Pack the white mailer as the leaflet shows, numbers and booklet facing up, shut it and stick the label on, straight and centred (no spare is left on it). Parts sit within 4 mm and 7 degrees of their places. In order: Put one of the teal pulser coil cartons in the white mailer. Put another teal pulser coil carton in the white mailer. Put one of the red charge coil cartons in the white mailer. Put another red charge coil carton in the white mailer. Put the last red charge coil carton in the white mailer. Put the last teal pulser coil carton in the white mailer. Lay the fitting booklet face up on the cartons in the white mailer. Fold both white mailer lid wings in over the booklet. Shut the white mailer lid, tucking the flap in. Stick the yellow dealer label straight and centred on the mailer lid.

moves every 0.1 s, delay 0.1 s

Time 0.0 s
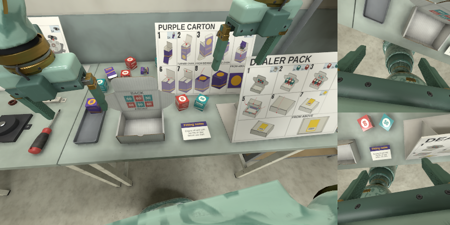C554 R545552322500600501598499520110e611515297 L448565296499600500598500520110e384515262

hold
R500496499 L500497499e501492497
R500489498e500488496 L500489499e503479493
R500481498501500500500e500480494 L500480498501500500500e505468490
R501475498e499475494 L501474498e506463489
R501474499e499474494 L500475499e506465491
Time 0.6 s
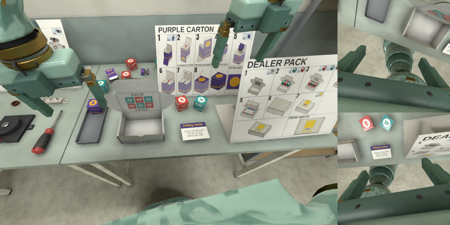C554 R544550324500600501598499520110e610513297 L447563297500600501598500520110e386508261

R500476500e498474494 L500476500e506468492
R500481501e499478496 L500481500e505473494
R500483500e499479496 L500483500e504474495
R500486500e500479496 L500486500e504476497
R500493500500500500500e499487498 L499492500500500500500e503484497
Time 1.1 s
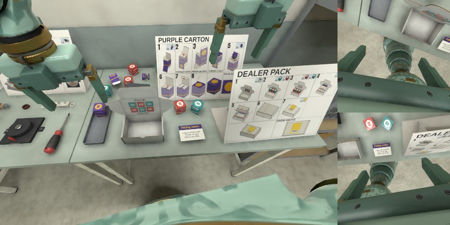C554 R543551328500600501598499520110e609513299 L447565302500600501598500521110e387505262

L499499500
hold
hold
R500498499
hold
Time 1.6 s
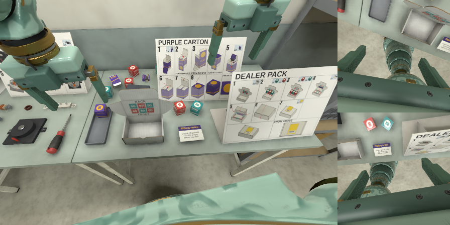C554 R543552328501600501598499520110e609513299 L446566302500600501598500521110e387505261

B501501495
B503502486
B505503475
B507505464
B508506454
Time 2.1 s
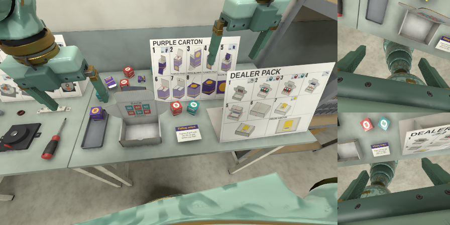C554 R543552328501600501598499520110e609513299 L446565302500600501598500521110e387505261

B510507445
B512508437
B514509430
B515510425
B515510421
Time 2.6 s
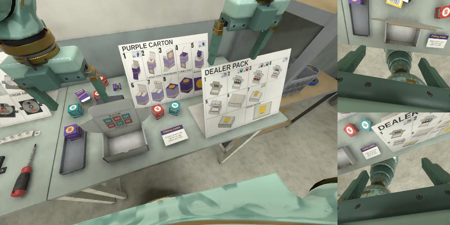C554 R543552328500600501598499520110e609513299 L446566302500600501598500521110e387505261

B516510420
B516511419
B516510420
B515510424
B514509428
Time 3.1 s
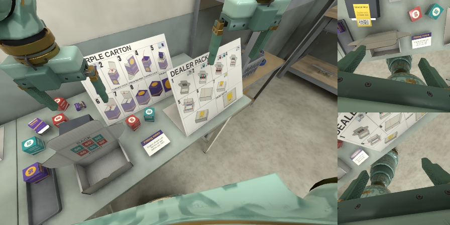C554 R543552328500600501598499520110e609513299 L446566302500600500598500521110e388505261

B513508434
B511508442
B509507450
B508505459
B506504470
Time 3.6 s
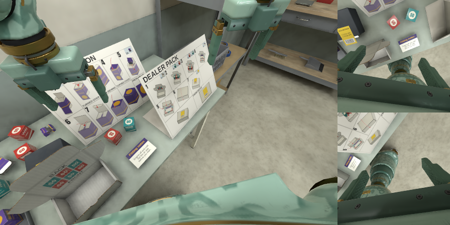C554 R543552328500600501598499520110e609513299 L446565302500600501598500521110e388505261

B503503481
hold
hold
hold
hold
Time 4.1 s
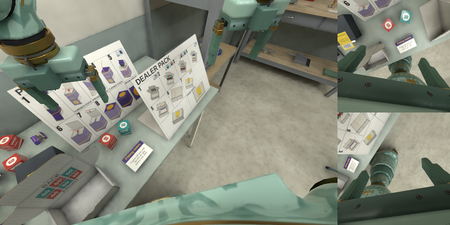C554 R543552328500600501598499520110e609513299 L446565302500600501598500521110e387505262

hold
hold
hold
L484505497
L467511495501501500500
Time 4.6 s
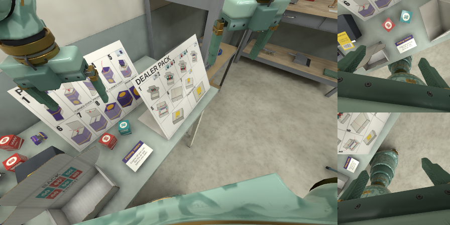C554 R543552328500600501598499520110e608513299 L444566302500600501598500521110e385506260

L454515494503503500500
L449517494504505500496
L448519496505507499500
L448521499506509500490
L447522501507509500500
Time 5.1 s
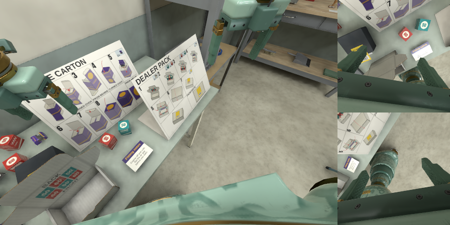C554 R543552328500600501598499520110e609513299 L418576300502600508599497510099e370521241

L447522503508510500494
L447521504509510501500
L447520505509510501493
L447519507508510501500
L447518508508509502493
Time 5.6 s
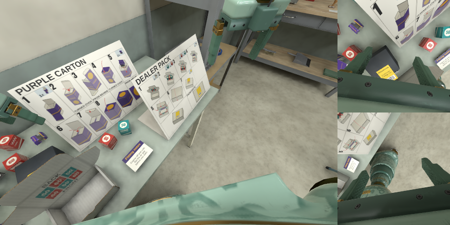C554 R543552328500600501598499520110e609513299 L393586302505598521600496493086e365533225

L448518511508508502500
L449520515507507502494
L454524522504504501500
L462528529502502501500
L473531537e504499539
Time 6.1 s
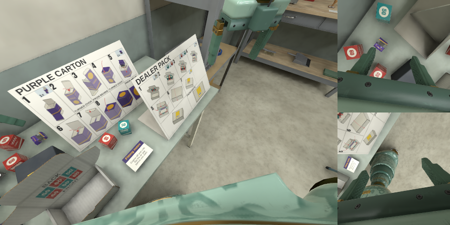C554 R543552328501600501598499520110e609513299 L366600312507595529598499481073e365538224

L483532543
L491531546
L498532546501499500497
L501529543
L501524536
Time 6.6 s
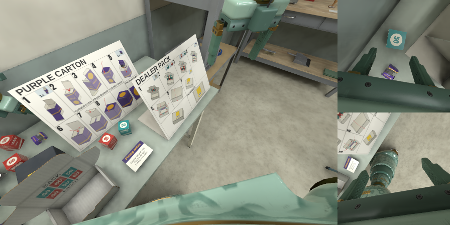C554 R543552328501600501598499520110e609513299 L360617334507595529598499481070e372543251

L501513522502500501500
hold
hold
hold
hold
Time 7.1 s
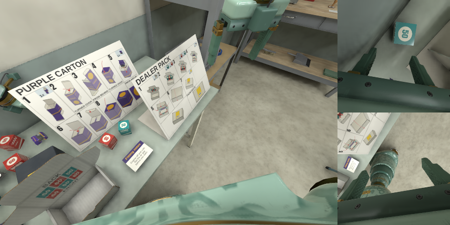C554 R543552329501600501598499520110e609513299 L360620339506595530598500481070e375546256

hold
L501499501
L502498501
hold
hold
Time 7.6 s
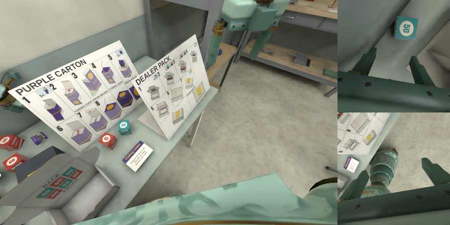C554 R543552328501600501598499520110e609513299 L361620340506595531598500481070e375546257

hold
L501497489499506500500
L503493477499513501500
L505489466499519501500e485489470
L507488458498523500500
L512488456498526500500
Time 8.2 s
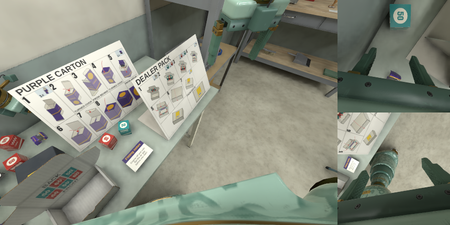C554 R543552329500600501598499520110e609513299 L362617329511596528592501461070e369543245

L517490457499527499500
L522491459500526499500
L525491461500525499500
L524492468500522498500
L520494476500517498500
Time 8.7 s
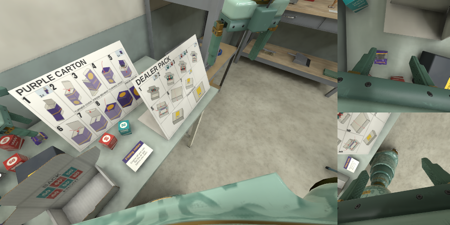C554 R543552329500600501598499520110e609513299 L373612308522596520565501424070e365541227

L512497486500510499500
hold
hold
hold
hold
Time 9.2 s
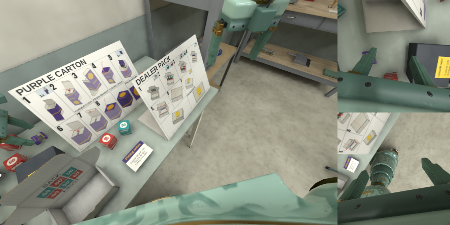C554 R543552329501600501598499520110e609513299 L377611303525595517555500417070e365541224

hold
L499500499
hold
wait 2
B499501504
B494505516
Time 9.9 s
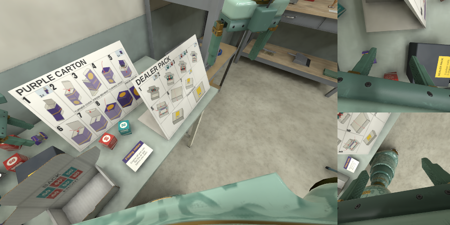C554 R543552329500600501598499520110e608513299 L376611303525595517555500417070e365541224

B487509532
B481513548
B477516560
B474517566
B473517568
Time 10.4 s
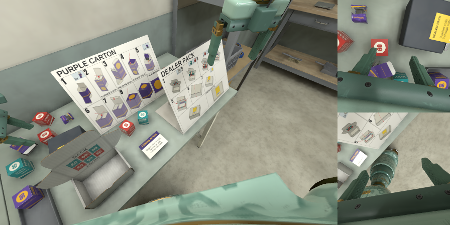C554 R543552329501600501598499520110e609513299 L376611303525595517555500417070e365541224

B475516564
L501499499 B479514554
B484511541
B490507524
hold
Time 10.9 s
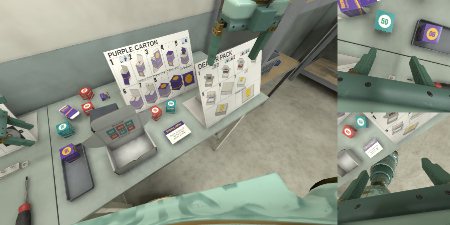C554 R543552329501600501598499520110e609513300 L377611303526595517555500417070e365541224

hold
hold
hold
hold
hold
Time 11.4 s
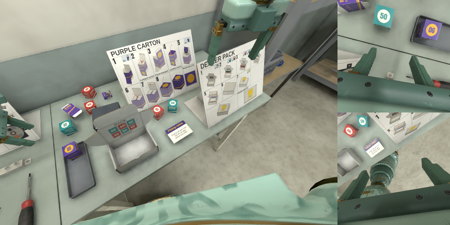C554 R543552329501600501598499520110e609513300 L377611303525595517555500417070e365541224

hold
R500490500
R500482499
R500485499
hold
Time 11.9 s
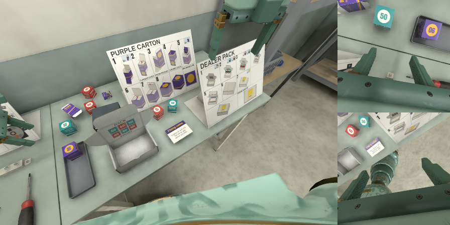C554 R543547328501600501598499520110e608510299 L376611303525595517555500417070e365541224

hold
hold
hold
R499499499
R498500499500500501500
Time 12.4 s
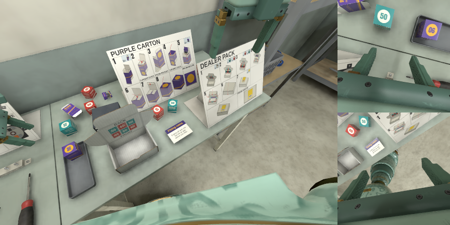C554 R543547328501600501598499520110e608510299 L376611303525595517555500417070e365541224

R496501498499501503500
R493502496498502504500e501500499
R490503495497503505500e500498499
R487503493497504506500e501499499
R485503492495505508500e501501500
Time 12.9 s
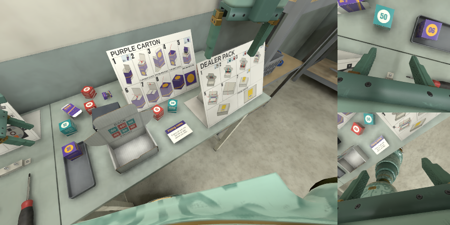C554 R539549326493600497598507516110e608510299 L376611303525595517555500417070e365541224

R482503490494506510500e502501499
R479502489493507511500e502501499
R476501486491509513500e502502499
R472499485489511514500e502502499
R469496484487513515500e502501499
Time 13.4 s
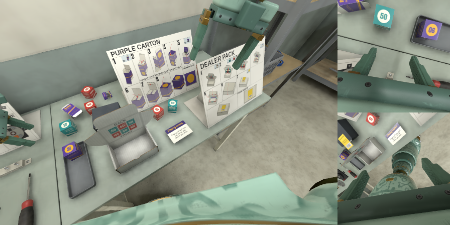C554 R527550320471595485596529499110e608511299 L376611303525595517555500417070e365541224

R467492483484516516500e502501499
R465488483481519517500e503502499
R464484484478521518500e503503499
R464479487474523518500e504502498
R464474492470526518500e504503498
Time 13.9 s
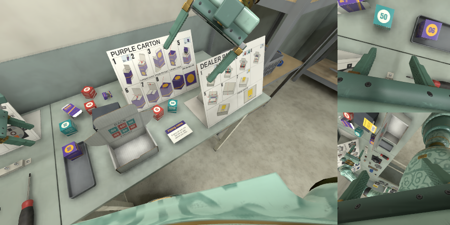C554 R510545312442576472579545459110e609511299 L376611303525595517555500417070e365541224

R466470497466528518500e504503498
R468468505462530517500e505504498
R472467514459532516500e504505499
R477469524455534515500e503504499
R484473533452535514500e504503498
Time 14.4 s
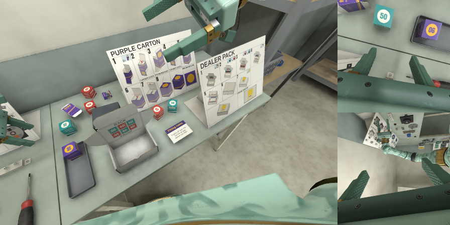C554 R492527316407531479524505403110e610512298 L376611303525595517555500417070e365541224

R491480542449535514500e504503498
R497492546447535513500
R497510539446532509500
R496527527445527505500
R497540519445526502500
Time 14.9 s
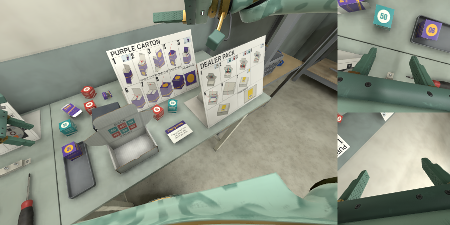C554 R488527336403514519478421443110e609512299 L376611303525595517555500417070e365541224

R504537521446529503500e494497504
R514519529450533507500e498498501
R522506532453536511500e501499499
R527503529456538513500
R529506522457538513500
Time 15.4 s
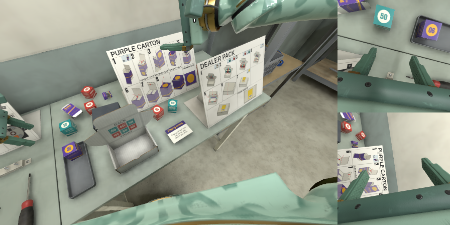C554 R496538351421533552489409541110e608512299 L376611303525595517555500417070e365541224

R531509515459537513500
R532511509462536513500e501497497
R532512502465536512500e503500498
R531512496467536511500e501499499
R530511491469535510500e501497498
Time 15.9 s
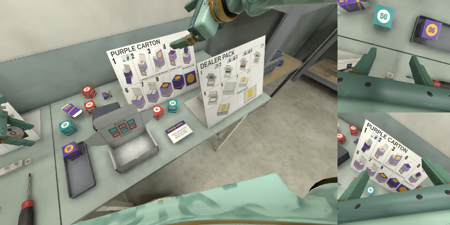C554 R512544354451560563548459577110e609511298 L376611303525595517555500417070e365541224

R529510487472533508500e500497498
R528509484475531506500e500497498
R527507482478529504500e501497498
R525505481481528503500e499497499
R523503480483526502500e500498499
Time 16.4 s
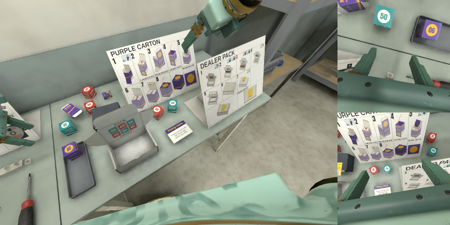C554 R527548346476582553588496547110e610510296 L376611303525595517555500417070e365541224

R521502481485524501500e500498499
R520500482487521500500e500497498
R518499483489519499500e500498499
R516497484491517499500e499499500
R514497486493515498500e499498500
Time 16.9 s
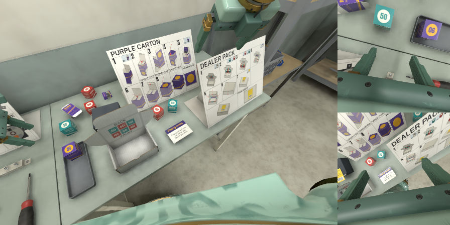C554 R537549337493592539599503511110e611509296 L376611303525595517555500417070e365541224

R513497488494513498500e500498499
R511497490495511499500e500499499
R509497491496509499500e500499499
R507497493497507499500e499499500
R505498495498505499500e499499500
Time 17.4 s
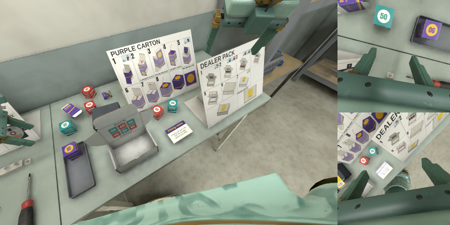C554 R543547331502595532600501492110e611509295 L376611303525595517555500417070e365541224

R503499497499504499500e500499500
R502499498
hold
hold
hold
R492513502 L507505511
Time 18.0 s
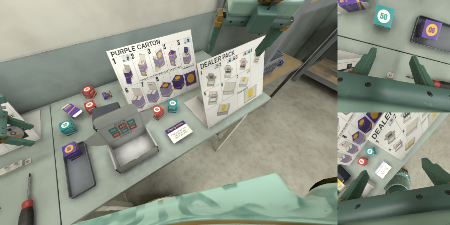C554 R543547331503595531599500489110e611508295 L376611303525595517555500417070e365541224

R483527505500500500497 L515510523
R476538508 L521515533
R473543509500500500491 L523517538
R472546509 L522515535
R472546509500500500490 L519512528501501500500
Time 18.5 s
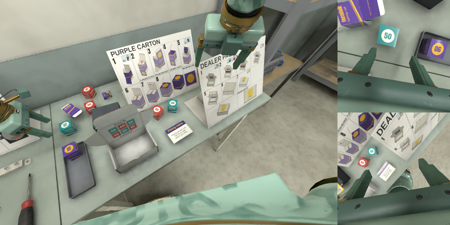C554 R533564334504595531599499488098e601515305 L385618317526595516555500417070e368545242

R472546509 L511507516
R473546509500499501490e475528521
R474546510501499501500e475531518 L500499500
R476547513501500500493e474533516
R479547516e478531512 L500499500
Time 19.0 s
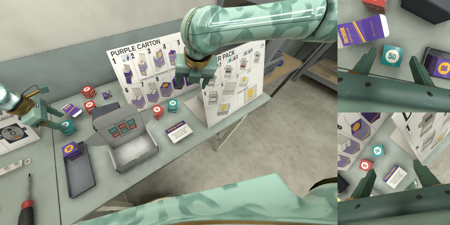C554 R519588340504595530599499489071e587528316 L389620323526595517554500416070e370546246

R482548519
R486548521
R489547523
R492542522501499501500
R494534518
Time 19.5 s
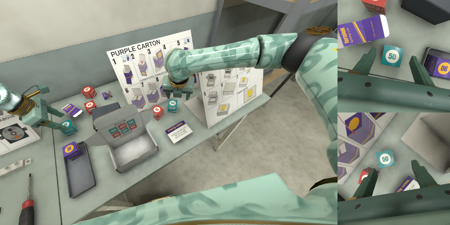C554 R510614351504595530599499488071e577546319 L389621324526595517554500416070e370546246

R496519511
R499506504
hold
hold
R500500500
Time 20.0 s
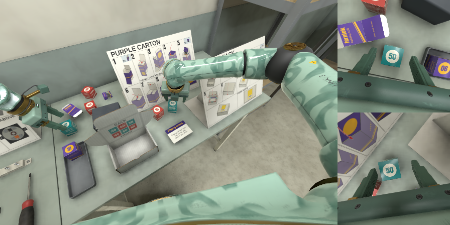C554 R509621355503595530599500489071e575549319 L389621324526595517554500416070e370546246

hold
hold
L500499499
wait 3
R494500498500501500489 L498503498500500500491
R489501496 L496508497
R491506496500501499500 L496516498
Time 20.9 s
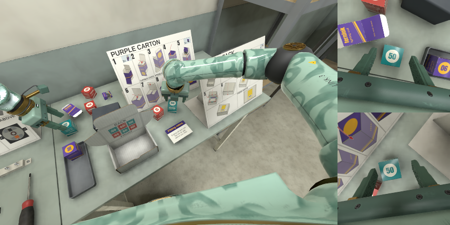C554 R507621354503595530599500488060e572550320 L388622323526595517554500416061e370547246

R497510498 L499520499
R501514500 L501515499
R501515500 L501507499500500500460
R500511499 L500501500500500500460
R500505499501500500460 L500500500500500500490
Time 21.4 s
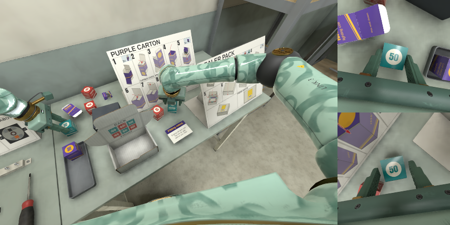C554 R505628354504595530599499487060e570554319 L388629323526595517554500416044e371550247

R500500500501500500460 L500500500500500500490
R500499500500500500460 L500500499500500500490
R500499500500500500490
R500499500500500500490
R500499500500500500490
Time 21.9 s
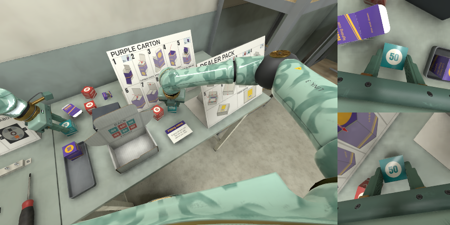C554 R505628354505595531599499487044e570554319 L388629323526595517554500416044e371549247

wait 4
R500499499
hold
R500498499
hold
hold
hold
R500486499500499501500 L500484500
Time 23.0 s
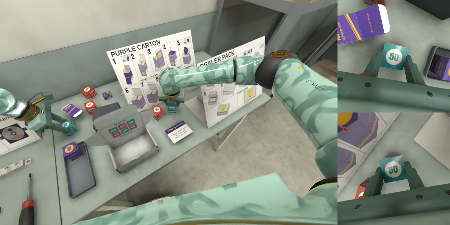C554 R505628354505595531599499487044e570554319 L388629323526595517554500416044e371549247

R500472500500497501500 L500468500
R499468499499489500500 L504457499500498500500
R499473499498481499500 L509455496499494500500e495479491
R498476500498476500500 L519455492497488501500
R498477500499474500500 L529458488496481502500
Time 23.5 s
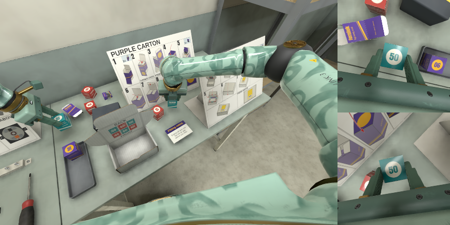C554 R505615354498596529600499507044e576547319 L390610322524595518560500420044e368540242

R498476499500474501500 L535460485496477502500
R498477499501475501500 L537461484497476501500
R499481499501479501500 L538462484497476501500
R499486500501484500500 L538463485497476501500
R499492500501491500500 L539464485498476501500
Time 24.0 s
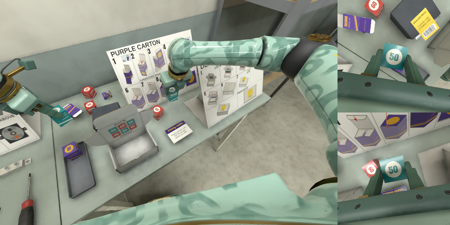C554 R504604353485595527587500549044e582544318 L409590314513597521587499451044e368531240

R500497499500497500500 L541465484499476501500
L542467483499476501500e513468518
L544468484500475501500e518461521
L546472484501475501500
L547476483501476501500
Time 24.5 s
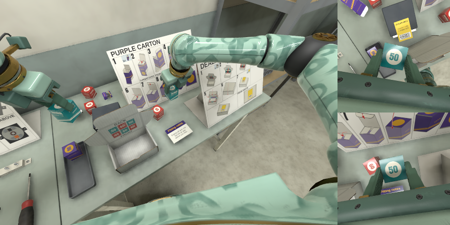C554 R504603353484595526585500553044e583544318 L430572306500597524600501494044e376513249

L549484482501476500500
L551492483502476500500
L551506486503476500500
L549519491504476500500
L542532497503480500500
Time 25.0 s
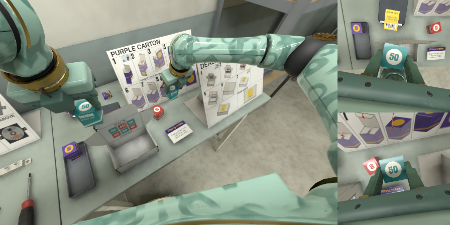C554 R504603353484595526585500553044e583544318 L455569298488596525592502538044e401493265

L535541502503486499500
L526548507502493499500
L520550510
L516551513e520538532
L513551514
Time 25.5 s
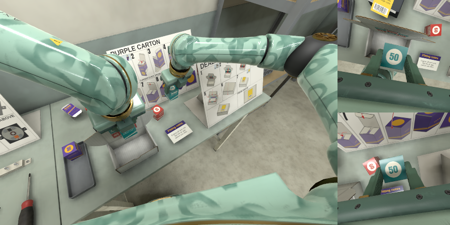C554 R504603353484595526585500553044e583544318 L470592302482595526584501554044e421502284

L510547513
L508538511
L505522506
L503508502500500499500
hold
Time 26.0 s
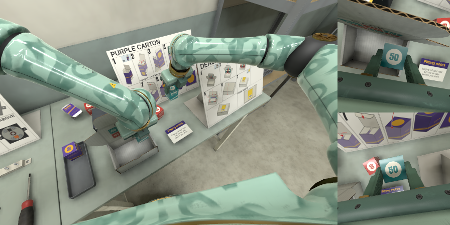C554 R504603353484595526585500553044e583544318 L474611307483595526584501554044e426515291

hold
L497503500
L494506501501501500500
L492507502
L493508502501501500500
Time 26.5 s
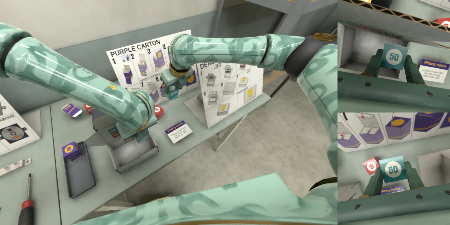C554 R504603353484595526585500553044e583544318 L472613308484595526585500553044e424517291

L496517502
L498526501
L499526500
L499521500
L500514500
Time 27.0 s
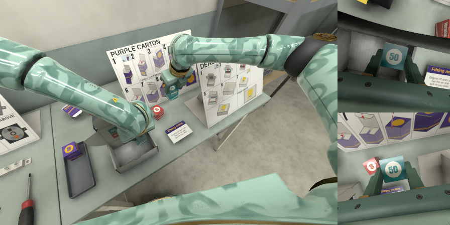C554 R504603353484595526585500553044e583544318 L470624309483595527585500553044e425526293

L500509500
L500505500
L500503499500500500510
L500501499500500500508
hold
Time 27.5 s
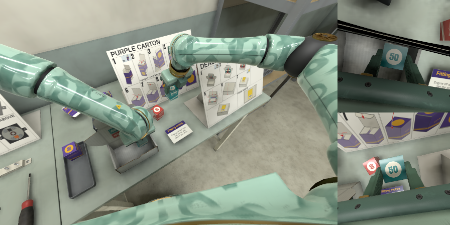C554 R504603353484595526585500553044e583544318 L470628309484595527585500553054e425529294

hold
L500499499500501499500
L500498499504503494500e481509496
L501497498509505489500e464520491
L500496498512506486500e451532484
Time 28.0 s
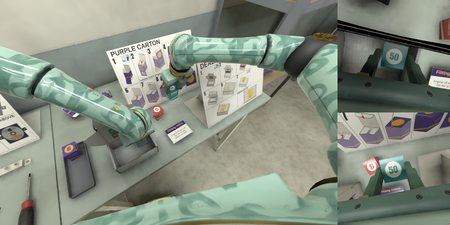C554 R504602353484595526585500553044e582544318 L470627309490595531586493550052e417532292

L500495498513506485500e445540476
L499496498513507484500e448543469
L499496498513507485500e452542464
L500496498511506488500e462538465
L501497499508505491500e475528472
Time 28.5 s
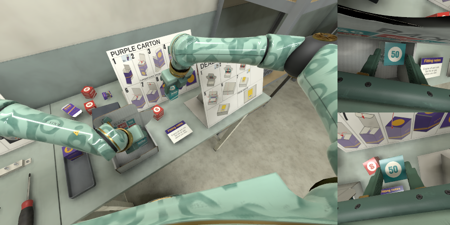C554 R504603353484595526585500553044e583544318 L471625308517586549586463536052e396549280

L503499501504503495500
L504500502502501498500
L505499503
L505499502
hold
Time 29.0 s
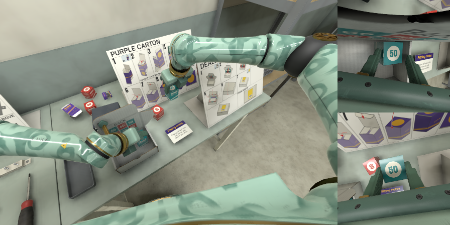C554 R504603353484595526585500553044e583544318 L472624309526580554584453529052e391557274

hold
hold
L499499499
L498496498
L498483497
L499469497500502501500
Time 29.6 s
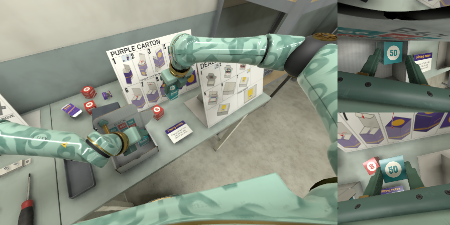C554 R504603353484595526585500553044e583544318 L472621308526580554584453529052e390555274

L507458497499506504500e504464511
L515453498499510507500e513453518
L520451498499513509500
L520449498499514510503
L516448500498514510500
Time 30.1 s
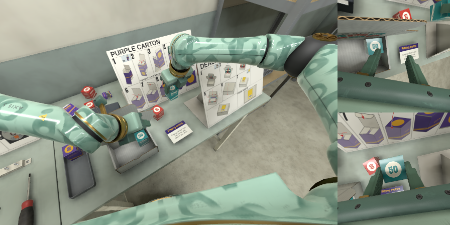C554 R504603353484595526585500553044e582544318 L478600307525583550591463516052e394538279

L510448504498515509500
L499450510498515508500
L486454515498515508505
L472463520499515508500
L461475523499515508503
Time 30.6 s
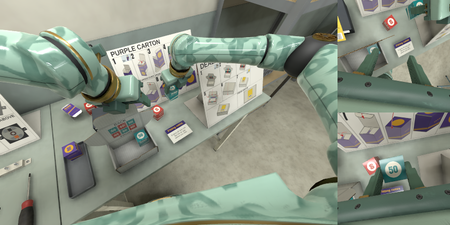C554 R504603353484595526585500553044e582544318 L475573313523589540597480488060e394514274

L455484523498516507500
L452490523498516507503
L451493522499515507500
L451495522499515507500
L451496522499516507500
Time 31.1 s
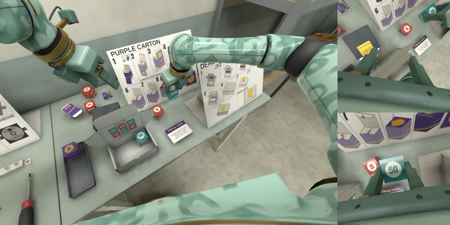C554 R504603353484595526585500553044e583544318 L450567325522593530592490461066e382519264

L450498522499516507504
L450499523499515506500
L451500523498515506500
L452503524498516506500
L453505525499516506500
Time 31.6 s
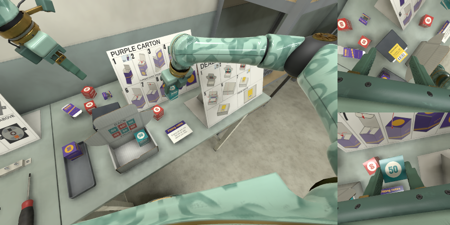C554 R504603353484595526585500553044e583544318 L424567338520596520577497436070e380524263

L454508526499516505500
L455511525498516505500
L462521522499513504500
L471532517499510504500
L484543510500506503500
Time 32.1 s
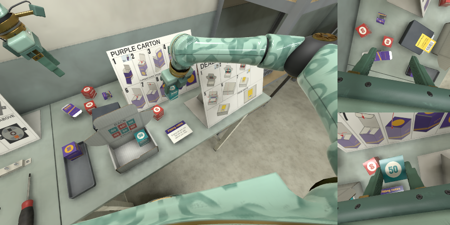C554 R504603353484595526585500553044e583544318 L402576349519597512558499419070e386531272

L495551503
L500554500
L502554500e500524500
L502554500e502523501
L501553500
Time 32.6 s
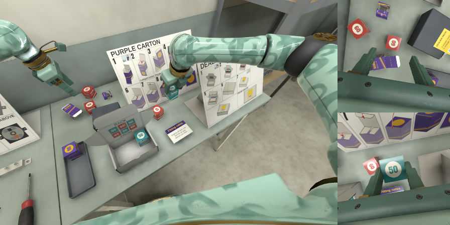C554 R504603353484595526585500553044e583544318 L401604350518598511556499417070e387544272

L501548500
L501539499
L501523499
hold
hold
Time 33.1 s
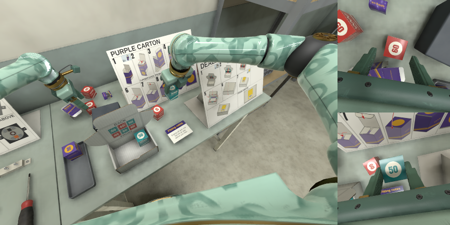C554 R504603353484595526585500553044e583544318 L401621350518598512556500417070e389553273

hold
R500498485 L503502500500501500490
R499496468 L506505501500503501500
R497495456 L505510500
R494496449 L502512500
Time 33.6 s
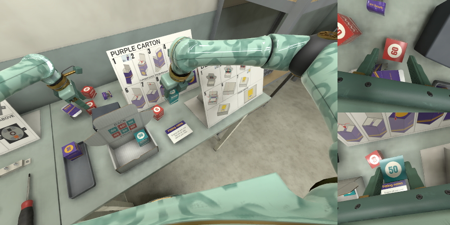C554 R503601342484595527585500553044e584542317 L402623351517598511554500416060e390554274

R491498446 L501510500
R487500447 L500505500500500500460
R479501451500501500500 L500501499500500500460
R470503455 L500499499500500500490
R463506461 L499499499500500500490
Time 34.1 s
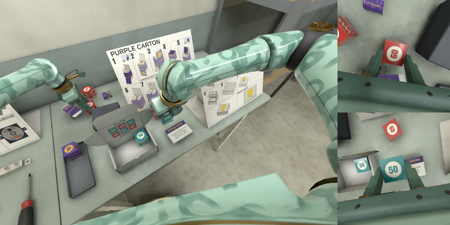C554 R494602316484595527585499552044e573539320 L403626351517598511554500416044e391556275

R458507467499500500500 L499499500500500500490
R455508472
R453509476
R451510478500500501500
R452510480
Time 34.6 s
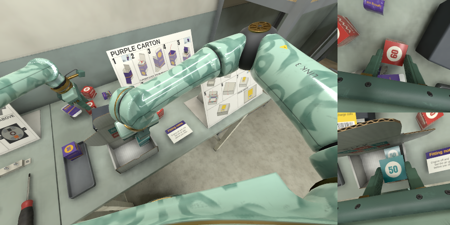C554 R471607301485595526586499552044e543540319 L403626351517598511554500416044e391556275

R457508483
R465506486500500501500 L501499499
R480503492
R493501497
hold
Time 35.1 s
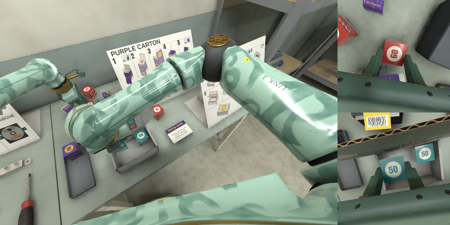C554 R456610295485595526586500552044e528543314 L403626351517598511554500416044e391556275

hold
hold
hold
R500504501
R498508503501501500500
R497510503
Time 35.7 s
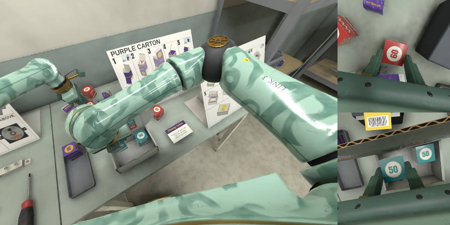C554 R456612296484595526586500552044e528544313 L403626351517598511554500416044e391556274

R498510503
R499518502
R500526501
R500526500
R499521501
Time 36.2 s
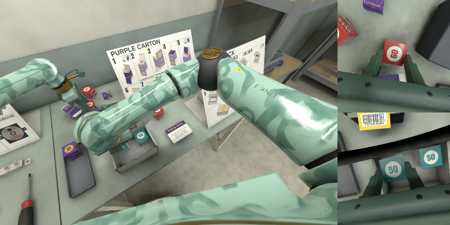C554 R455621297485595527586499551044e527552312 L403626351517598511554500416044e391556274

R500514500
R500509500
R500505500
R500503499500500500510
R501501499500500500508
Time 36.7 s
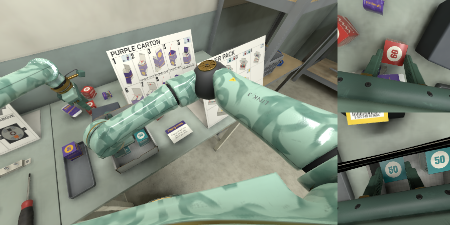C554 R454628298484595527586500551044e527555311 L403626351517598511554500416044e391556274

hold
hold
R500499500500500501500
R500498499498498506500
R501497499495495513500
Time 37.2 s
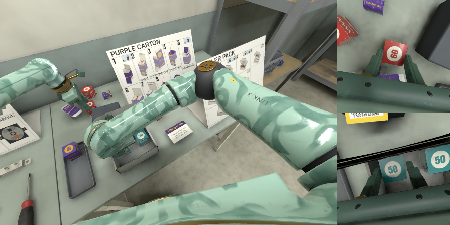C554 R454628298483595527586501551052e529556312 L403626351517598511554500416044e391556274

R503496499493494517500
R503496499493493518500
R502496498493492518500
R502496499493493518500
R502497499494494515500
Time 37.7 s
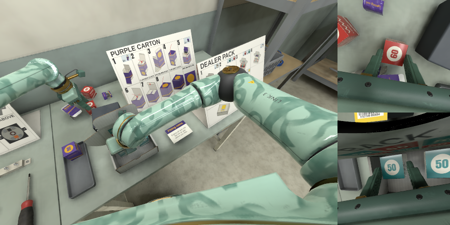C554 R455626297453587511574533559052e551565316 L403626351517598511554500416044e391556274

R501498498495495511500
R498499497497497506500
R496499497
R495499497
R495500497
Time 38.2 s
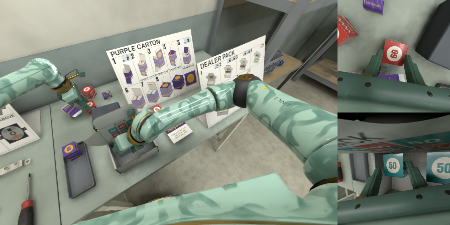C554 R454625296441581503565546561052e556568315 L403626351517598511554500416044e391556274

hold
hold
hold
R500499499
R499499499
hold
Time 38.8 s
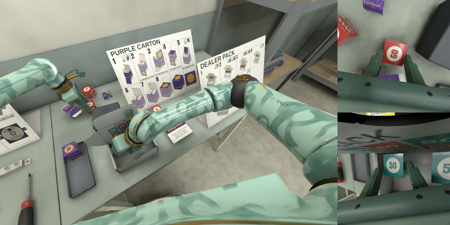C554 R453625295441581503565546561052e555568315 L403626351517598511554500416044e391556274

hold
R501499500
R503496501
R506484502501499500500
R510474503502497499500
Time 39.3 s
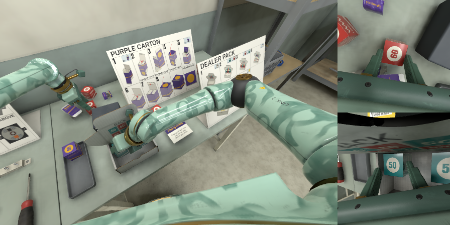C554 R454622296441581503565545561052e556566316 L403626351517598511554500416044e391556274

R521475505505489497500
R533481507508481495500
R541486509510476494500
R543489510511475494505
R542491511510474494500
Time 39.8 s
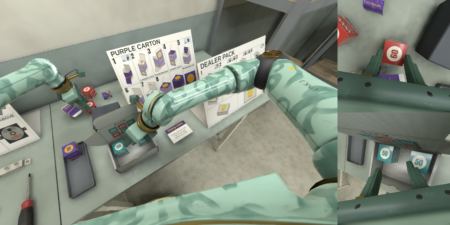C554 R471612300447585497544530585057e569551320 L403626351517598511554500416044e391556274

R542492513509474494504
R541493516509474494500
R539496519509473495504
R534500524508472495500
R527504530507473496503
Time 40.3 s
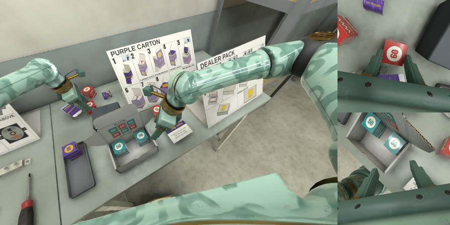C554 R492610310459590490500511599065e585543317 L403626351517598511554500416044e391556275

R515507536506473496500
R505511539506473496500
R495512538506472497500
R489512537505472498500
R485513536504473498500
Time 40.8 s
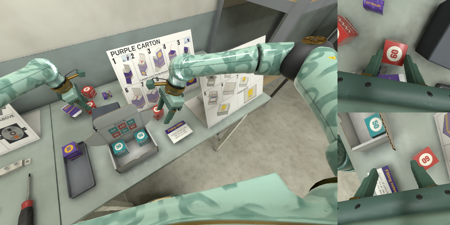C554 R493615330471594481451503587068e577547319 L403626351517598511554500416044e391556274

R484513535504474499503
R485511529504477499500
R488508522503482499500
R493504512502490500500
R498502504
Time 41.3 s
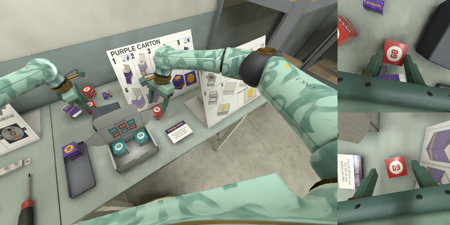C554 R486620343480595475423501564071e559553320 L403626351517598511554500416044e391556274

hold
hold
hold
hold
R501504500501501500489 L500484500
R501509500501502500500 L501468499
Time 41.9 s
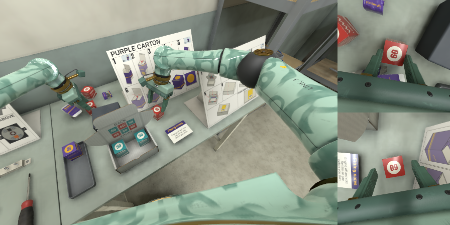C554 R486620343480595476423500564071e559553320 L403625351517598511554500416044e391555274

R501515499 L503457497500498500500e489476495
R501518499 L508455493499494500500e488473493
R501514499 L517457484498487501500
R500506499500500500460 L527461476498480501500
R500501499500500500460 L531463471497477501500
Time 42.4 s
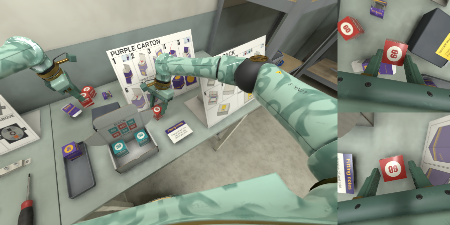C554 R487628343480595477424500565046e558557319 L408604346514598513565501424044e383541268

R500499499500500500490 L531463469497476500500
R500499500500500500490 L531464469497475500500
R500499500500500500490 L531464469498475500500
L531464469498476501500
L531465468498476501500
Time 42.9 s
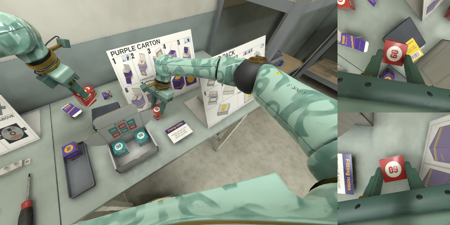C554 R486628343480595477424500565044e558557319 L424585330506599515592500460044e380526263

L531465467499475501500
L531466466500475500500
L531468465500475500500
L532471464500475500500
L534476462501475500500e522457496
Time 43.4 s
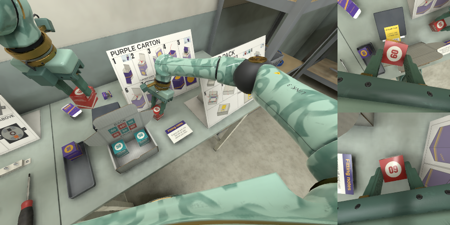C554 R486628343480595477424500565044e558557319 L440568313498599517600501505044e385508260

L536485461501475500500
L538500463501476500500
L539515468502477500500
L535531477501483500500
L528543486501490499500
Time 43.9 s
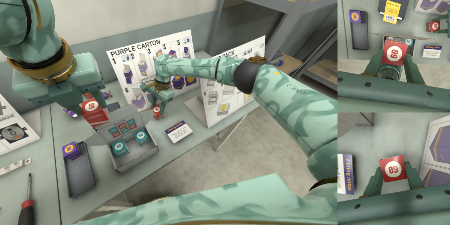C554 R486628343480595477424500565044e558558319 L459567295489598518589501546044e402491265

L519551496
L512553503500499499500e517530535
L505554508
L500554512
L497548512
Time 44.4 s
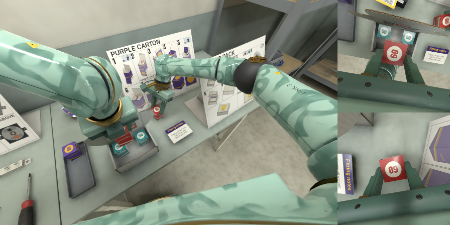C554 R486628343480595477424500565044e558557319 L466594296489598517586501551044e411506281

L497539510
L499523506
L500508502
hold
hold
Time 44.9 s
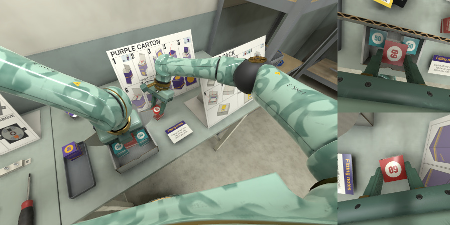C554 R486628343480595477424500565044e558557319 L465608300489598518586500551044e411514285

R501483499501504499500 L497502504
R502468498501508498500 L495505508500499500500
R506467497501516496500e514471505 L497508506
R510475495500525494500 L499511502
R512480495501529493500 L500517500
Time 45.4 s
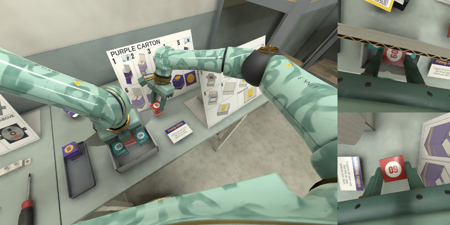C554 R488617343480596482437502578044e564547321 L463611302489598518585500552044e411517286

R512482494501530494500 L500523500
R513483493502530494500 L500524500
R514483492502530495500 L500520500
R514484491502531496500 L500514500
R515486490502531497500e513473496 L500510500
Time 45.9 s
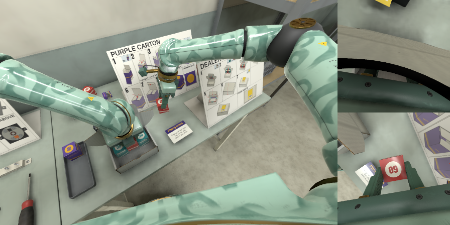C554 R495608339484599496488502599044e572534320 L463622303489598517585501552044e412526289

R516489490502531498500e513473495 L500505500
R517491489502531499500e511478495 L500502500500500500510
R517493488503530500500 L500501500500500500506
R517493487503530500500
R517495486503531501500
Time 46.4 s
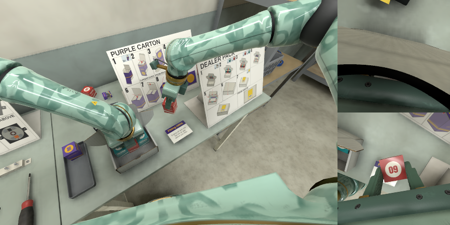C554 R504604334487599509544497590044e579522317 L463625303489598517585501552050e412528289

R516496486504531502500 L500499499
R516497486504531503500
R516497486504530504500 L500497499
R517497485504530505500 L499485498
R516497485504530505500 L498470497
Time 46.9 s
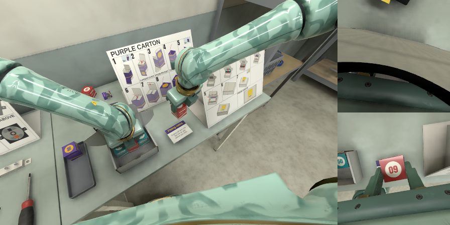C554 R513602327491597523585496552044e583514314 L463624302489598517585501552050e412526288

R514497487504526504500 L497458491
R511498490503520503500 L495451487500501500500
R506499494502512502500 L492449486
L489449488500502501503e483465473
L483450492501504501500
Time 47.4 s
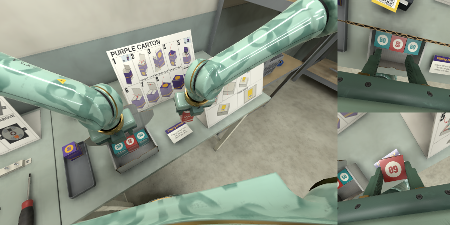C554 R519601322495595531598500519044e584511313 L460600297490598518586500551050e405506278

L476452497501505501503
L468459505501505501500
L461469512501505501503
L455482519501505501500
L451494522501505501503
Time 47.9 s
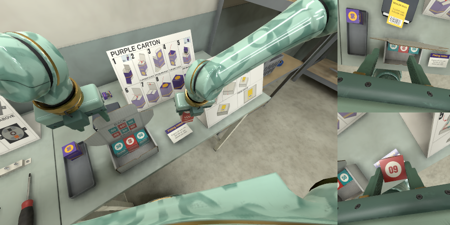C554 R519601322495595531598500519044e584511313 L445579299491597522590499543059e386502258

L450505523501505501500
L451512523501505501503
L452518522501505501500
L453523520502505501503
L454526517502505502500
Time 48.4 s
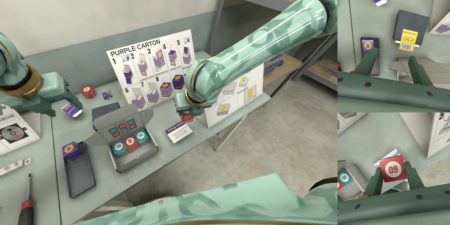C554 R519601322495595531598500519044e584511313 L420583311493597524594498533068e374517247

L455528515502505502500
L456530514502505501500
L455532513502505501500
L455532511502505502500
L456533510502505502503
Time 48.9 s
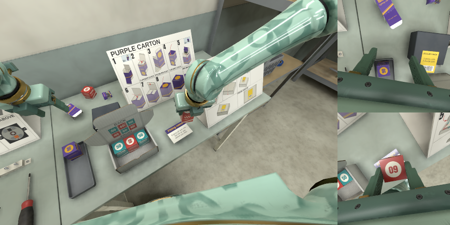C554 R519601322495595531598500519044e584511313 L397599319494596528597499524068e369529241

L456532511502505501500
L457531512502504501500
L461528511
L468523508501501501500
L480513505
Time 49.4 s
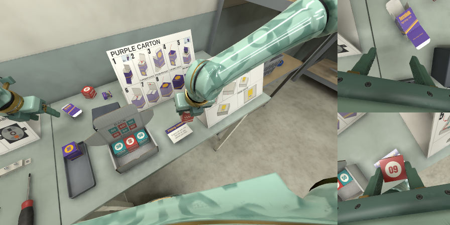C554 R519601322495595531598499519044e584511312 L376614325495595530598499518071e369537242

hold
L499501500
hold
hold
L500500499
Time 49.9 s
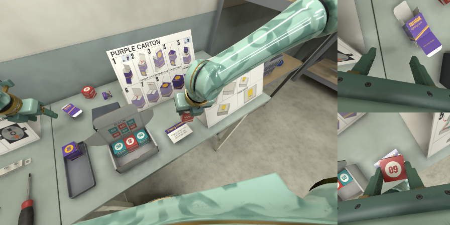C554 R519601322495595531598499519044e584511313 L372617326495595531598500518071e369537243

B500500496
B499500484
B499500467
B498501451
B498501440
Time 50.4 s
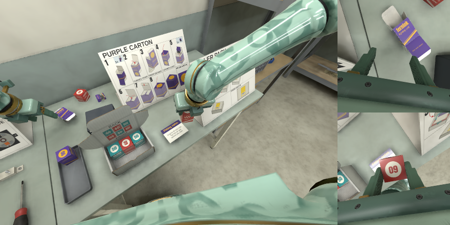C554 R519601322495595531598499519044e584511312 L372617326495595531598500518071e369537243

B498500434
B498500434
B498501439
R500499499 B498501449
B499500463
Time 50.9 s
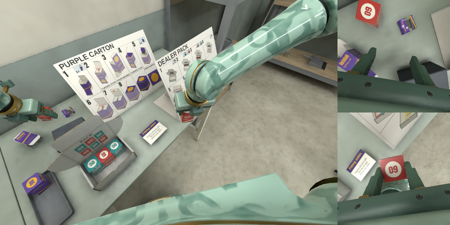C554 R519601322494595531598500519044e584511312 L372617326495595530598500518071e368537243

B499500481
hold
hold
hold
hold
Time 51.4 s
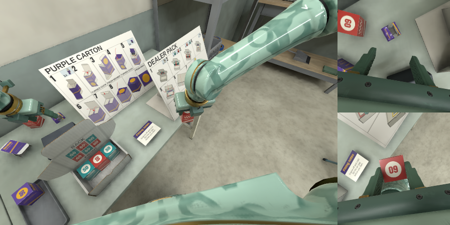C554 R519601322495595531598499519044e584511313 L372617326495595531598500518071e369537243

L489500503
L476501505
L466502507
L460502509
L458503510
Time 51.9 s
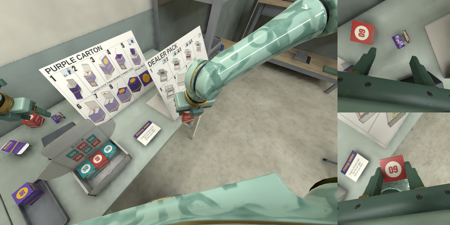C554 R519601322495595531598499519044e584511313 L359618329495595530598499518071e370540246

L458505509500500501500
L464506507
L471507505
L483504502
hold
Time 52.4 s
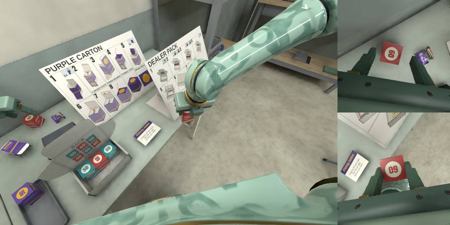C554 R519601322495595531598499519044e584511312 L342621332495595530598500517071e373546253

L500499500
hold
hold
hold
L501499500
L501499501
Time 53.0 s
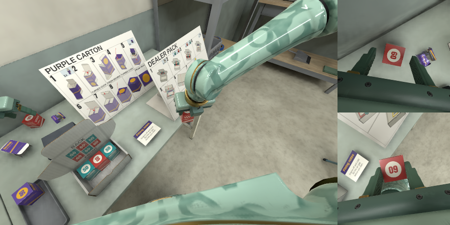C554 R519601322495595531598499519044e584511312 L342620333494595530598500518071e373546253

hold
hold
hold
L501504498500501500489
L502509496500502500500
L501516497
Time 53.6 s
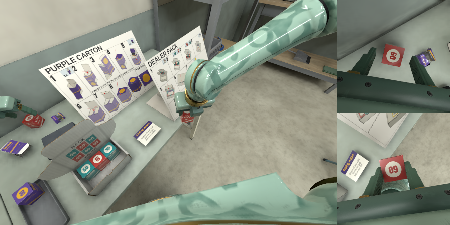C554 R519601322495595531598499519044e584511313 L343622333495595530599500516060e373546253

L500519498
L501515500
L500507500500500500460
L500501500500500500460
L501499499500500500490
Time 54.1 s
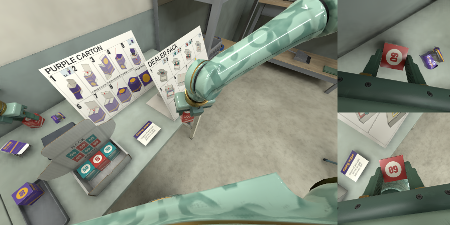C554 R519601322495595531598499519044e584511312 L343628332495595530599500516044e375550255

L500499499500500500490
L500499500500500500490
hold
hold
hold
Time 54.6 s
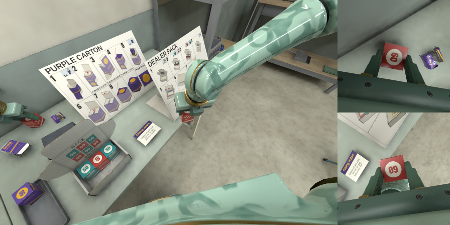C554 R519601322495595531598499519044e584511312 L343628332495595530599500516044e375550255

hold
L503483499e496485494
L508468497
L522464493
L536469489500499500500
L545473487
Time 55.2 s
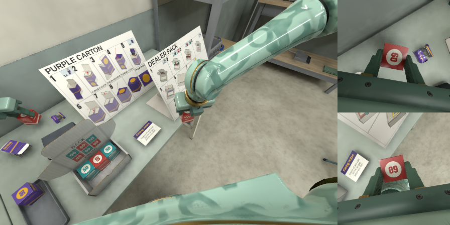C554 R519601322495595531598499519044e584511313 L349617330494595531599501516044e370540247

L548475487500499499500
L549477488499498499500
L550479488
L551481489499499499500
L552482490500499499500e501488501
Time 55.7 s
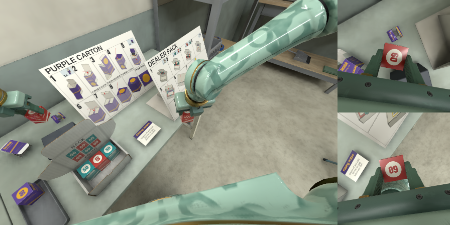C554 R519601322495595531598499519044e584511313 L375605324494595530598500519044e368534239

L553483493
L553484496500499500500
L554487501499498500500
L554490507
L553493513500499499500e520484538
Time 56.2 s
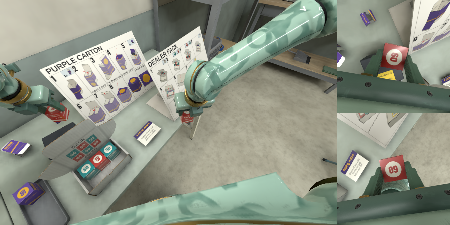C554 R519602322495595531598499519044e583512313 L402598323493595530598501522044e372527248

L551494517500499499500e524486541
L544496518500499500500e524490537
L536497516501499500500e522492530
L521499509
hold
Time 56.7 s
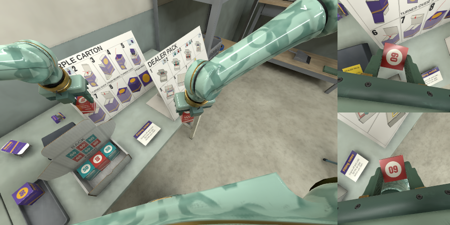C554 R519601322495595531598499519044e583511312 L425595331492595530597501524044e383521265

L500499499500500499500
hold
hold
hold
B498501506
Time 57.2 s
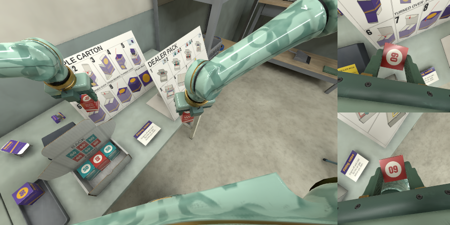C554 R519601322495595531598499519044e584511313 L426595331493595530597500524044e383522265

B494503517
B490504529
L499499498 B486506541
B482507552
B479508561
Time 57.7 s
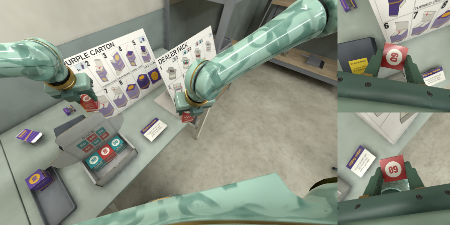C554 R519601322495595531598500519044e581511313 L425595331493595530597500524044e381522261

B477509568
B475510574
B474510578
B473510579
B473510578
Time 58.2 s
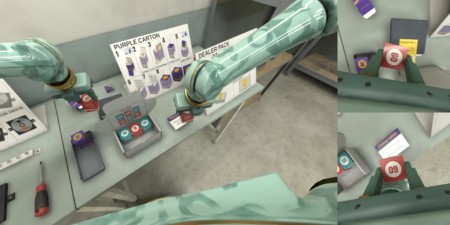C554 R519601322495595531598499519044e581511313 L426595331493595530597500524044e381522260

B474509574
B476509569
B479508562
B482507553
B486506543
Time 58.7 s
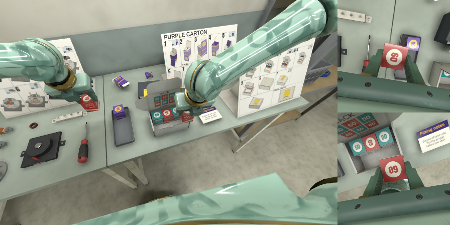C554 R519601322495595531598499519044e582511313 L426595332493595530597500524044e382522262

B490505532
B494503519
hold
hold
hold
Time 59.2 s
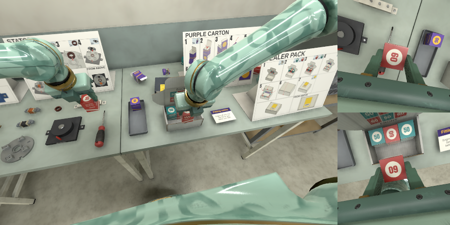C554 R519601322495595531598499519044e584511313 L426595332493595530597500524044e383522265

hold
hold
R505504506
R512509513e517516500
R518514519500501500500e527525499
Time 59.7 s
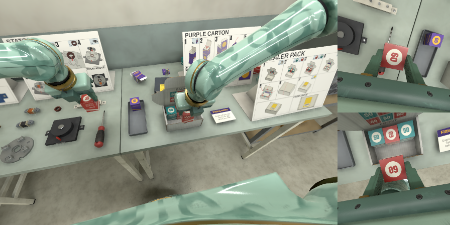C554 R520603324495595531598499519044e587514313 L426595332493595530597500524044e383522265

R521516522e529532498
R520516519500501500500e526529496
R516513514e517518496
R509509507e509511498 Le499503500
hold
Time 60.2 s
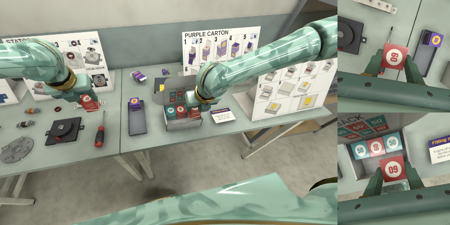C554 R529610333495595531598500517044e598526311 L426594331493595530597500524044e382521265

R500499500
hold
R499500499
R496502499
R493504499499499500500
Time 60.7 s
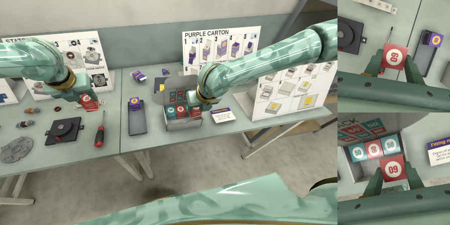C554 R529610333495595531598500517044e597526311 L426595331493595530597500524044e383522265

R494507499
R497511499
R500520500
R501527500
R501526501
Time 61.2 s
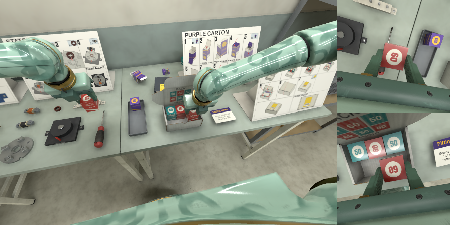C554 R527618333495595530598500518044e594532314 L426595331493595530597500524044e383522265

R500521500
R500515500
R500510500
R500505500
R500503499500500500510
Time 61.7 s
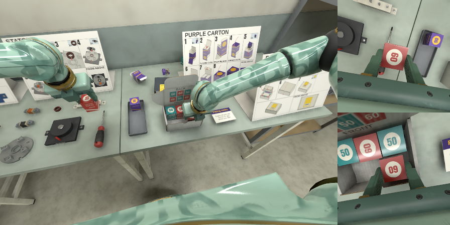C554 R527627334494595530598500518044e593538314 L426595331493595530597500524044e383522265

R500501499500500500508
hold
hold
R501499500501500499500
R501498499501502493500
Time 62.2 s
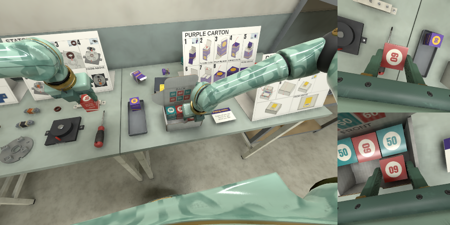C554 R527628334495595530598500518052e592538315 L426595331493595530597500524044e383522265

R500497499502505487500e470495511
R499495499503506483500e462497512
R498494498504506481500e455497511
R498494497504506480500e448493509
R499495497504506480500e445491506
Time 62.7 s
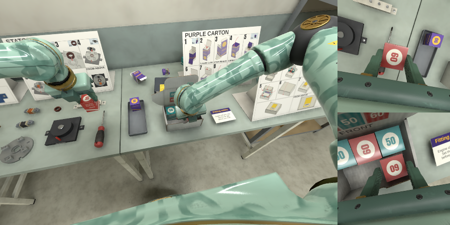C554 R527626333526590534595470508052e572536320 L426596332493595530597500524044e383522265

R499496499503505484500e456493503
R500497500502504488500e470497501
R504498500
R506499500500501498500e503504500
R506500499e508507500
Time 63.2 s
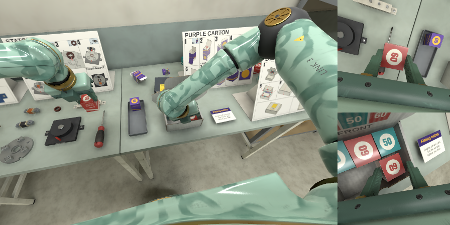C554 R528625333544583535588453501052e561534321 L426595331493595530597500524044e383522265

R505500500e508508500
Re505505500
hold
hold
R502500499
R502500500
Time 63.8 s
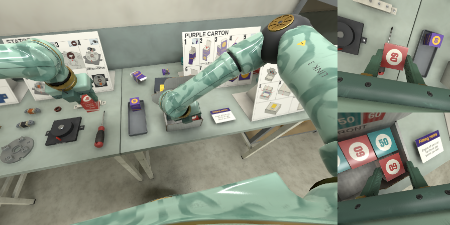C554 R529625333544583535588453501052e563536321 L426596332493595530597500524044e383522265

hold
R500499500
R499498499
R498495499
R499484498
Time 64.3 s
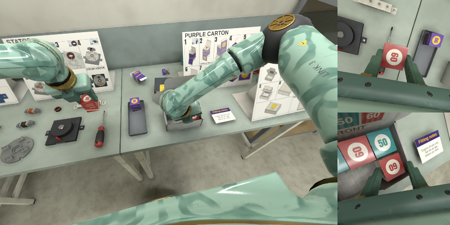C554 R529625333544583535588453501052e563536321 L426596332493595530597500524044e383522265

R504473498500502502500
R519471496500506506500
R536476494500509509504
R546481493500511511500
R548483493500512512507e573494476
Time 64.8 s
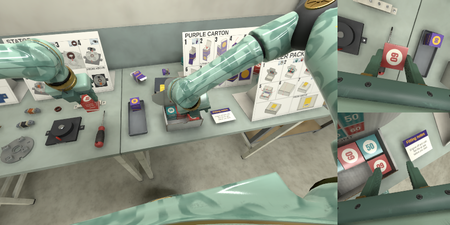C554 R539613331538587532592462493056e583525317 L426596332493595530597500524044e383522265

R548484492499513512500e574502468
R548484492498513511505e573511459
R548483492498513511500e569514451
R549484492498513510504
R548483493498513510500
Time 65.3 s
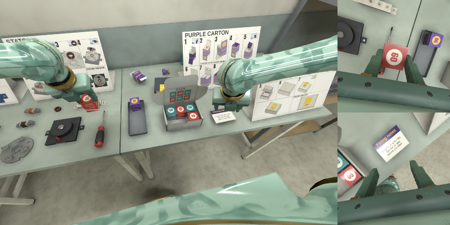C554 R564604328524594522594483472070e620530293 L426595332493595530597500524044e383522265

R548483493497513510500
R548483493496513510500
R547484493496513509500
R542485494496512508500
R534488495497510506500
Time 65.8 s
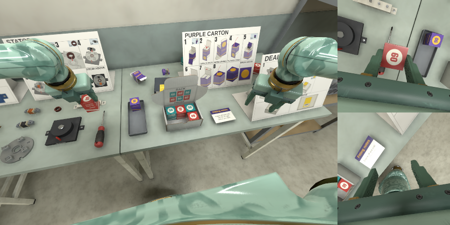C554 R589595324510599513587498451070e636540264 L426595332493595530597500524044e382522265

R520493497498506503500
hold
hold
R500500500
hold
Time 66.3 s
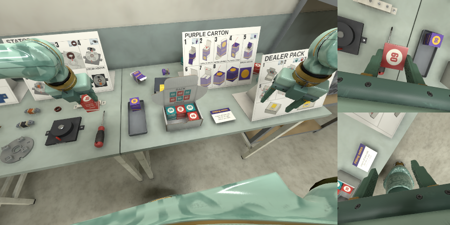C554 R596592324506599510583501445070e637542260 L426595332493595530597500524044e383522265

hold
B499499502
B499496507
B498492515
B496487523
B494483531
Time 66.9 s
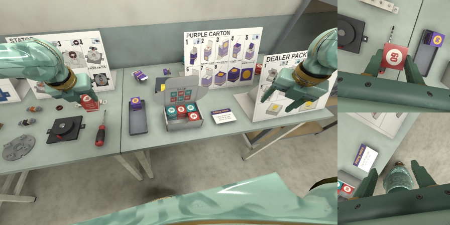C554 R596592323506599510583500445070e638542262 L426596332493595530597500524044e383522264

B493479538
B493475545
B492471552
R501500500 B491467558
B490464564
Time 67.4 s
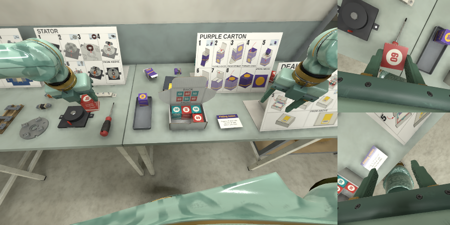C554 R596592323506599510583500445070e639542263 L426596331493595530597500524044e384522262

B489461569
B488458573
B488456577
B488454580
B488453583
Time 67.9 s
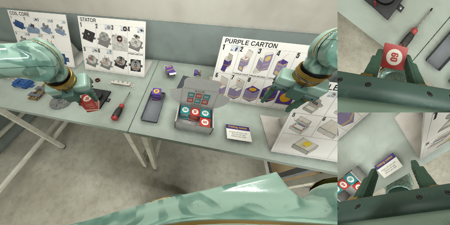C554 R596592324506599510583500445070e639542264 L426595332493595530597500524044e384522261

B488452585
B488452585
B488452585
B488452584
B488452583
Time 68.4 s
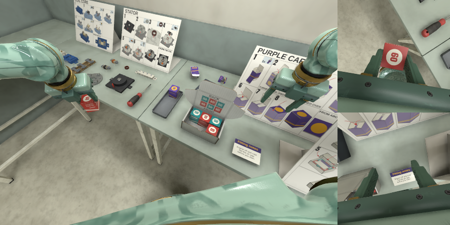C554 R596592324506599510583500445070e639542264 L426595332493595530597500524044e384522261

B488454581
B488456578
B489458574
B489460570
B490463565
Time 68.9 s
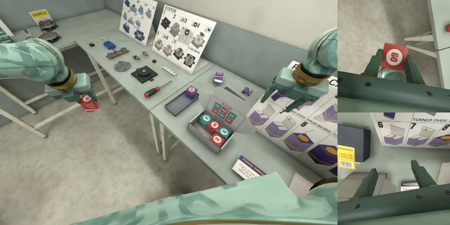C554 R596592324506599510583500445070e638542264 L426595332493595530597500524044e384522262

B491467559
B491470553
B492474547
B494478540
B495482532
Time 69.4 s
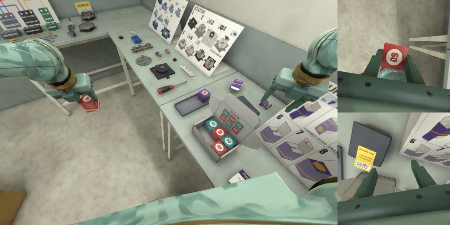C554 R596592324506599510583500445070e638542262 L425595332493595530597500524044e383522264

B495486524
B497491516
B499495508
hold
hold
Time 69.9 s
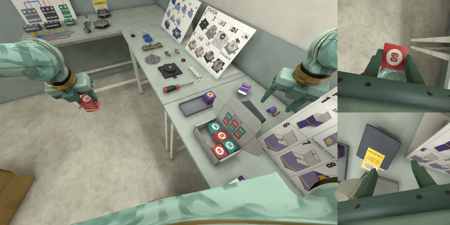C554 R596592323506599510583500445070e637542260 L426595332493595530597500524044e383522265

hold
R502500500
R512506508
R523513517
R532518523500501500500
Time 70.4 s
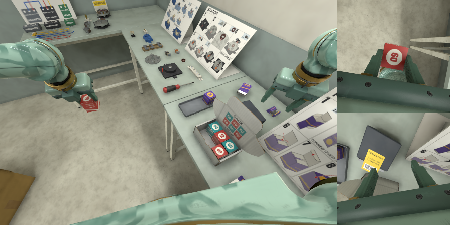C554 R599594326506599510583500445070e637542261 L426595332493595530597500524044e383522265

R538521526
R541522527
R542523527501501499500
R543523525
R544522523501501499500
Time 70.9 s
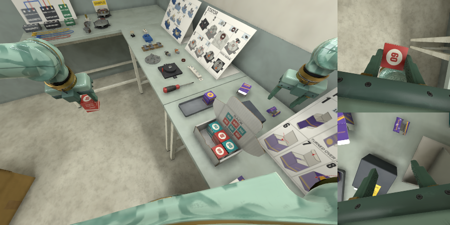C554 R619606340506599509582500443070e636540266 L426595332493595530597500524044e383522265

R546522520
R547522518501501499500
R547521514
R545519510
R537513499
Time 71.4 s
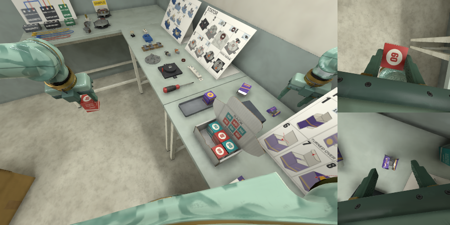C554 R643618350506599509582500442070e632540277 L426595332493595530597500524044e383522265

R529506489
R523501482
R518500480
R515500478
R513500477
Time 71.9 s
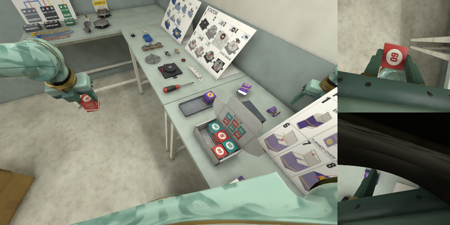C554 R657621343507599510582500442070e634541270 L426595332493595530597500524044e383522265

R512500475
R511500475
R510499475
R510499475
R511500475
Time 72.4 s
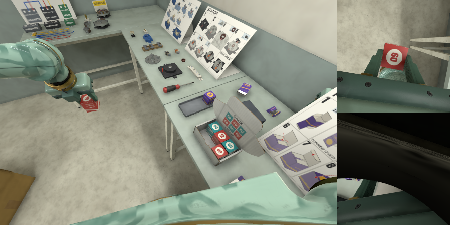C554 R663620330507599510582500442070e638543257 L426595332493595530597500524044e383522265

R511500476
R511500475
R511500475
R511499476
R510499478e500505481
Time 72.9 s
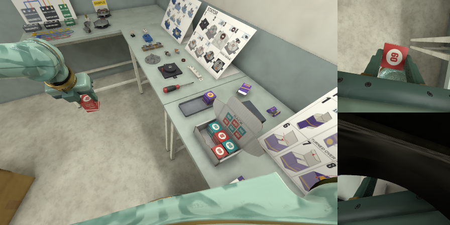C554 R669621318507599510582500442070e639544246 L426595332493595530597500524044e383522265

R506500486
R502500495
hold
hold
hold
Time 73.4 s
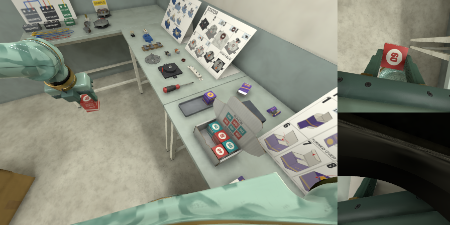C554 R671620313507599510582500442070e639545243 L426595331493595530597500524044e383522265

R500500499
R498499506500499500500
R495497518500498500500
R493497524500497500500
R494501520500497500500
R496502512500498500500
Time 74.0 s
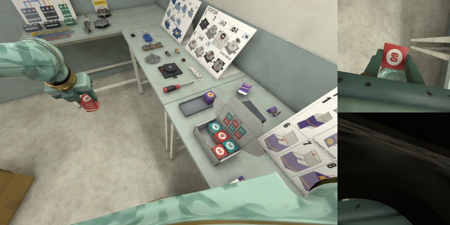C554 R669620320507599510584500445070e639543250 L426595331493595530597500524044e383522265

R499501505
hold
hold
R499506502499498501491
R499512503499497501500
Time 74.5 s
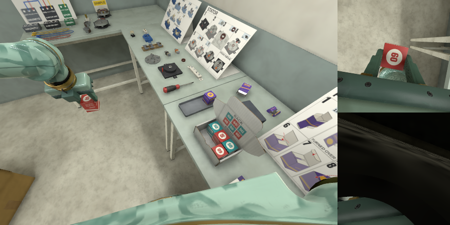C554 R668621322507599511584500446068e639543252 L426595332493595530597500524044e383522265

R500515501
R501515500
R502511499
R501507499500499502460
R501503499499499502460
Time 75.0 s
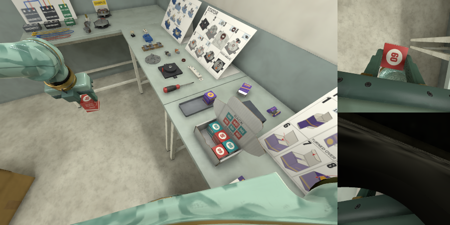C554 R668626323508599511585499447045e639543255 L426595332493595530597500524044e383522265

R501502499499499502490
R501502499500499502490
R501502499500499502490
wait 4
R501486500 L512503499
R501471500 L525507498
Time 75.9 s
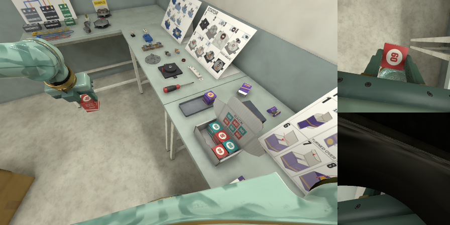C554 R668625322507599511585500447044e639543254 L427596331493595530597500524044e384522266

R501461503 L536510497
R499462507 L540511496
R495475516 L537511496
R492490523 L530509497
R490496529 L518505499
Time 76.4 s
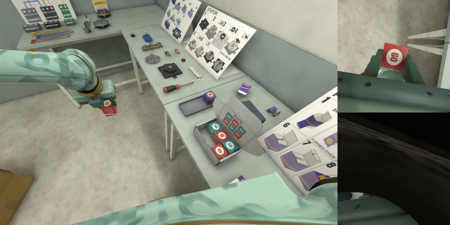C554 R666611328507599511584501446044e639542254 L445601330492595530597500524044e394522277

R490499530
R489501529
R489500529
R490501528
R489501527
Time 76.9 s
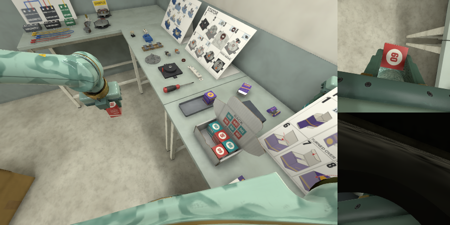C554 R660610342508599513583500444044e636541266 L447602330493595530597500524044e395522278

R486502526e489496533
R483502524e490494528
R480500519e491497519
R476498514499499500500e495498512 L500500499
R466494509500497500500
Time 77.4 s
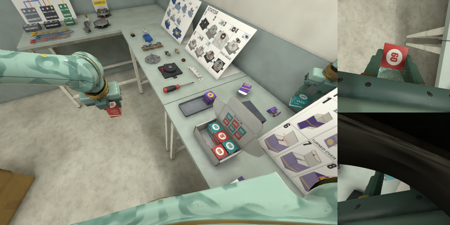C554 R650611352506599510585500448044e631539277 L447602330493595530597500524044e395522277

R458488507500494500500
R452483501500490501500
R448480497500488501500
R446479495500487501500
R446479494499487501500
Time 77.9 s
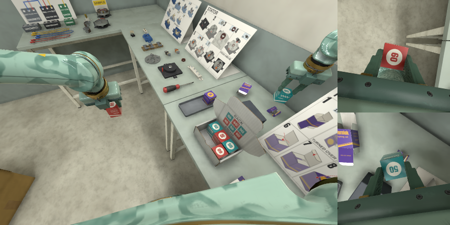C554 R624602353504599511593500464044e632537275 L447602330493595530597500524044e395522278

R445480495499487501500
R445480494499487501500
R445480493500487501500
R446481493500487501500e494490513
R445481493500487501500e490488516
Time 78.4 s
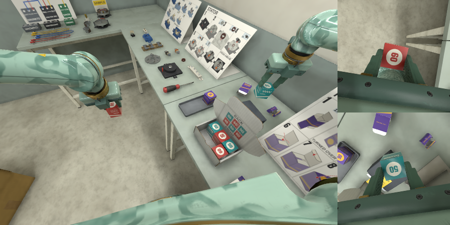C554 R596592350501599511599500487044e630535279 L447602330493595530597500524044e395522278

R445482493500487501500e487488519
R445482492500487501500e485488521
R445483492500486500500e482485523
R444484493500486500500
R444486492500487501500
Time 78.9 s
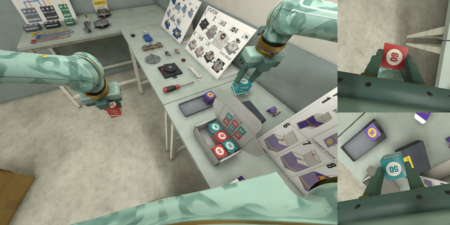C554 R567583346499599511599500512044e622527291 L447602330493595530597500524044e395523278

R444492490500489501500
R445499488501491501500
R445506486501494501500
R447511484
R448515482
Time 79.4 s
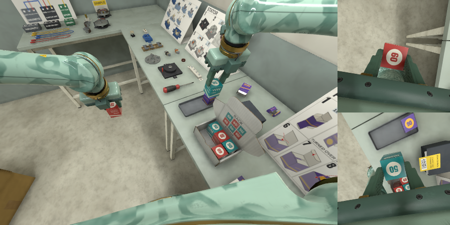C554 R538584339497599512597500525044e606522305 L447602330493595530597500524044e395523278

R450516481
R455516481
R464513484
R479508491
hold
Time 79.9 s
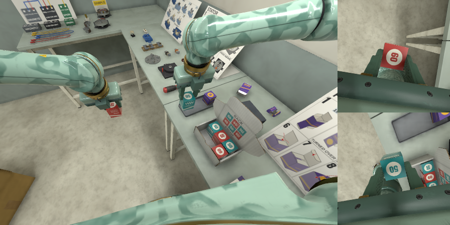C554 R517591331497599512597500525044e590522314 L447602330493595530597500524044e395523278

hold
hold
hold
hold
L499499499
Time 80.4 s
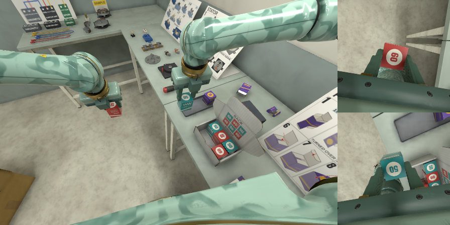C554 R517591331496599512597501525044e590522314 L447602330493595530597500524044e395523278

hold
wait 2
B500500499
B500502494
B500506486
B499509478
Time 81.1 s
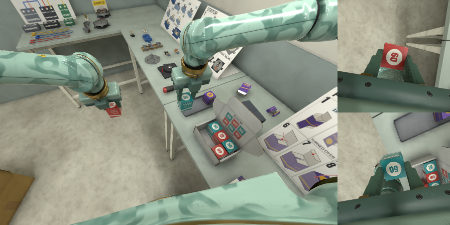C554 R517591331496599512597501525044e590522313 L446602330493595530597500524044e394523278

B499511471
B499514464
B499517456
B499519450
B499521444
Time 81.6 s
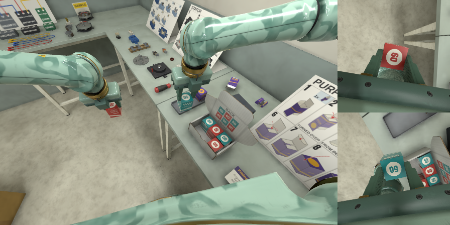C554 R517591331496599512597501525044e591522312 L446602330493595530597500524044e395523279

B499524438
B500526433
B500528429
B499529424
B499530421
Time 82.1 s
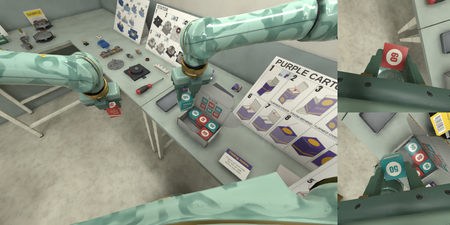C554 R517591331496599512597501525044e591522311 L446602330493595530597500524044e395522280

B500532418
B500533416
B500533415
B500533415
B499533414
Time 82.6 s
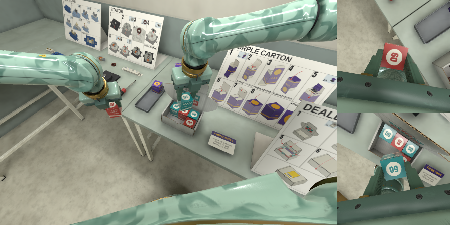C554 R517591331496599512597501525044e591522310 L446602330493595530597500524044e395523280

B499532415
B500532417
B500532419
B499530421
B499529425
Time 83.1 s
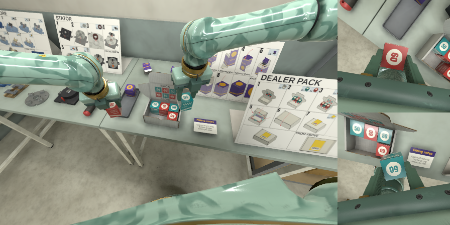C554 R517591331496599512597501525044e591522311 L446602330493595530597500524044e395522280

B500527429
B500526433
B499524439
B499521445
B499519451
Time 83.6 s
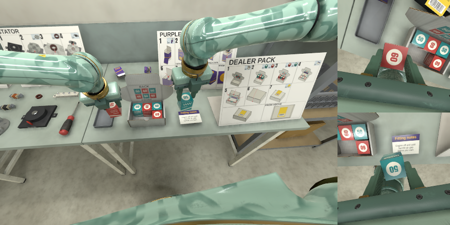C554 R517591331496599512597501525044e591522312 L446602330493595530597500524044e395522279

B499517457
B499514464
B500511471
B500508479
B500505487
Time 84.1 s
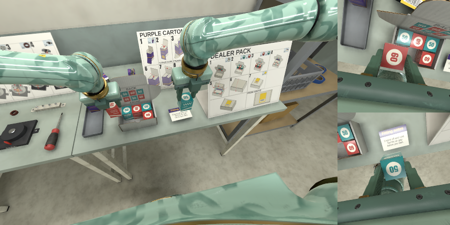C554 R517591331496599512597501525044e590522313 L446602330493595530597500524044e395523278

B500502494
hold
hold
L509507499500499500500
L517515498
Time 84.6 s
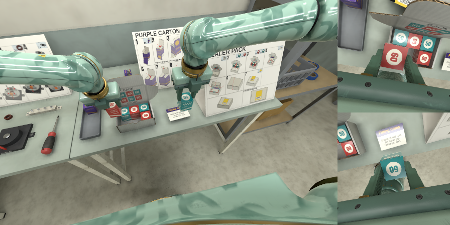C554 R517591331496599512597501525044e590522314 L447602330493595530597500524044e396523278

L520520498500499500500
L516520499500499500500
L509513499
hold
hold
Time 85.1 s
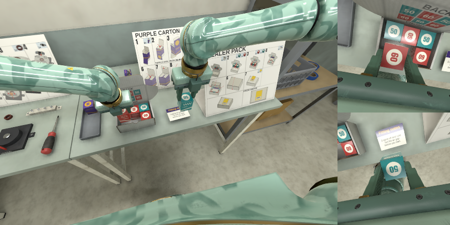C554 R517591331496599512597501525044e590522314 L454611329492595530597500526044e401527283

L500499499
hold
hold
L499503501500499500500
L499507502
L500510501
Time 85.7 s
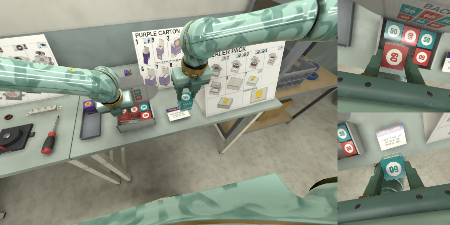C554 R517591331496599512597501525044e590522314 L454613330492595529596500527044e402528284

L500512500
L500518500
L500524500
L500525500
L500522500
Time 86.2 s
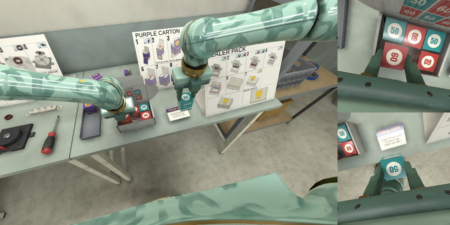C554 R517591331496599512597501525044e590522314 L454623330492595529596500527044e403536285

L500515501
L500509500
L500505500
L500503500501500500510
L500501499500500500508
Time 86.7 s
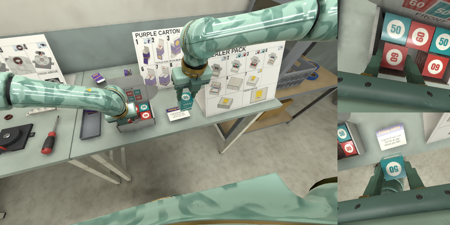C554 R517591331496599512597501525044e590522314 L454628331492595530596500527054e404540286

hold
hold
L500499500500500501500
L500498500499498507500
L501497499497495513500
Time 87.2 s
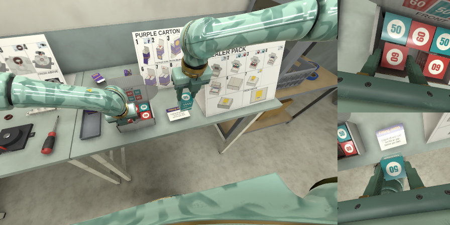C554 R517591331496599512597500525044e590522314 L454628331488595529596504528052e406539287

L502495498495494517500
L502495498494494519500
L502495498494494520500
L502495498495493519500
L501495498496494516500
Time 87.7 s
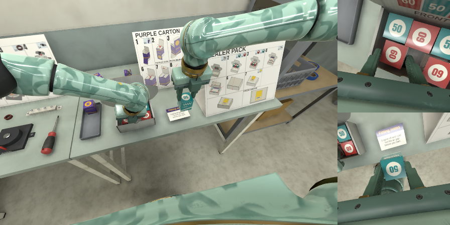C554 R517591331496599512597500525044e590522314 L454626330454587517585538537052e428536295

L500497498497496512500e520508503
L497498498
L495500498
L494500499500500501500
L496500498
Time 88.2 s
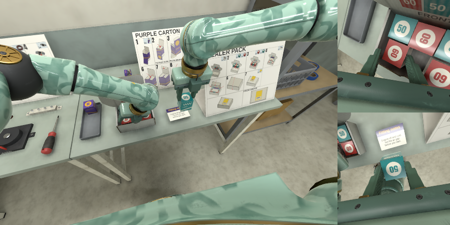C554 R517591331496599512597501525044e590522314 L453626329445582512579548538052e432538296

L498499499
hold
hold
hold
L499500499
hold
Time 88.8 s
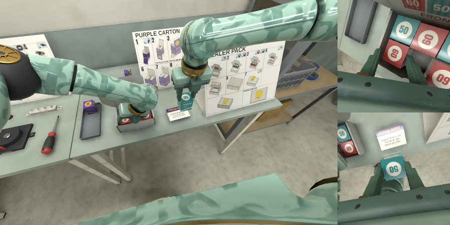C554 R517592331496599512597501525044e590522314 L452625329444582512579548538052e432538296

hold
hold
L501498500
L502495500
L503484501499502499500
L502473501498504498500
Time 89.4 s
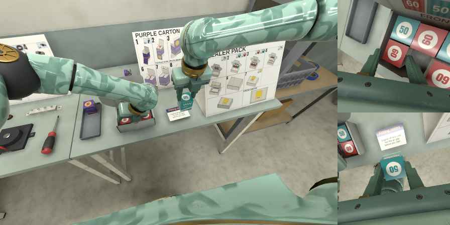C554 R517592331496599512597501525044e590522314 L453623329445582512580548537052e431535295

L496470500494511495500
L490475499490518492500
L487480500488522491500
L486482500488523491494
L486482500489524491500
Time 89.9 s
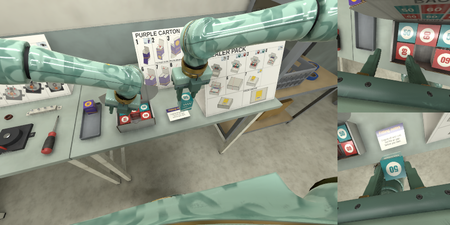C554 R517592331496599512597501525044e590522314 L448610329461591513592539502046e414529290

R498500499 L486482501490524490495
R487503500 L486483502491525490500
R473506501 L486484503492525490496
R462509502 L485485504494526490500
R455511502 L484485505495526490495
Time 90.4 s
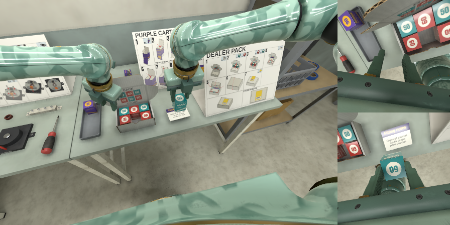C554 R507594331497599511597500525044e580523317 L441601331484598511587519454037e396531280

R452512502 L485486507496526490500
R452512502 L486488509498526490500
R452512502 L486491513499526490500
R452512502501500500500 L487494515500526489500
R452515502 L488497517502526489500
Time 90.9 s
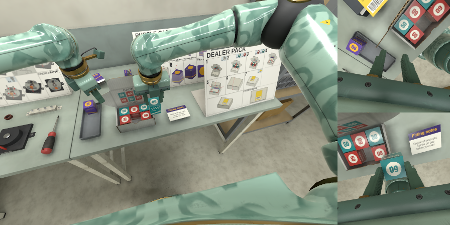C554 R482601333498599511597500525044e554528320 L433595337508599508558502418032e387537273

R454516501 L489499517503525490497
R460516499 L491500516503522491497
R469513499501499501500 L494500512503517493500
R483507499 L497500506502509496500
L499499502501503499500
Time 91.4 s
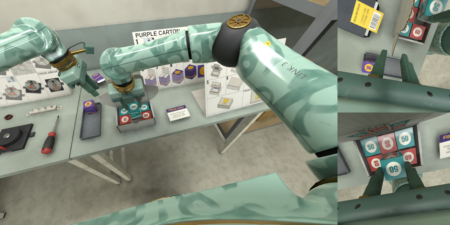C554 R463608332497599512597499526044e535536317 L429596343525597506527499404029e388543273

R500500500 L501499500
hold
hold
R500499499
hold
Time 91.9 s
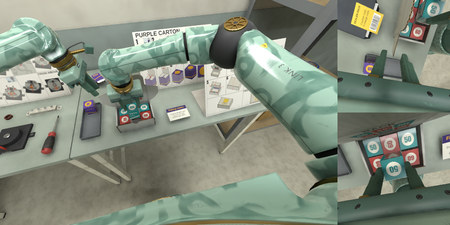C554 R463609332497599512597500526044e535536317 L429595344525597507526500404029e388543274

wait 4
R501499500 L501499500
hold
hold
hold
R500503496
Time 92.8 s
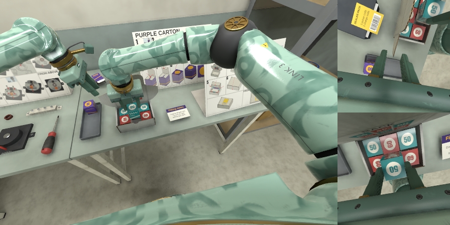C554 R463608333497599512597500526044e535536317 L429595344525597507526500404029e388543274

R500507494
R500510495
R500511498
R500516500
R500521500
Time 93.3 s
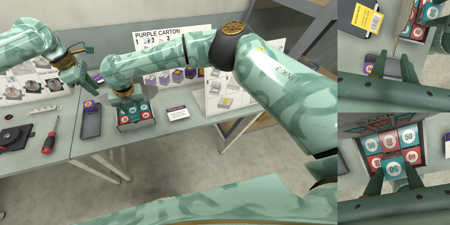C554 R463613331497599512597500526044e535540317 L429595344525597507526500404029e388543274

R501522501
R500520501
R500515500
R500510499
R500505500
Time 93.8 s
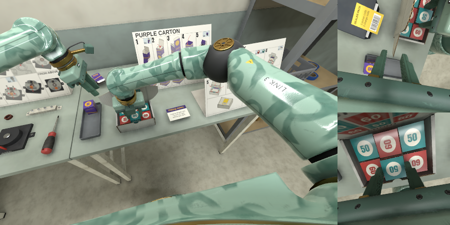C554 R463624332497599512597500526044e533546316 L429595344525597507526500404029e388543274

R500503500500500500510
R501501500501500500506
hold
hold
R501497500
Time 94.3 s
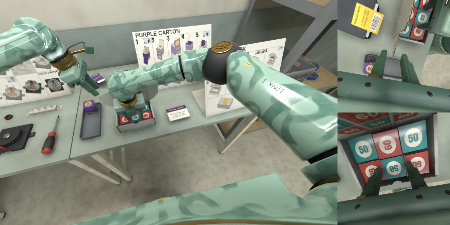C554 R463625332497599513597500526050e533547316 L429595344525597507526500404029e388543274

R506487501
R514477504499500500507
R529478509
R543485513499500500521
R551492515499499500500
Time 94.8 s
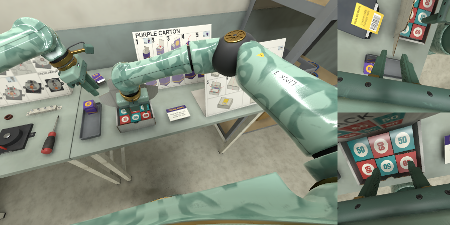C554 R472617335497599512597500526071e546540320 L429595344525597507526500404029e388543274

R554496515499499499522
R554501512498499499500
R553507510498499499510
R551518509499498499500
R546525509499498499500
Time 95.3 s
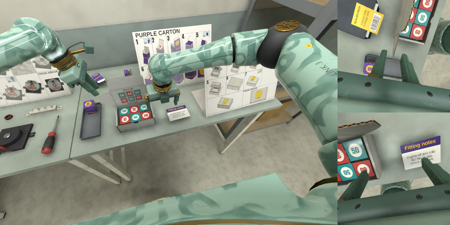C554 R499618342497599510596500528110e571541321 L429595344525597507526500404029e388543274

R538527509
R530524507499500499500
R517515503
R506505501
R501500500500500500500
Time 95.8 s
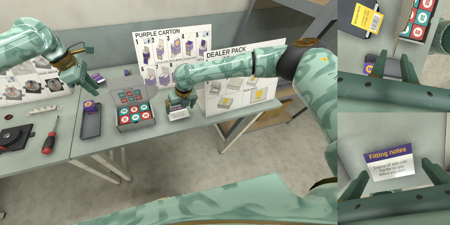C554 R514629345497600508596500529110e580547318 L429595344525597507526500404029e388543274

hold
hold
R495500499
R490502498
R492506499
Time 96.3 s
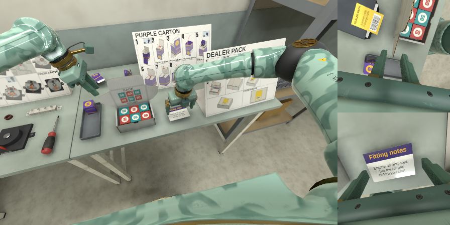C554 R513630345497600508596500529110e578547319 L429595344525597507526500404029e388543274

R498510499
R500511499
R500509499
R500505500
R500503500500500500488
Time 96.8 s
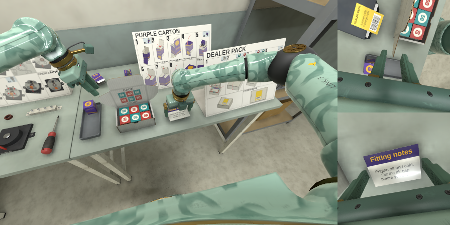C554 R512634345497600508596500529110e577550319 L429595344525597507526500404029e388543274

hold
R500499499
hold
R501499500500500500492
hold
hold
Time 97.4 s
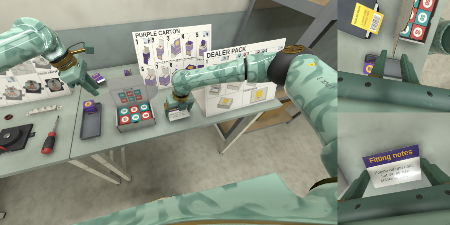C554 R512635345497600508596500529104e577550319 L429595344525597507526500404029e388543274

R497483498e500487502
R492467496e499477503
R480461491500501500500e490475504
R467463486e476477505
R457468485
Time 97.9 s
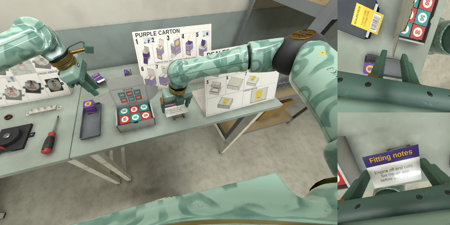C554 R504620342497600508596500529104e572540320 L429595344525597507526500404029e388543274

R452475487
R448484488500501500500
R447491489
R446501494
R447509499
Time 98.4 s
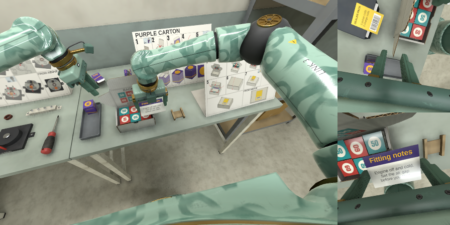C554 R477613336499600508596499528104e547538320 L429595344525597507526500404029e388543274

R454513503501501501500
R463513505
R479509503
hold
R501500501
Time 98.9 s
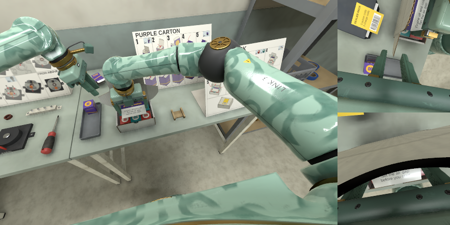C554 R461618337498600508596500527104e531544315 L429595344525597507526500404029e388543274

hold
R500500500
R500505500
R501510501
R501512501
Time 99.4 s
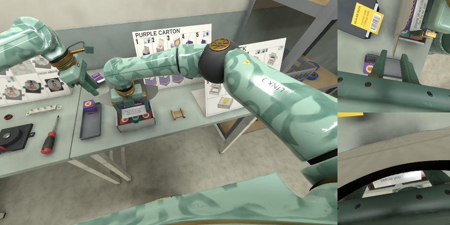C554 R462620338498600508596500527104e531546315 L429595344525597507526500404029e388543274

R500511500
R500508500500500499500
R501505500500500499510
hold
R501498499
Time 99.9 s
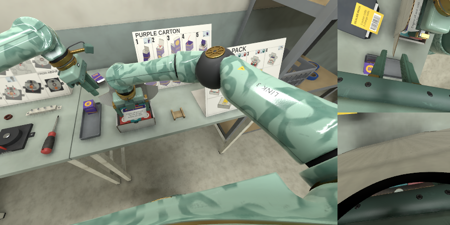C554 R462624338499600508596499527110e530549314 L429595344525597507526500404029e388543274

R503485498500497500500
R507472495499492501500
R515468492499482501500
R522471489499474500481
R525473488498470500500
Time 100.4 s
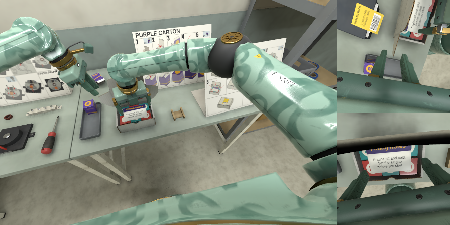C554 R467612335496600507587500549098e540541318 L429595344525597507526500404029e388543274

R527472490498469500471
R527472494499469501500
R527473500499469501480
R525476509499469501500
R521479518499469501483
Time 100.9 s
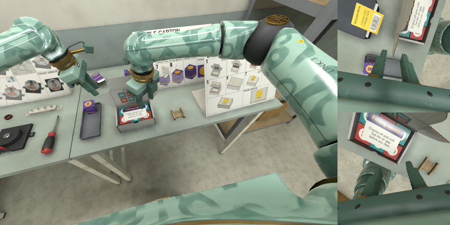C554 R481598334491600503547502588049e558537321 L429595344525597507526500404029e388543274

R516486527500469501500
R511493533501470502500
R507499536501470502500
R505501536501471502500
R503502532502474502500
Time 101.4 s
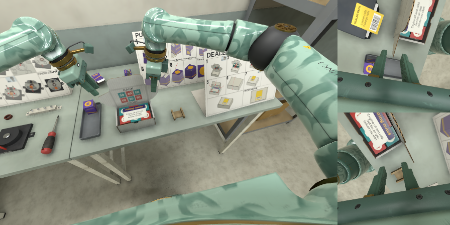C554 R486594351488599497493502600032e559542321 L429595344525597507526500404029e388543274

R502502525502480502497
R502501514501489501500
R501500504501496501500
hold
hold
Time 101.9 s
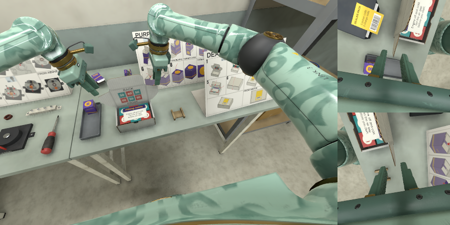C554 R487595358486599496474500596029e556544321 L429595344525597507526500404029e388543274

hold
hold
R500499494501508499500
R500498488501516499500
R500498483501522499500
R500500480501526499492e513488500
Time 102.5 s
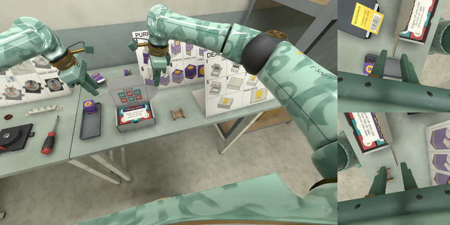C554 R487595355487599499489499599029e560543321 L429595344525597507526500404029e388543274

R498504479502529499500
R496507479502530500492
R495511480501529501500
R495513482501529501494
R494515484502529502500
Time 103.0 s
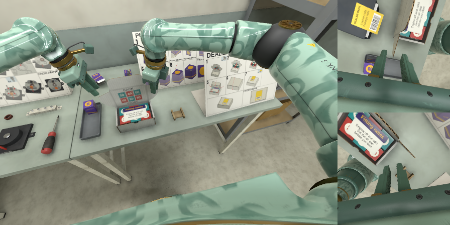C554 R486599345489599509541496591006e562539321 L429595344525597507526500404029e388543274

R493515485503529502494
R493516486503529503500
R493517487502530504500
R493519488502529505500
R493518489503528505500
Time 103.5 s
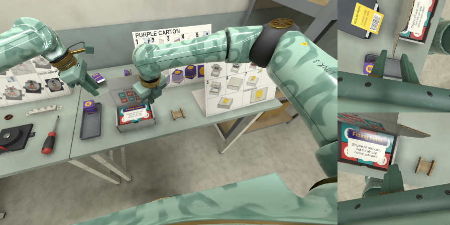C554 R482608337491598519582496556000e557539321 L429595344525597507526500404029e388543274

R494515490503524504500
R495511493502519503500
R497506496501511502500
hold
hold
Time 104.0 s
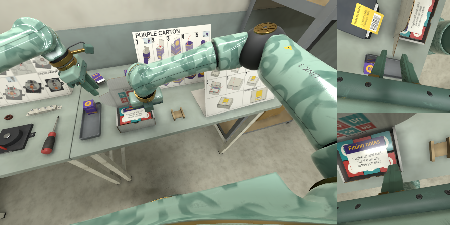C554 R479614334493597525597500526000e553540321 L429595344525597507526500404029e388543274

hold
R500507499
R500514500
R500517500
R499516500
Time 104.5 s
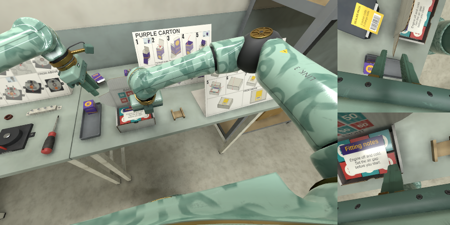C554 R479619334493597525597500526000e553543321 L429595344525597507526500404029e388543274

R499515499
R500512499
R501508499
R501506499
hold
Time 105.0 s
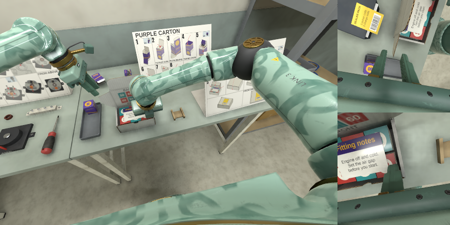C554 R479625334493597525597500526000e552547320 L429595344525597507526500404029e388543274

R500503500
R500503501
R500503502
R500503503
R499503504
hold
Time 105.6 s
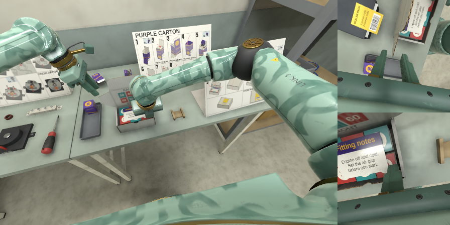C554 R479625334493597524596500526000e551547321 L429595344525597507526500404029e388543274

R500502502
R500499502
R500494502
R501487500
R501481498
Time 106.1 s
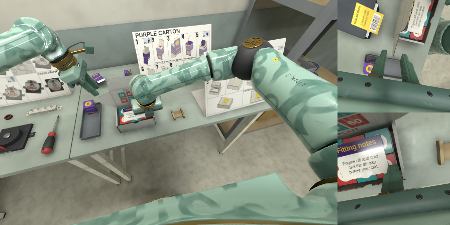C554 R479623335493597525597500526000e552546320 L429595344525597507526500404029e388543274

R501479497
R500481497
R500489498
hold
hold
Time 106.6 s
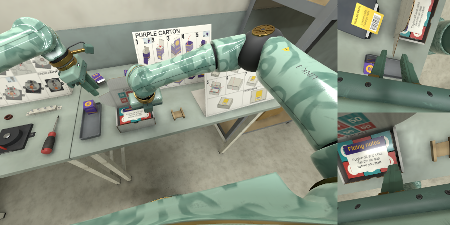C554 R479615334493597525597500526000e553541321 L429595344525597507526500404029e388543274

R500499499
R500498500500498500500 L500499499
R502494502499492499500 L499500497
R505489505499485497510 L498501495
R507485508498478496506 L498501496
R507482509497473495500
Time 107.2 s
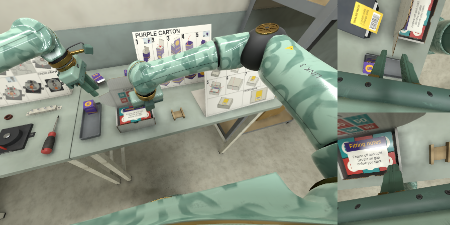C554 R480612335492597523591498541010e556540321 L429596343525597507526500404029e387543273

R507481511497471496505
R507481511497471496514
R508482512497472497500
R507482513498471497508
R507484514498471498500
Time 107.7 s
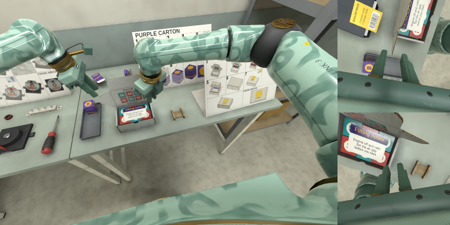C554 R484602341490599512558496581024e561538321 L429596343525597507526500404029e387543273

R506485516498471498506
R505488517498471499500
R503491518498470499500
R502495520498471500500
R500497521499472501500
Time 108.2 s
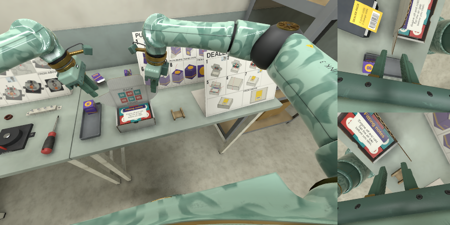C554 R486596351488599502507499600030e560541321 L429596343525597507526500404029e387543273

R500500518499475501500
R499501514500481501500
R499500507500489501500
hold
hold
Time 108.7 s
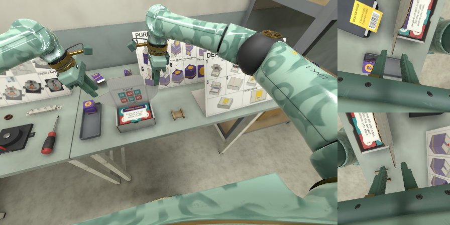C554 R486595358486599496473501596030e555544321 L429596343525597507526500404029e387543273

hold
R498504500501501500500 L503506501
R496510500501501499497 L506512502500500500497
R496518499 L505519502
R499522500 L502523500501500500497
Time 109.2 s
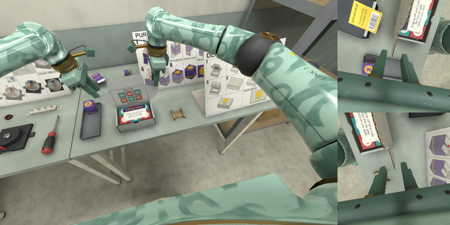C554 R485598358487599497474500597027e553546320 L430599343525597507526500404026e388546274

R500518500501500500497 L501518499
R501510499 L500510499500500500497
R500504499500500501497
L500501500500499500497
R500499500500500500497
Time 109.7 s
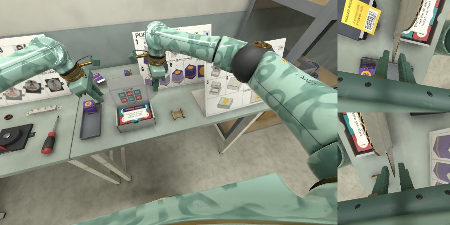C554 R485605358487599497474499597021e553549320 L430606343525597507526500404017e388549274

L500500499500500500497
R500499499500500500497 L500499499
L500499499500500500497
R501499499500500500497
L500499500500500500497
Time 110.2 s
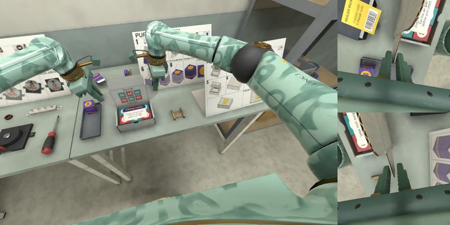C554 R485605358487599497474500597012e553549320 L430606343525597507527500404011e388549273

R500500500500500500497
R500500500 L501499500501500500497
R500499499500500500497
R500499499500502500500 L501500499500499500500
R501499498501510500506 L501500497500494500500
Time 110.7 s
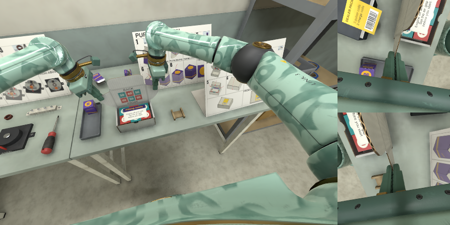C554 R485605358487599497474500597002e553549320 L430606344525597508527501404001e388549273

R501499495501519500500 L502500494500487500500
R501499493500528500500 L504500492500479500500
R500499491500534500500 L505500491500474500500
R499499490500536501500 L507500491499470500500
R498500489500535501500 L508499491499468500500
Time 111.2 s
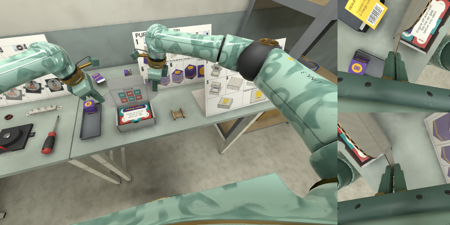C554 R485605355487599504519499598006e558547321 L432606340521596516558501418001e384547269

R497500489500534500500e500487501 L509499491499466500500
R495499489500535500500 L511500492499465499500
R493499489500536501500 L512500493499465500500
R492499490500536501500 L513500495499465500500
R492499492500534501500 L513500497499466499500
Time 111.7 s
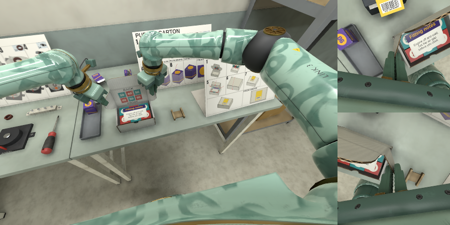C554 R483605349491599511575499566005e556540321 L437606336507596525595501469001e385543271

R491499493500532500500 L513500498500468499500
R490500493502529501500 L512500498501470500500
R491501493505526502500 L511501497504472500500
R494502492508520503500 L510503496508478501500
R497503491511514504500 L508505494511486502500
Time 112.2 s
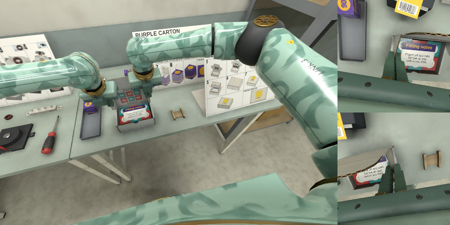C554 R478606346497598519598500518005e549536320 L443607335492595530597501525001e391539277

R499505491514508505500 L506506492514492502500
R501506491515504505500 L505507491515497502500
R501505491514501505500 L504507492513499503500e499507499
R501505493512500504500 L503506493511500503500e500506500
R501503496 L502504496
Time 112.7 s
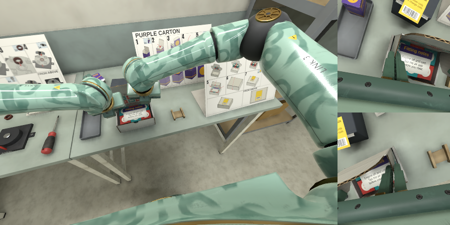C554 R478609342491590543599505508005e551534320 L445610332482584552594498535001e392543277

hold
hold
R501503497507501502500 L501505496506500501500
R502507494514501504500 L502509494513499503500
R501509493516500504500e492505499 L502510493516499504500
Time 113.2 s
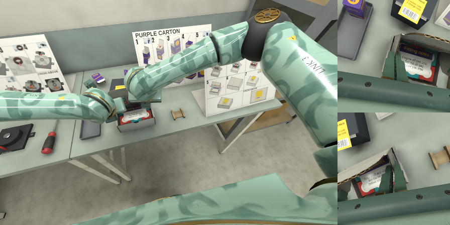C554 R478611340489585552599507508005e550535320 L445612330480578560594497535001e392547277

R501509494516499503500 L502510494515501504500
R502509495515498502500e495517500 L501510494514503504500e501526495
R503509495515497502500e500527500 L501510494512503505500e499531492
R503509496514497501500e503531499 L500509495511503506500e499531489
R502507497512497500509e504529498 L500508496510503505500e499527488
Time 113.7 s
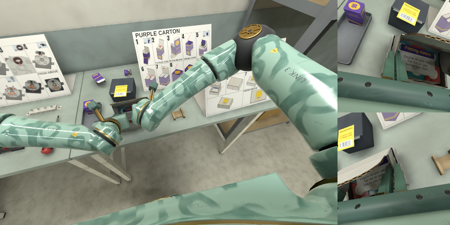C554 R480615338483566573599510514005e549545320 L446616328476557579595496531001e393561274

R501504498507498500500e503518498 L500505497506502503500e499516492
R501502499503499500500 Le499505497
R501500500
R501498498
R504492490500499499500e508508500
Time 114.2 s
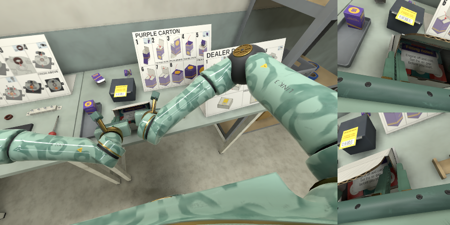C554 R480617337481560578598509517014e549550320 L446619327476549584596498529001e393565272

R509485483500497498500e519511501
R520482488499489493500e530496503
R526481496499481488505e538473505
R520477500499476485500e535458504
R509471499499474484505
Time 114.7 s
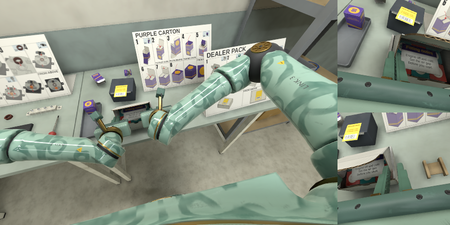C554 R488609332474563573593497536019e564543321 L446618327476549584596498529001e393565272

R502468498499473483500
R499467498499473483505
R497469498499473483500
R493472498499473484504
R485480501499473484500e496467492
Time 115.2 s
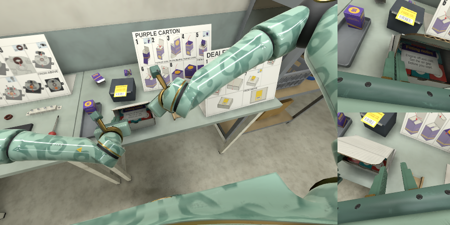C554 R489593331463574557560472575033e573520318 L446618327476549584596498529001e393565273

R476489503499473483504
R468497504499473483500
R464501505499473484504
R463502505500474484500
R465502505500475485500
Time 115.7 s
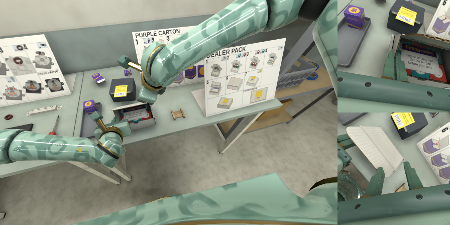C554 R474590333465586537508463593041e558513317 L446618327476549584596498529001e393565272

R471502504500479487500
R480503502500484490500
R491507496500491495500
R500511490500497499503
R503512489
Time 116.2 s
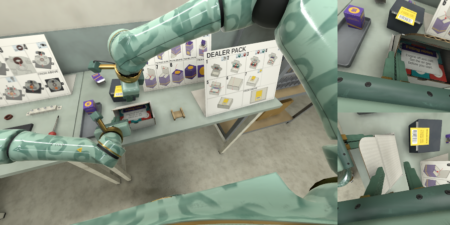C554 R463593333471592527475466590041e547517317 L446618327476549584596498529001e393565272

R503511491
R502512493
R502514494
R501514497
R501512499
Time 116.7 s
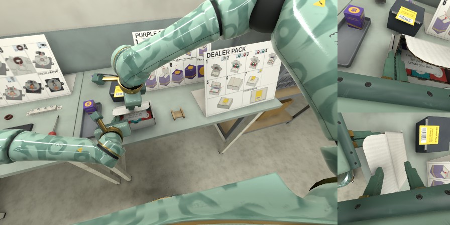C554 R464599330471592527475465590044e546519317 L446619327476549584596498529001e393565273

R501507500
hold
hold
hold
L500500500499500500513
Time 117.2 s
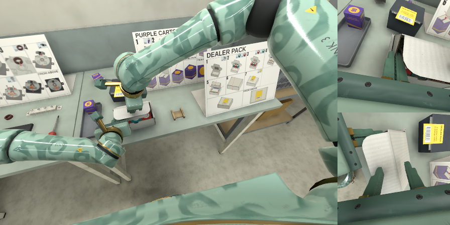C554 R464602329471592527475465590044e546520318 L446619327476549584596498529001e393565273

hold
hold
L500499500
R500500500 L500495493e495505494
L500489482e490511485
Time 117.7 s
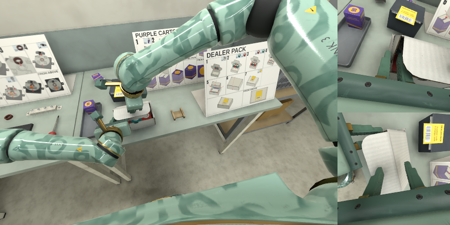C554 R464602329471592527475466591044e546520317 L446618326476550583596498529014e392566272

L490487482496502497500e480496481
L473489493489503493500e466468477
L466492511482505489506e464450476
L474494528477506485500e475447484
L487496539474507483507
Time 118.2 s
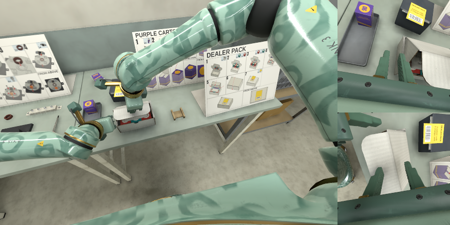C554 R464602329471592527475465590044e547520318 L435613327490571570597490524020e379550262

L498499542472508482500
L506502542473508481506
L511504541474507482500
L518508538475506483505
L528514531476506483500
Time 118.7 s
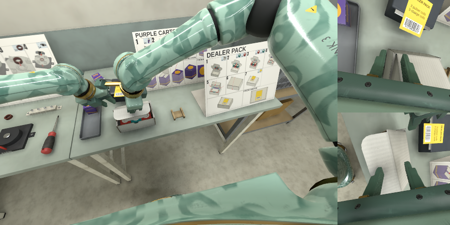C554 R464602329471592527475465590044e546520318 L438616349523593527593471522037e389542275

L536519522478506484503
L541522514482505487500
R500502500 L540523506486504490500
R500506501 L528520498491503494500
R500510502 L514515495
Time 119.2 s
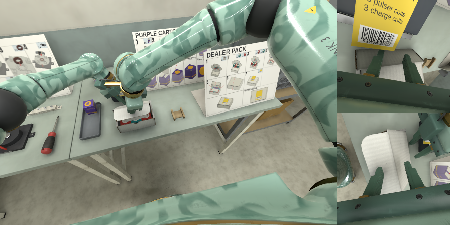C554 R464603329471592527475466591044e546521318 L456626355544589496587458525040e417557290

R499511503 L504508496
R498511504 L500503498500500500500
R498512506
R498512506
R499511506
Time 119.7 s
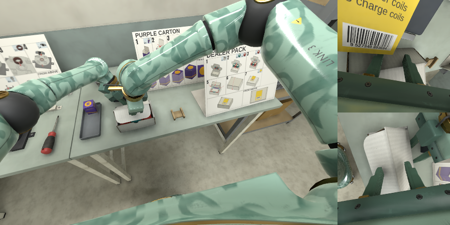C554 R464609332471592527475466591044e545526318 L457628354545589495587458525040e417559290

R499509505
R500509504
R500510501
R500509500
R500506499
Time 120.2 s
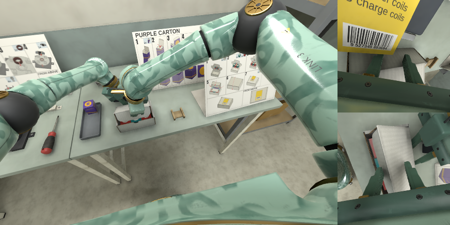C554 R463614333471592527475466590044e544530319 L457628354545589495587458525040e417558290

hold
hold
hold
R500501499
R500503499
R500504499
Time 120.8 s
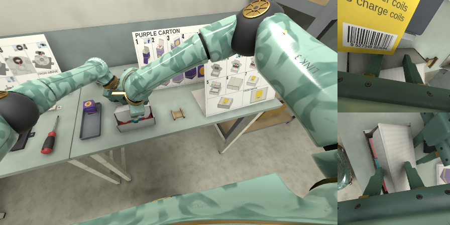C554 R463615333471592527475465590044e544531319 L457628354545589495587458525040e417558290

R501505498
R501505497500500499497
R501505497
R501504497500500500500
R501504497500500500508
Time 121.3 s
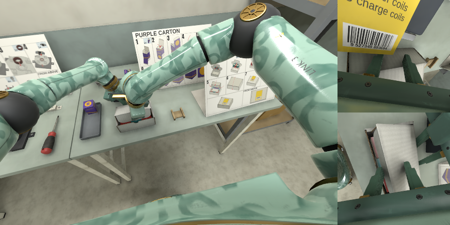C554 R464617332472592527475465590042e543532319 L457628354545589495587458525040e417559290

R501504497
R501504497499500500510
R501504496498500500500
R501505494496500499500
R502508493494500498500
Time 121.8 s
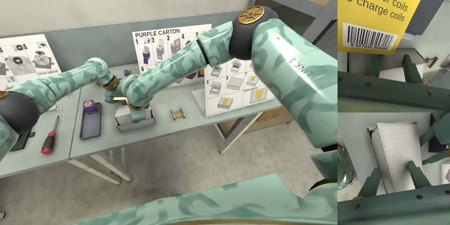C554 R464619330472592526475467591058e543533319 L457628354545589495587458525040e417558289

R501508494493500498500
R501507496493500498500e500505500
R501506497494500499503e499505500
R501506498496500499500e500505500
R501506499e499505500
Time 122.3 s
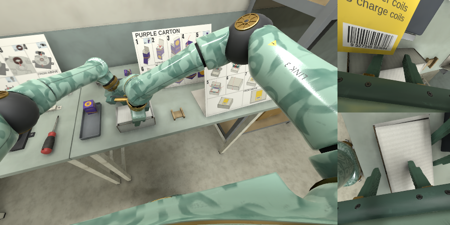C554 R465623328474595515474478594061e543536319 L457628354545589495587458525040e418559290

R501506500e499504500
R500505500e500503500
Re500502500
hold
hold
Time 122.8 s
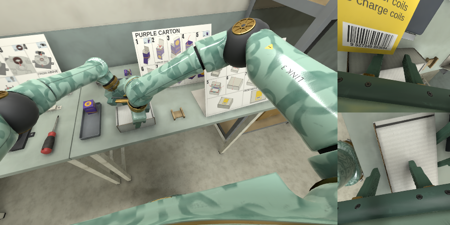C554 R465625328475596515474478594061e542537319 L457628354545589495587458525040e417558290

R500486500 L499484504
R502471501499500500483 L498469507501500500500
R513463506496500497500 L495461507506504502500
R524467510493501494460 L491463505512509504500
R528472513492501493464 L487473505518513505500e473479491
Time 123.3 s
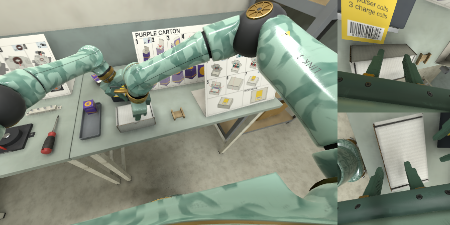C554 R470612330479597510474484595021e548529319 L455614357542591501590459516040e412550289

R529477514492501493479 L484485505521516506500
R529479514492501493500 L483490505523517508500
R526482512492501493500 L484490505523517509500
R516488508 L484490505523517510500
R506495503 L483491504522517512500
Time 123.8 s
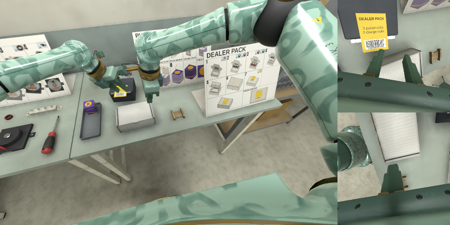C554 R483602337490599498474499597000e555525320 L446608360532591527593475473040e398546282

L482491503521517514500
L482492501521517515500
L483494499520516516500
L484496496519515517500
L487499492518515519500
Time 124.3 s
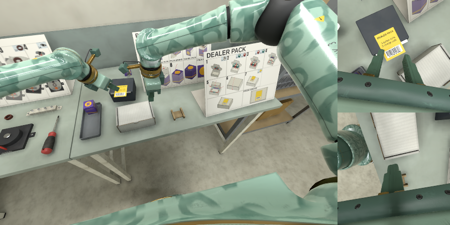C554 R483602337490599498474499597000e556525320 L437605360519583552581517443040e387545273

L492503490517515520500
L498506490517514521500
L502508491516513522500
L505509493515511524500
L508510494514510525500e506513505
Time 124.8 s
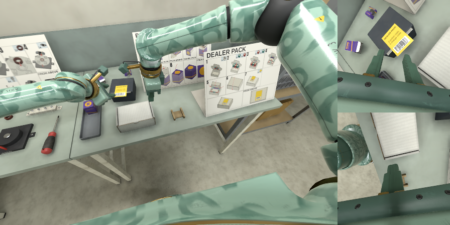C554 R483602337490599498474499597000e556525320 L436608356504569572549561438040e384550268

L510510494514510526500e510514508
L511510495513509525500
L510508496511507522500
L508506496509506517500
L504503498505504510500
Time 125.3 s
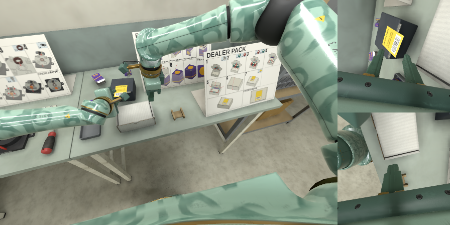C554 R483602337490599498474499597000e556525320 L441613353491551585509586449040e389558272

L501501499
hold
hold
R490503503 L500503507
R480507507 L500506515
R475510509 L499508518
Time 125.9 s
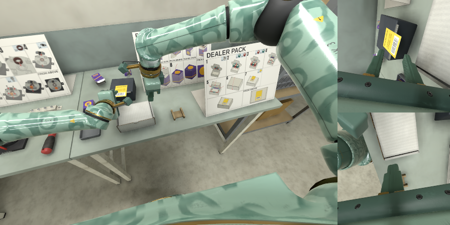C554 R480603338490599498474499597000e551527320 L441614355490550586505587451040e391559274

R477509508e473510497 L498508516
R486505504 L499507512
L499505509
L500502506
L501501503
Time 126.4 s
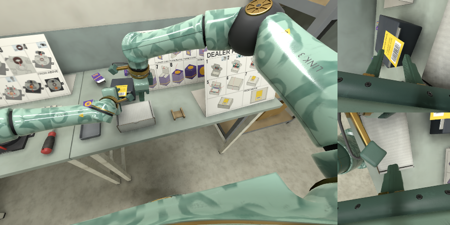C554 R473606341490599498474499597000e544530319 L440618363490550586506587451040e394560276

R500500500 L500501501
hold
hold
L500499499500501500461
hold
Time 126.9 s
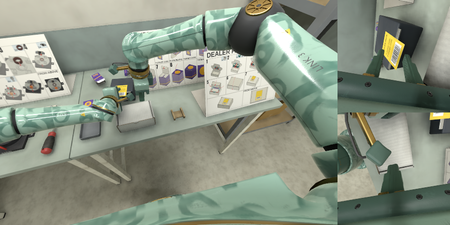C554 R472606341490599498474499597000e544530319 L441618363491550586505587450040e394560276

hold
hold
hold
hold
hold
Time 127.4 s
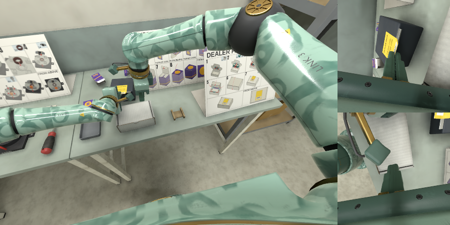C554 R472606341490599498474499597000e544530319 L440618363491550586505587451000e394560276

L500498499
L500495499e500494502
L501490499
L501487499
L500485500
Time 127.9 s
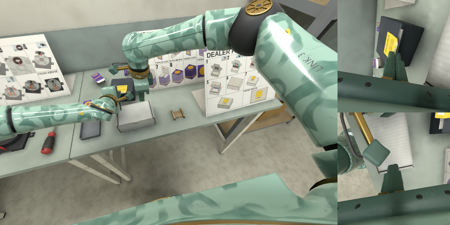C554 R472606341490599498474499597000e544530319 L441615363491550586505587450000e394557276

L499483501
L500483500
L500484499
L500489500
hold
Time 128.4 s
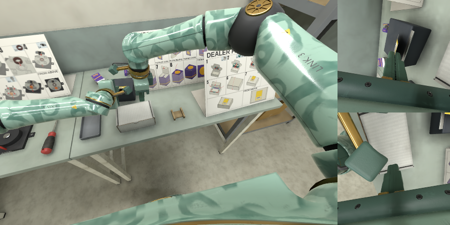C554 R472606341490599498474499597000e544530319 L440607363491550586505587450000e392553276

hold
hold
L503495487502498500500
L506491474504496501500e495504494
L510492463506494501500e497512494
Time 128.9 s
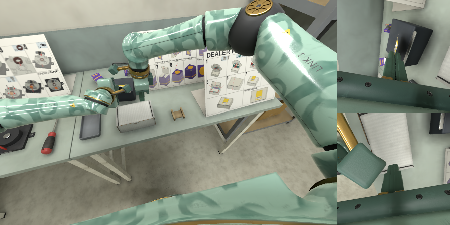C554 R473606341490599498474499597000e544530319 L441606360490548587506587452000e391554274

L515495457508493502500e502522495
L520502456509493502500e509533496
L524506458509493502500e517541497
L528514464508494501500e525546498
L532519472507495501500e532545499
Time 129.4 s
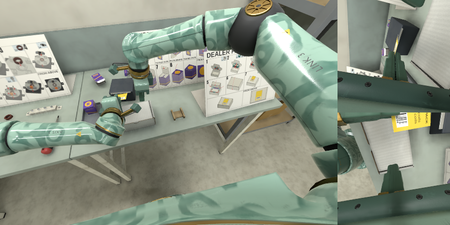C554 R473606341490599498474499597000e544530319 L451606338478536591508593465000e397571272

L531522485
L527521494
L516514499
hold
L500500499500500500500
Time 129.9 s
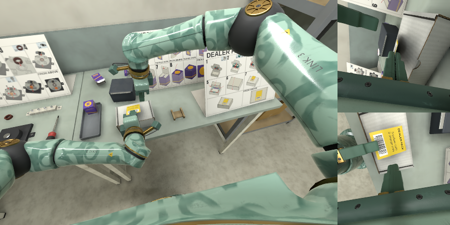C554 R472606341490599498474499597000e544530319 L463616333475531592508595470000e408583273

hold
R499500500
R492507502 L500499500
R485514503
R481517504 L500502499
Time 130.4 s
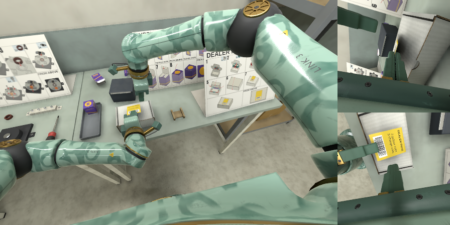C554 R470608341490599498474499597000e540533318 L463616333475531592508595470000e407583273

R480517504500499500500 L500506499
R481518505 L501507498
R482518504500500500500 L501507498
R489518502 L501505498
R496518500 L500504498
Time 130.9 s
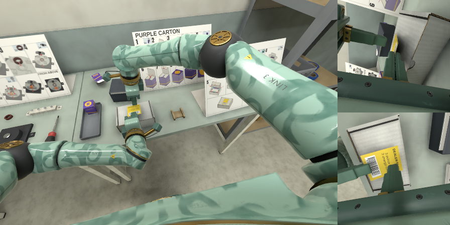C554 R461617344490599497473501596000e529542314 L463618333475531592508595470000e408584272

R500514501501500500500
R500509500
R500506499
R500505499
L500499500
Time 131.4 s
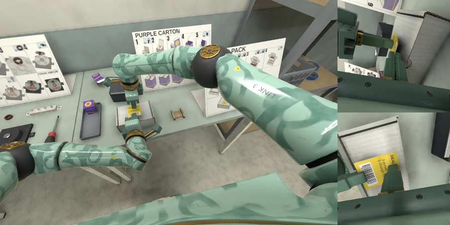C554 R460623344490599498474500596000e527547313 L463620332475531592508595470000e408584272

L500498500500500500512
R500505499
hold
hold
L501500499
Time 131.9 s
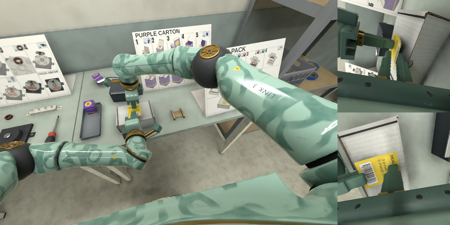C554 R460623344490600498474500596000e527547313 L463619333475531592508595470012e408584272

L501499496
L502498493
L503498489e500504497
L501497486e499505495
R500500498 L491493482e489502490
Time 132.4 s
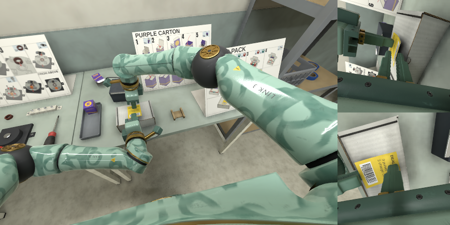C554 R460623344490600498474500596000e527547313 L464618329475531592508595470012e408586271

R501496495 L478490481e477497486
R503495487 L470488482e470490485
R505496481 L468489484e470487485
R505502485e507491504 L479493490
R503507492
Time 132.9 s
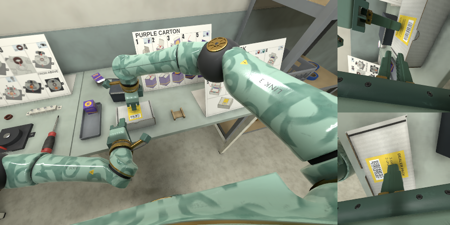C554 R461622338490600498473500596000e531543315 L452613319475531592508595470012e395582264

R501507498
R501505499
R501505499
R501504499
R501499498
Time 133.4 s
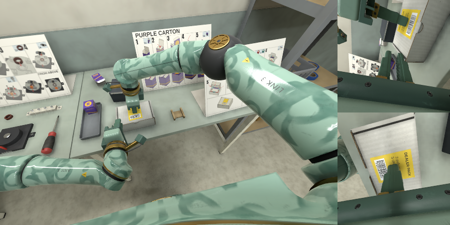C554 R462623338490599498474499596000e531543315 L451613319475531592508595470012e395582264

R501495495
R503493487
R505496481
R505502485
R502507492
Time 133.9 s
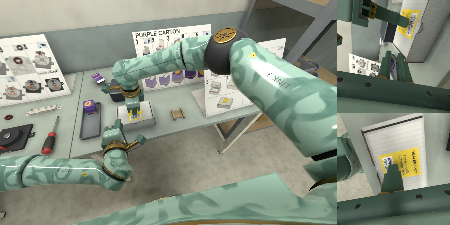C554 R463622332490599498474500596000e534539317 L451613319475531592508595470012e395582263

R501508497
R500506499
hold
hold
hold
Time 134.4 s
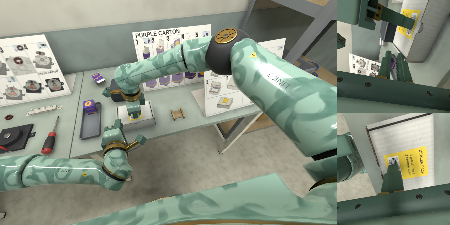C554 R463623331490600498474500596000e534540317 L451613319475531592508595470012e395582264

hold
hold
L499500501
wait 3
R502489499499500500510 L493490498500500500519
R506474499499500500530 L486480496500500500538
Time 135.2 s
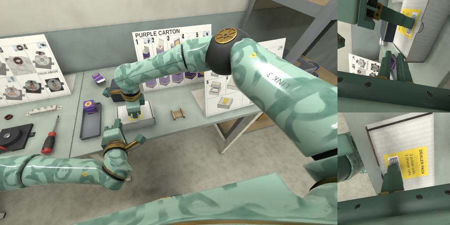C554 R464622331491600497474500596006e535539317 L450612319475531592508595470030e394581263

R516461498e521468505 L483476495
R526459496500500500520e530464505 L485478495
R529463496e532467503 L491486497
R525471497 L497495499
R515483498
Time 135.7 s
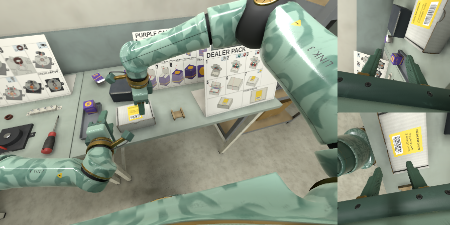C554 R475604330490599498474500596050e548524319 L444604317475531592508595470050e387575260

hold
hold
hold
hold
hold
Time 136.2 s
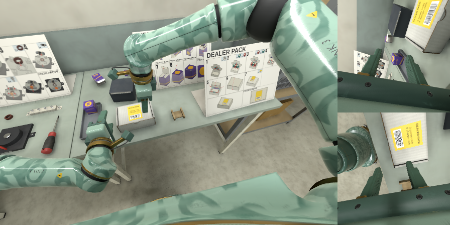C554 R477602329491600497474500596050e549523319 L444604317475531592508595470050e387575260

hold
hold
hold
hold
hold
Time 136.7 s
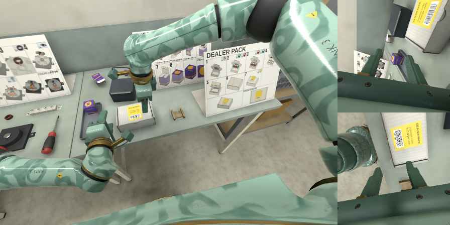C554 R477602329491600497474500596050e549523319 L444604317475531592508595470050e387575260

done
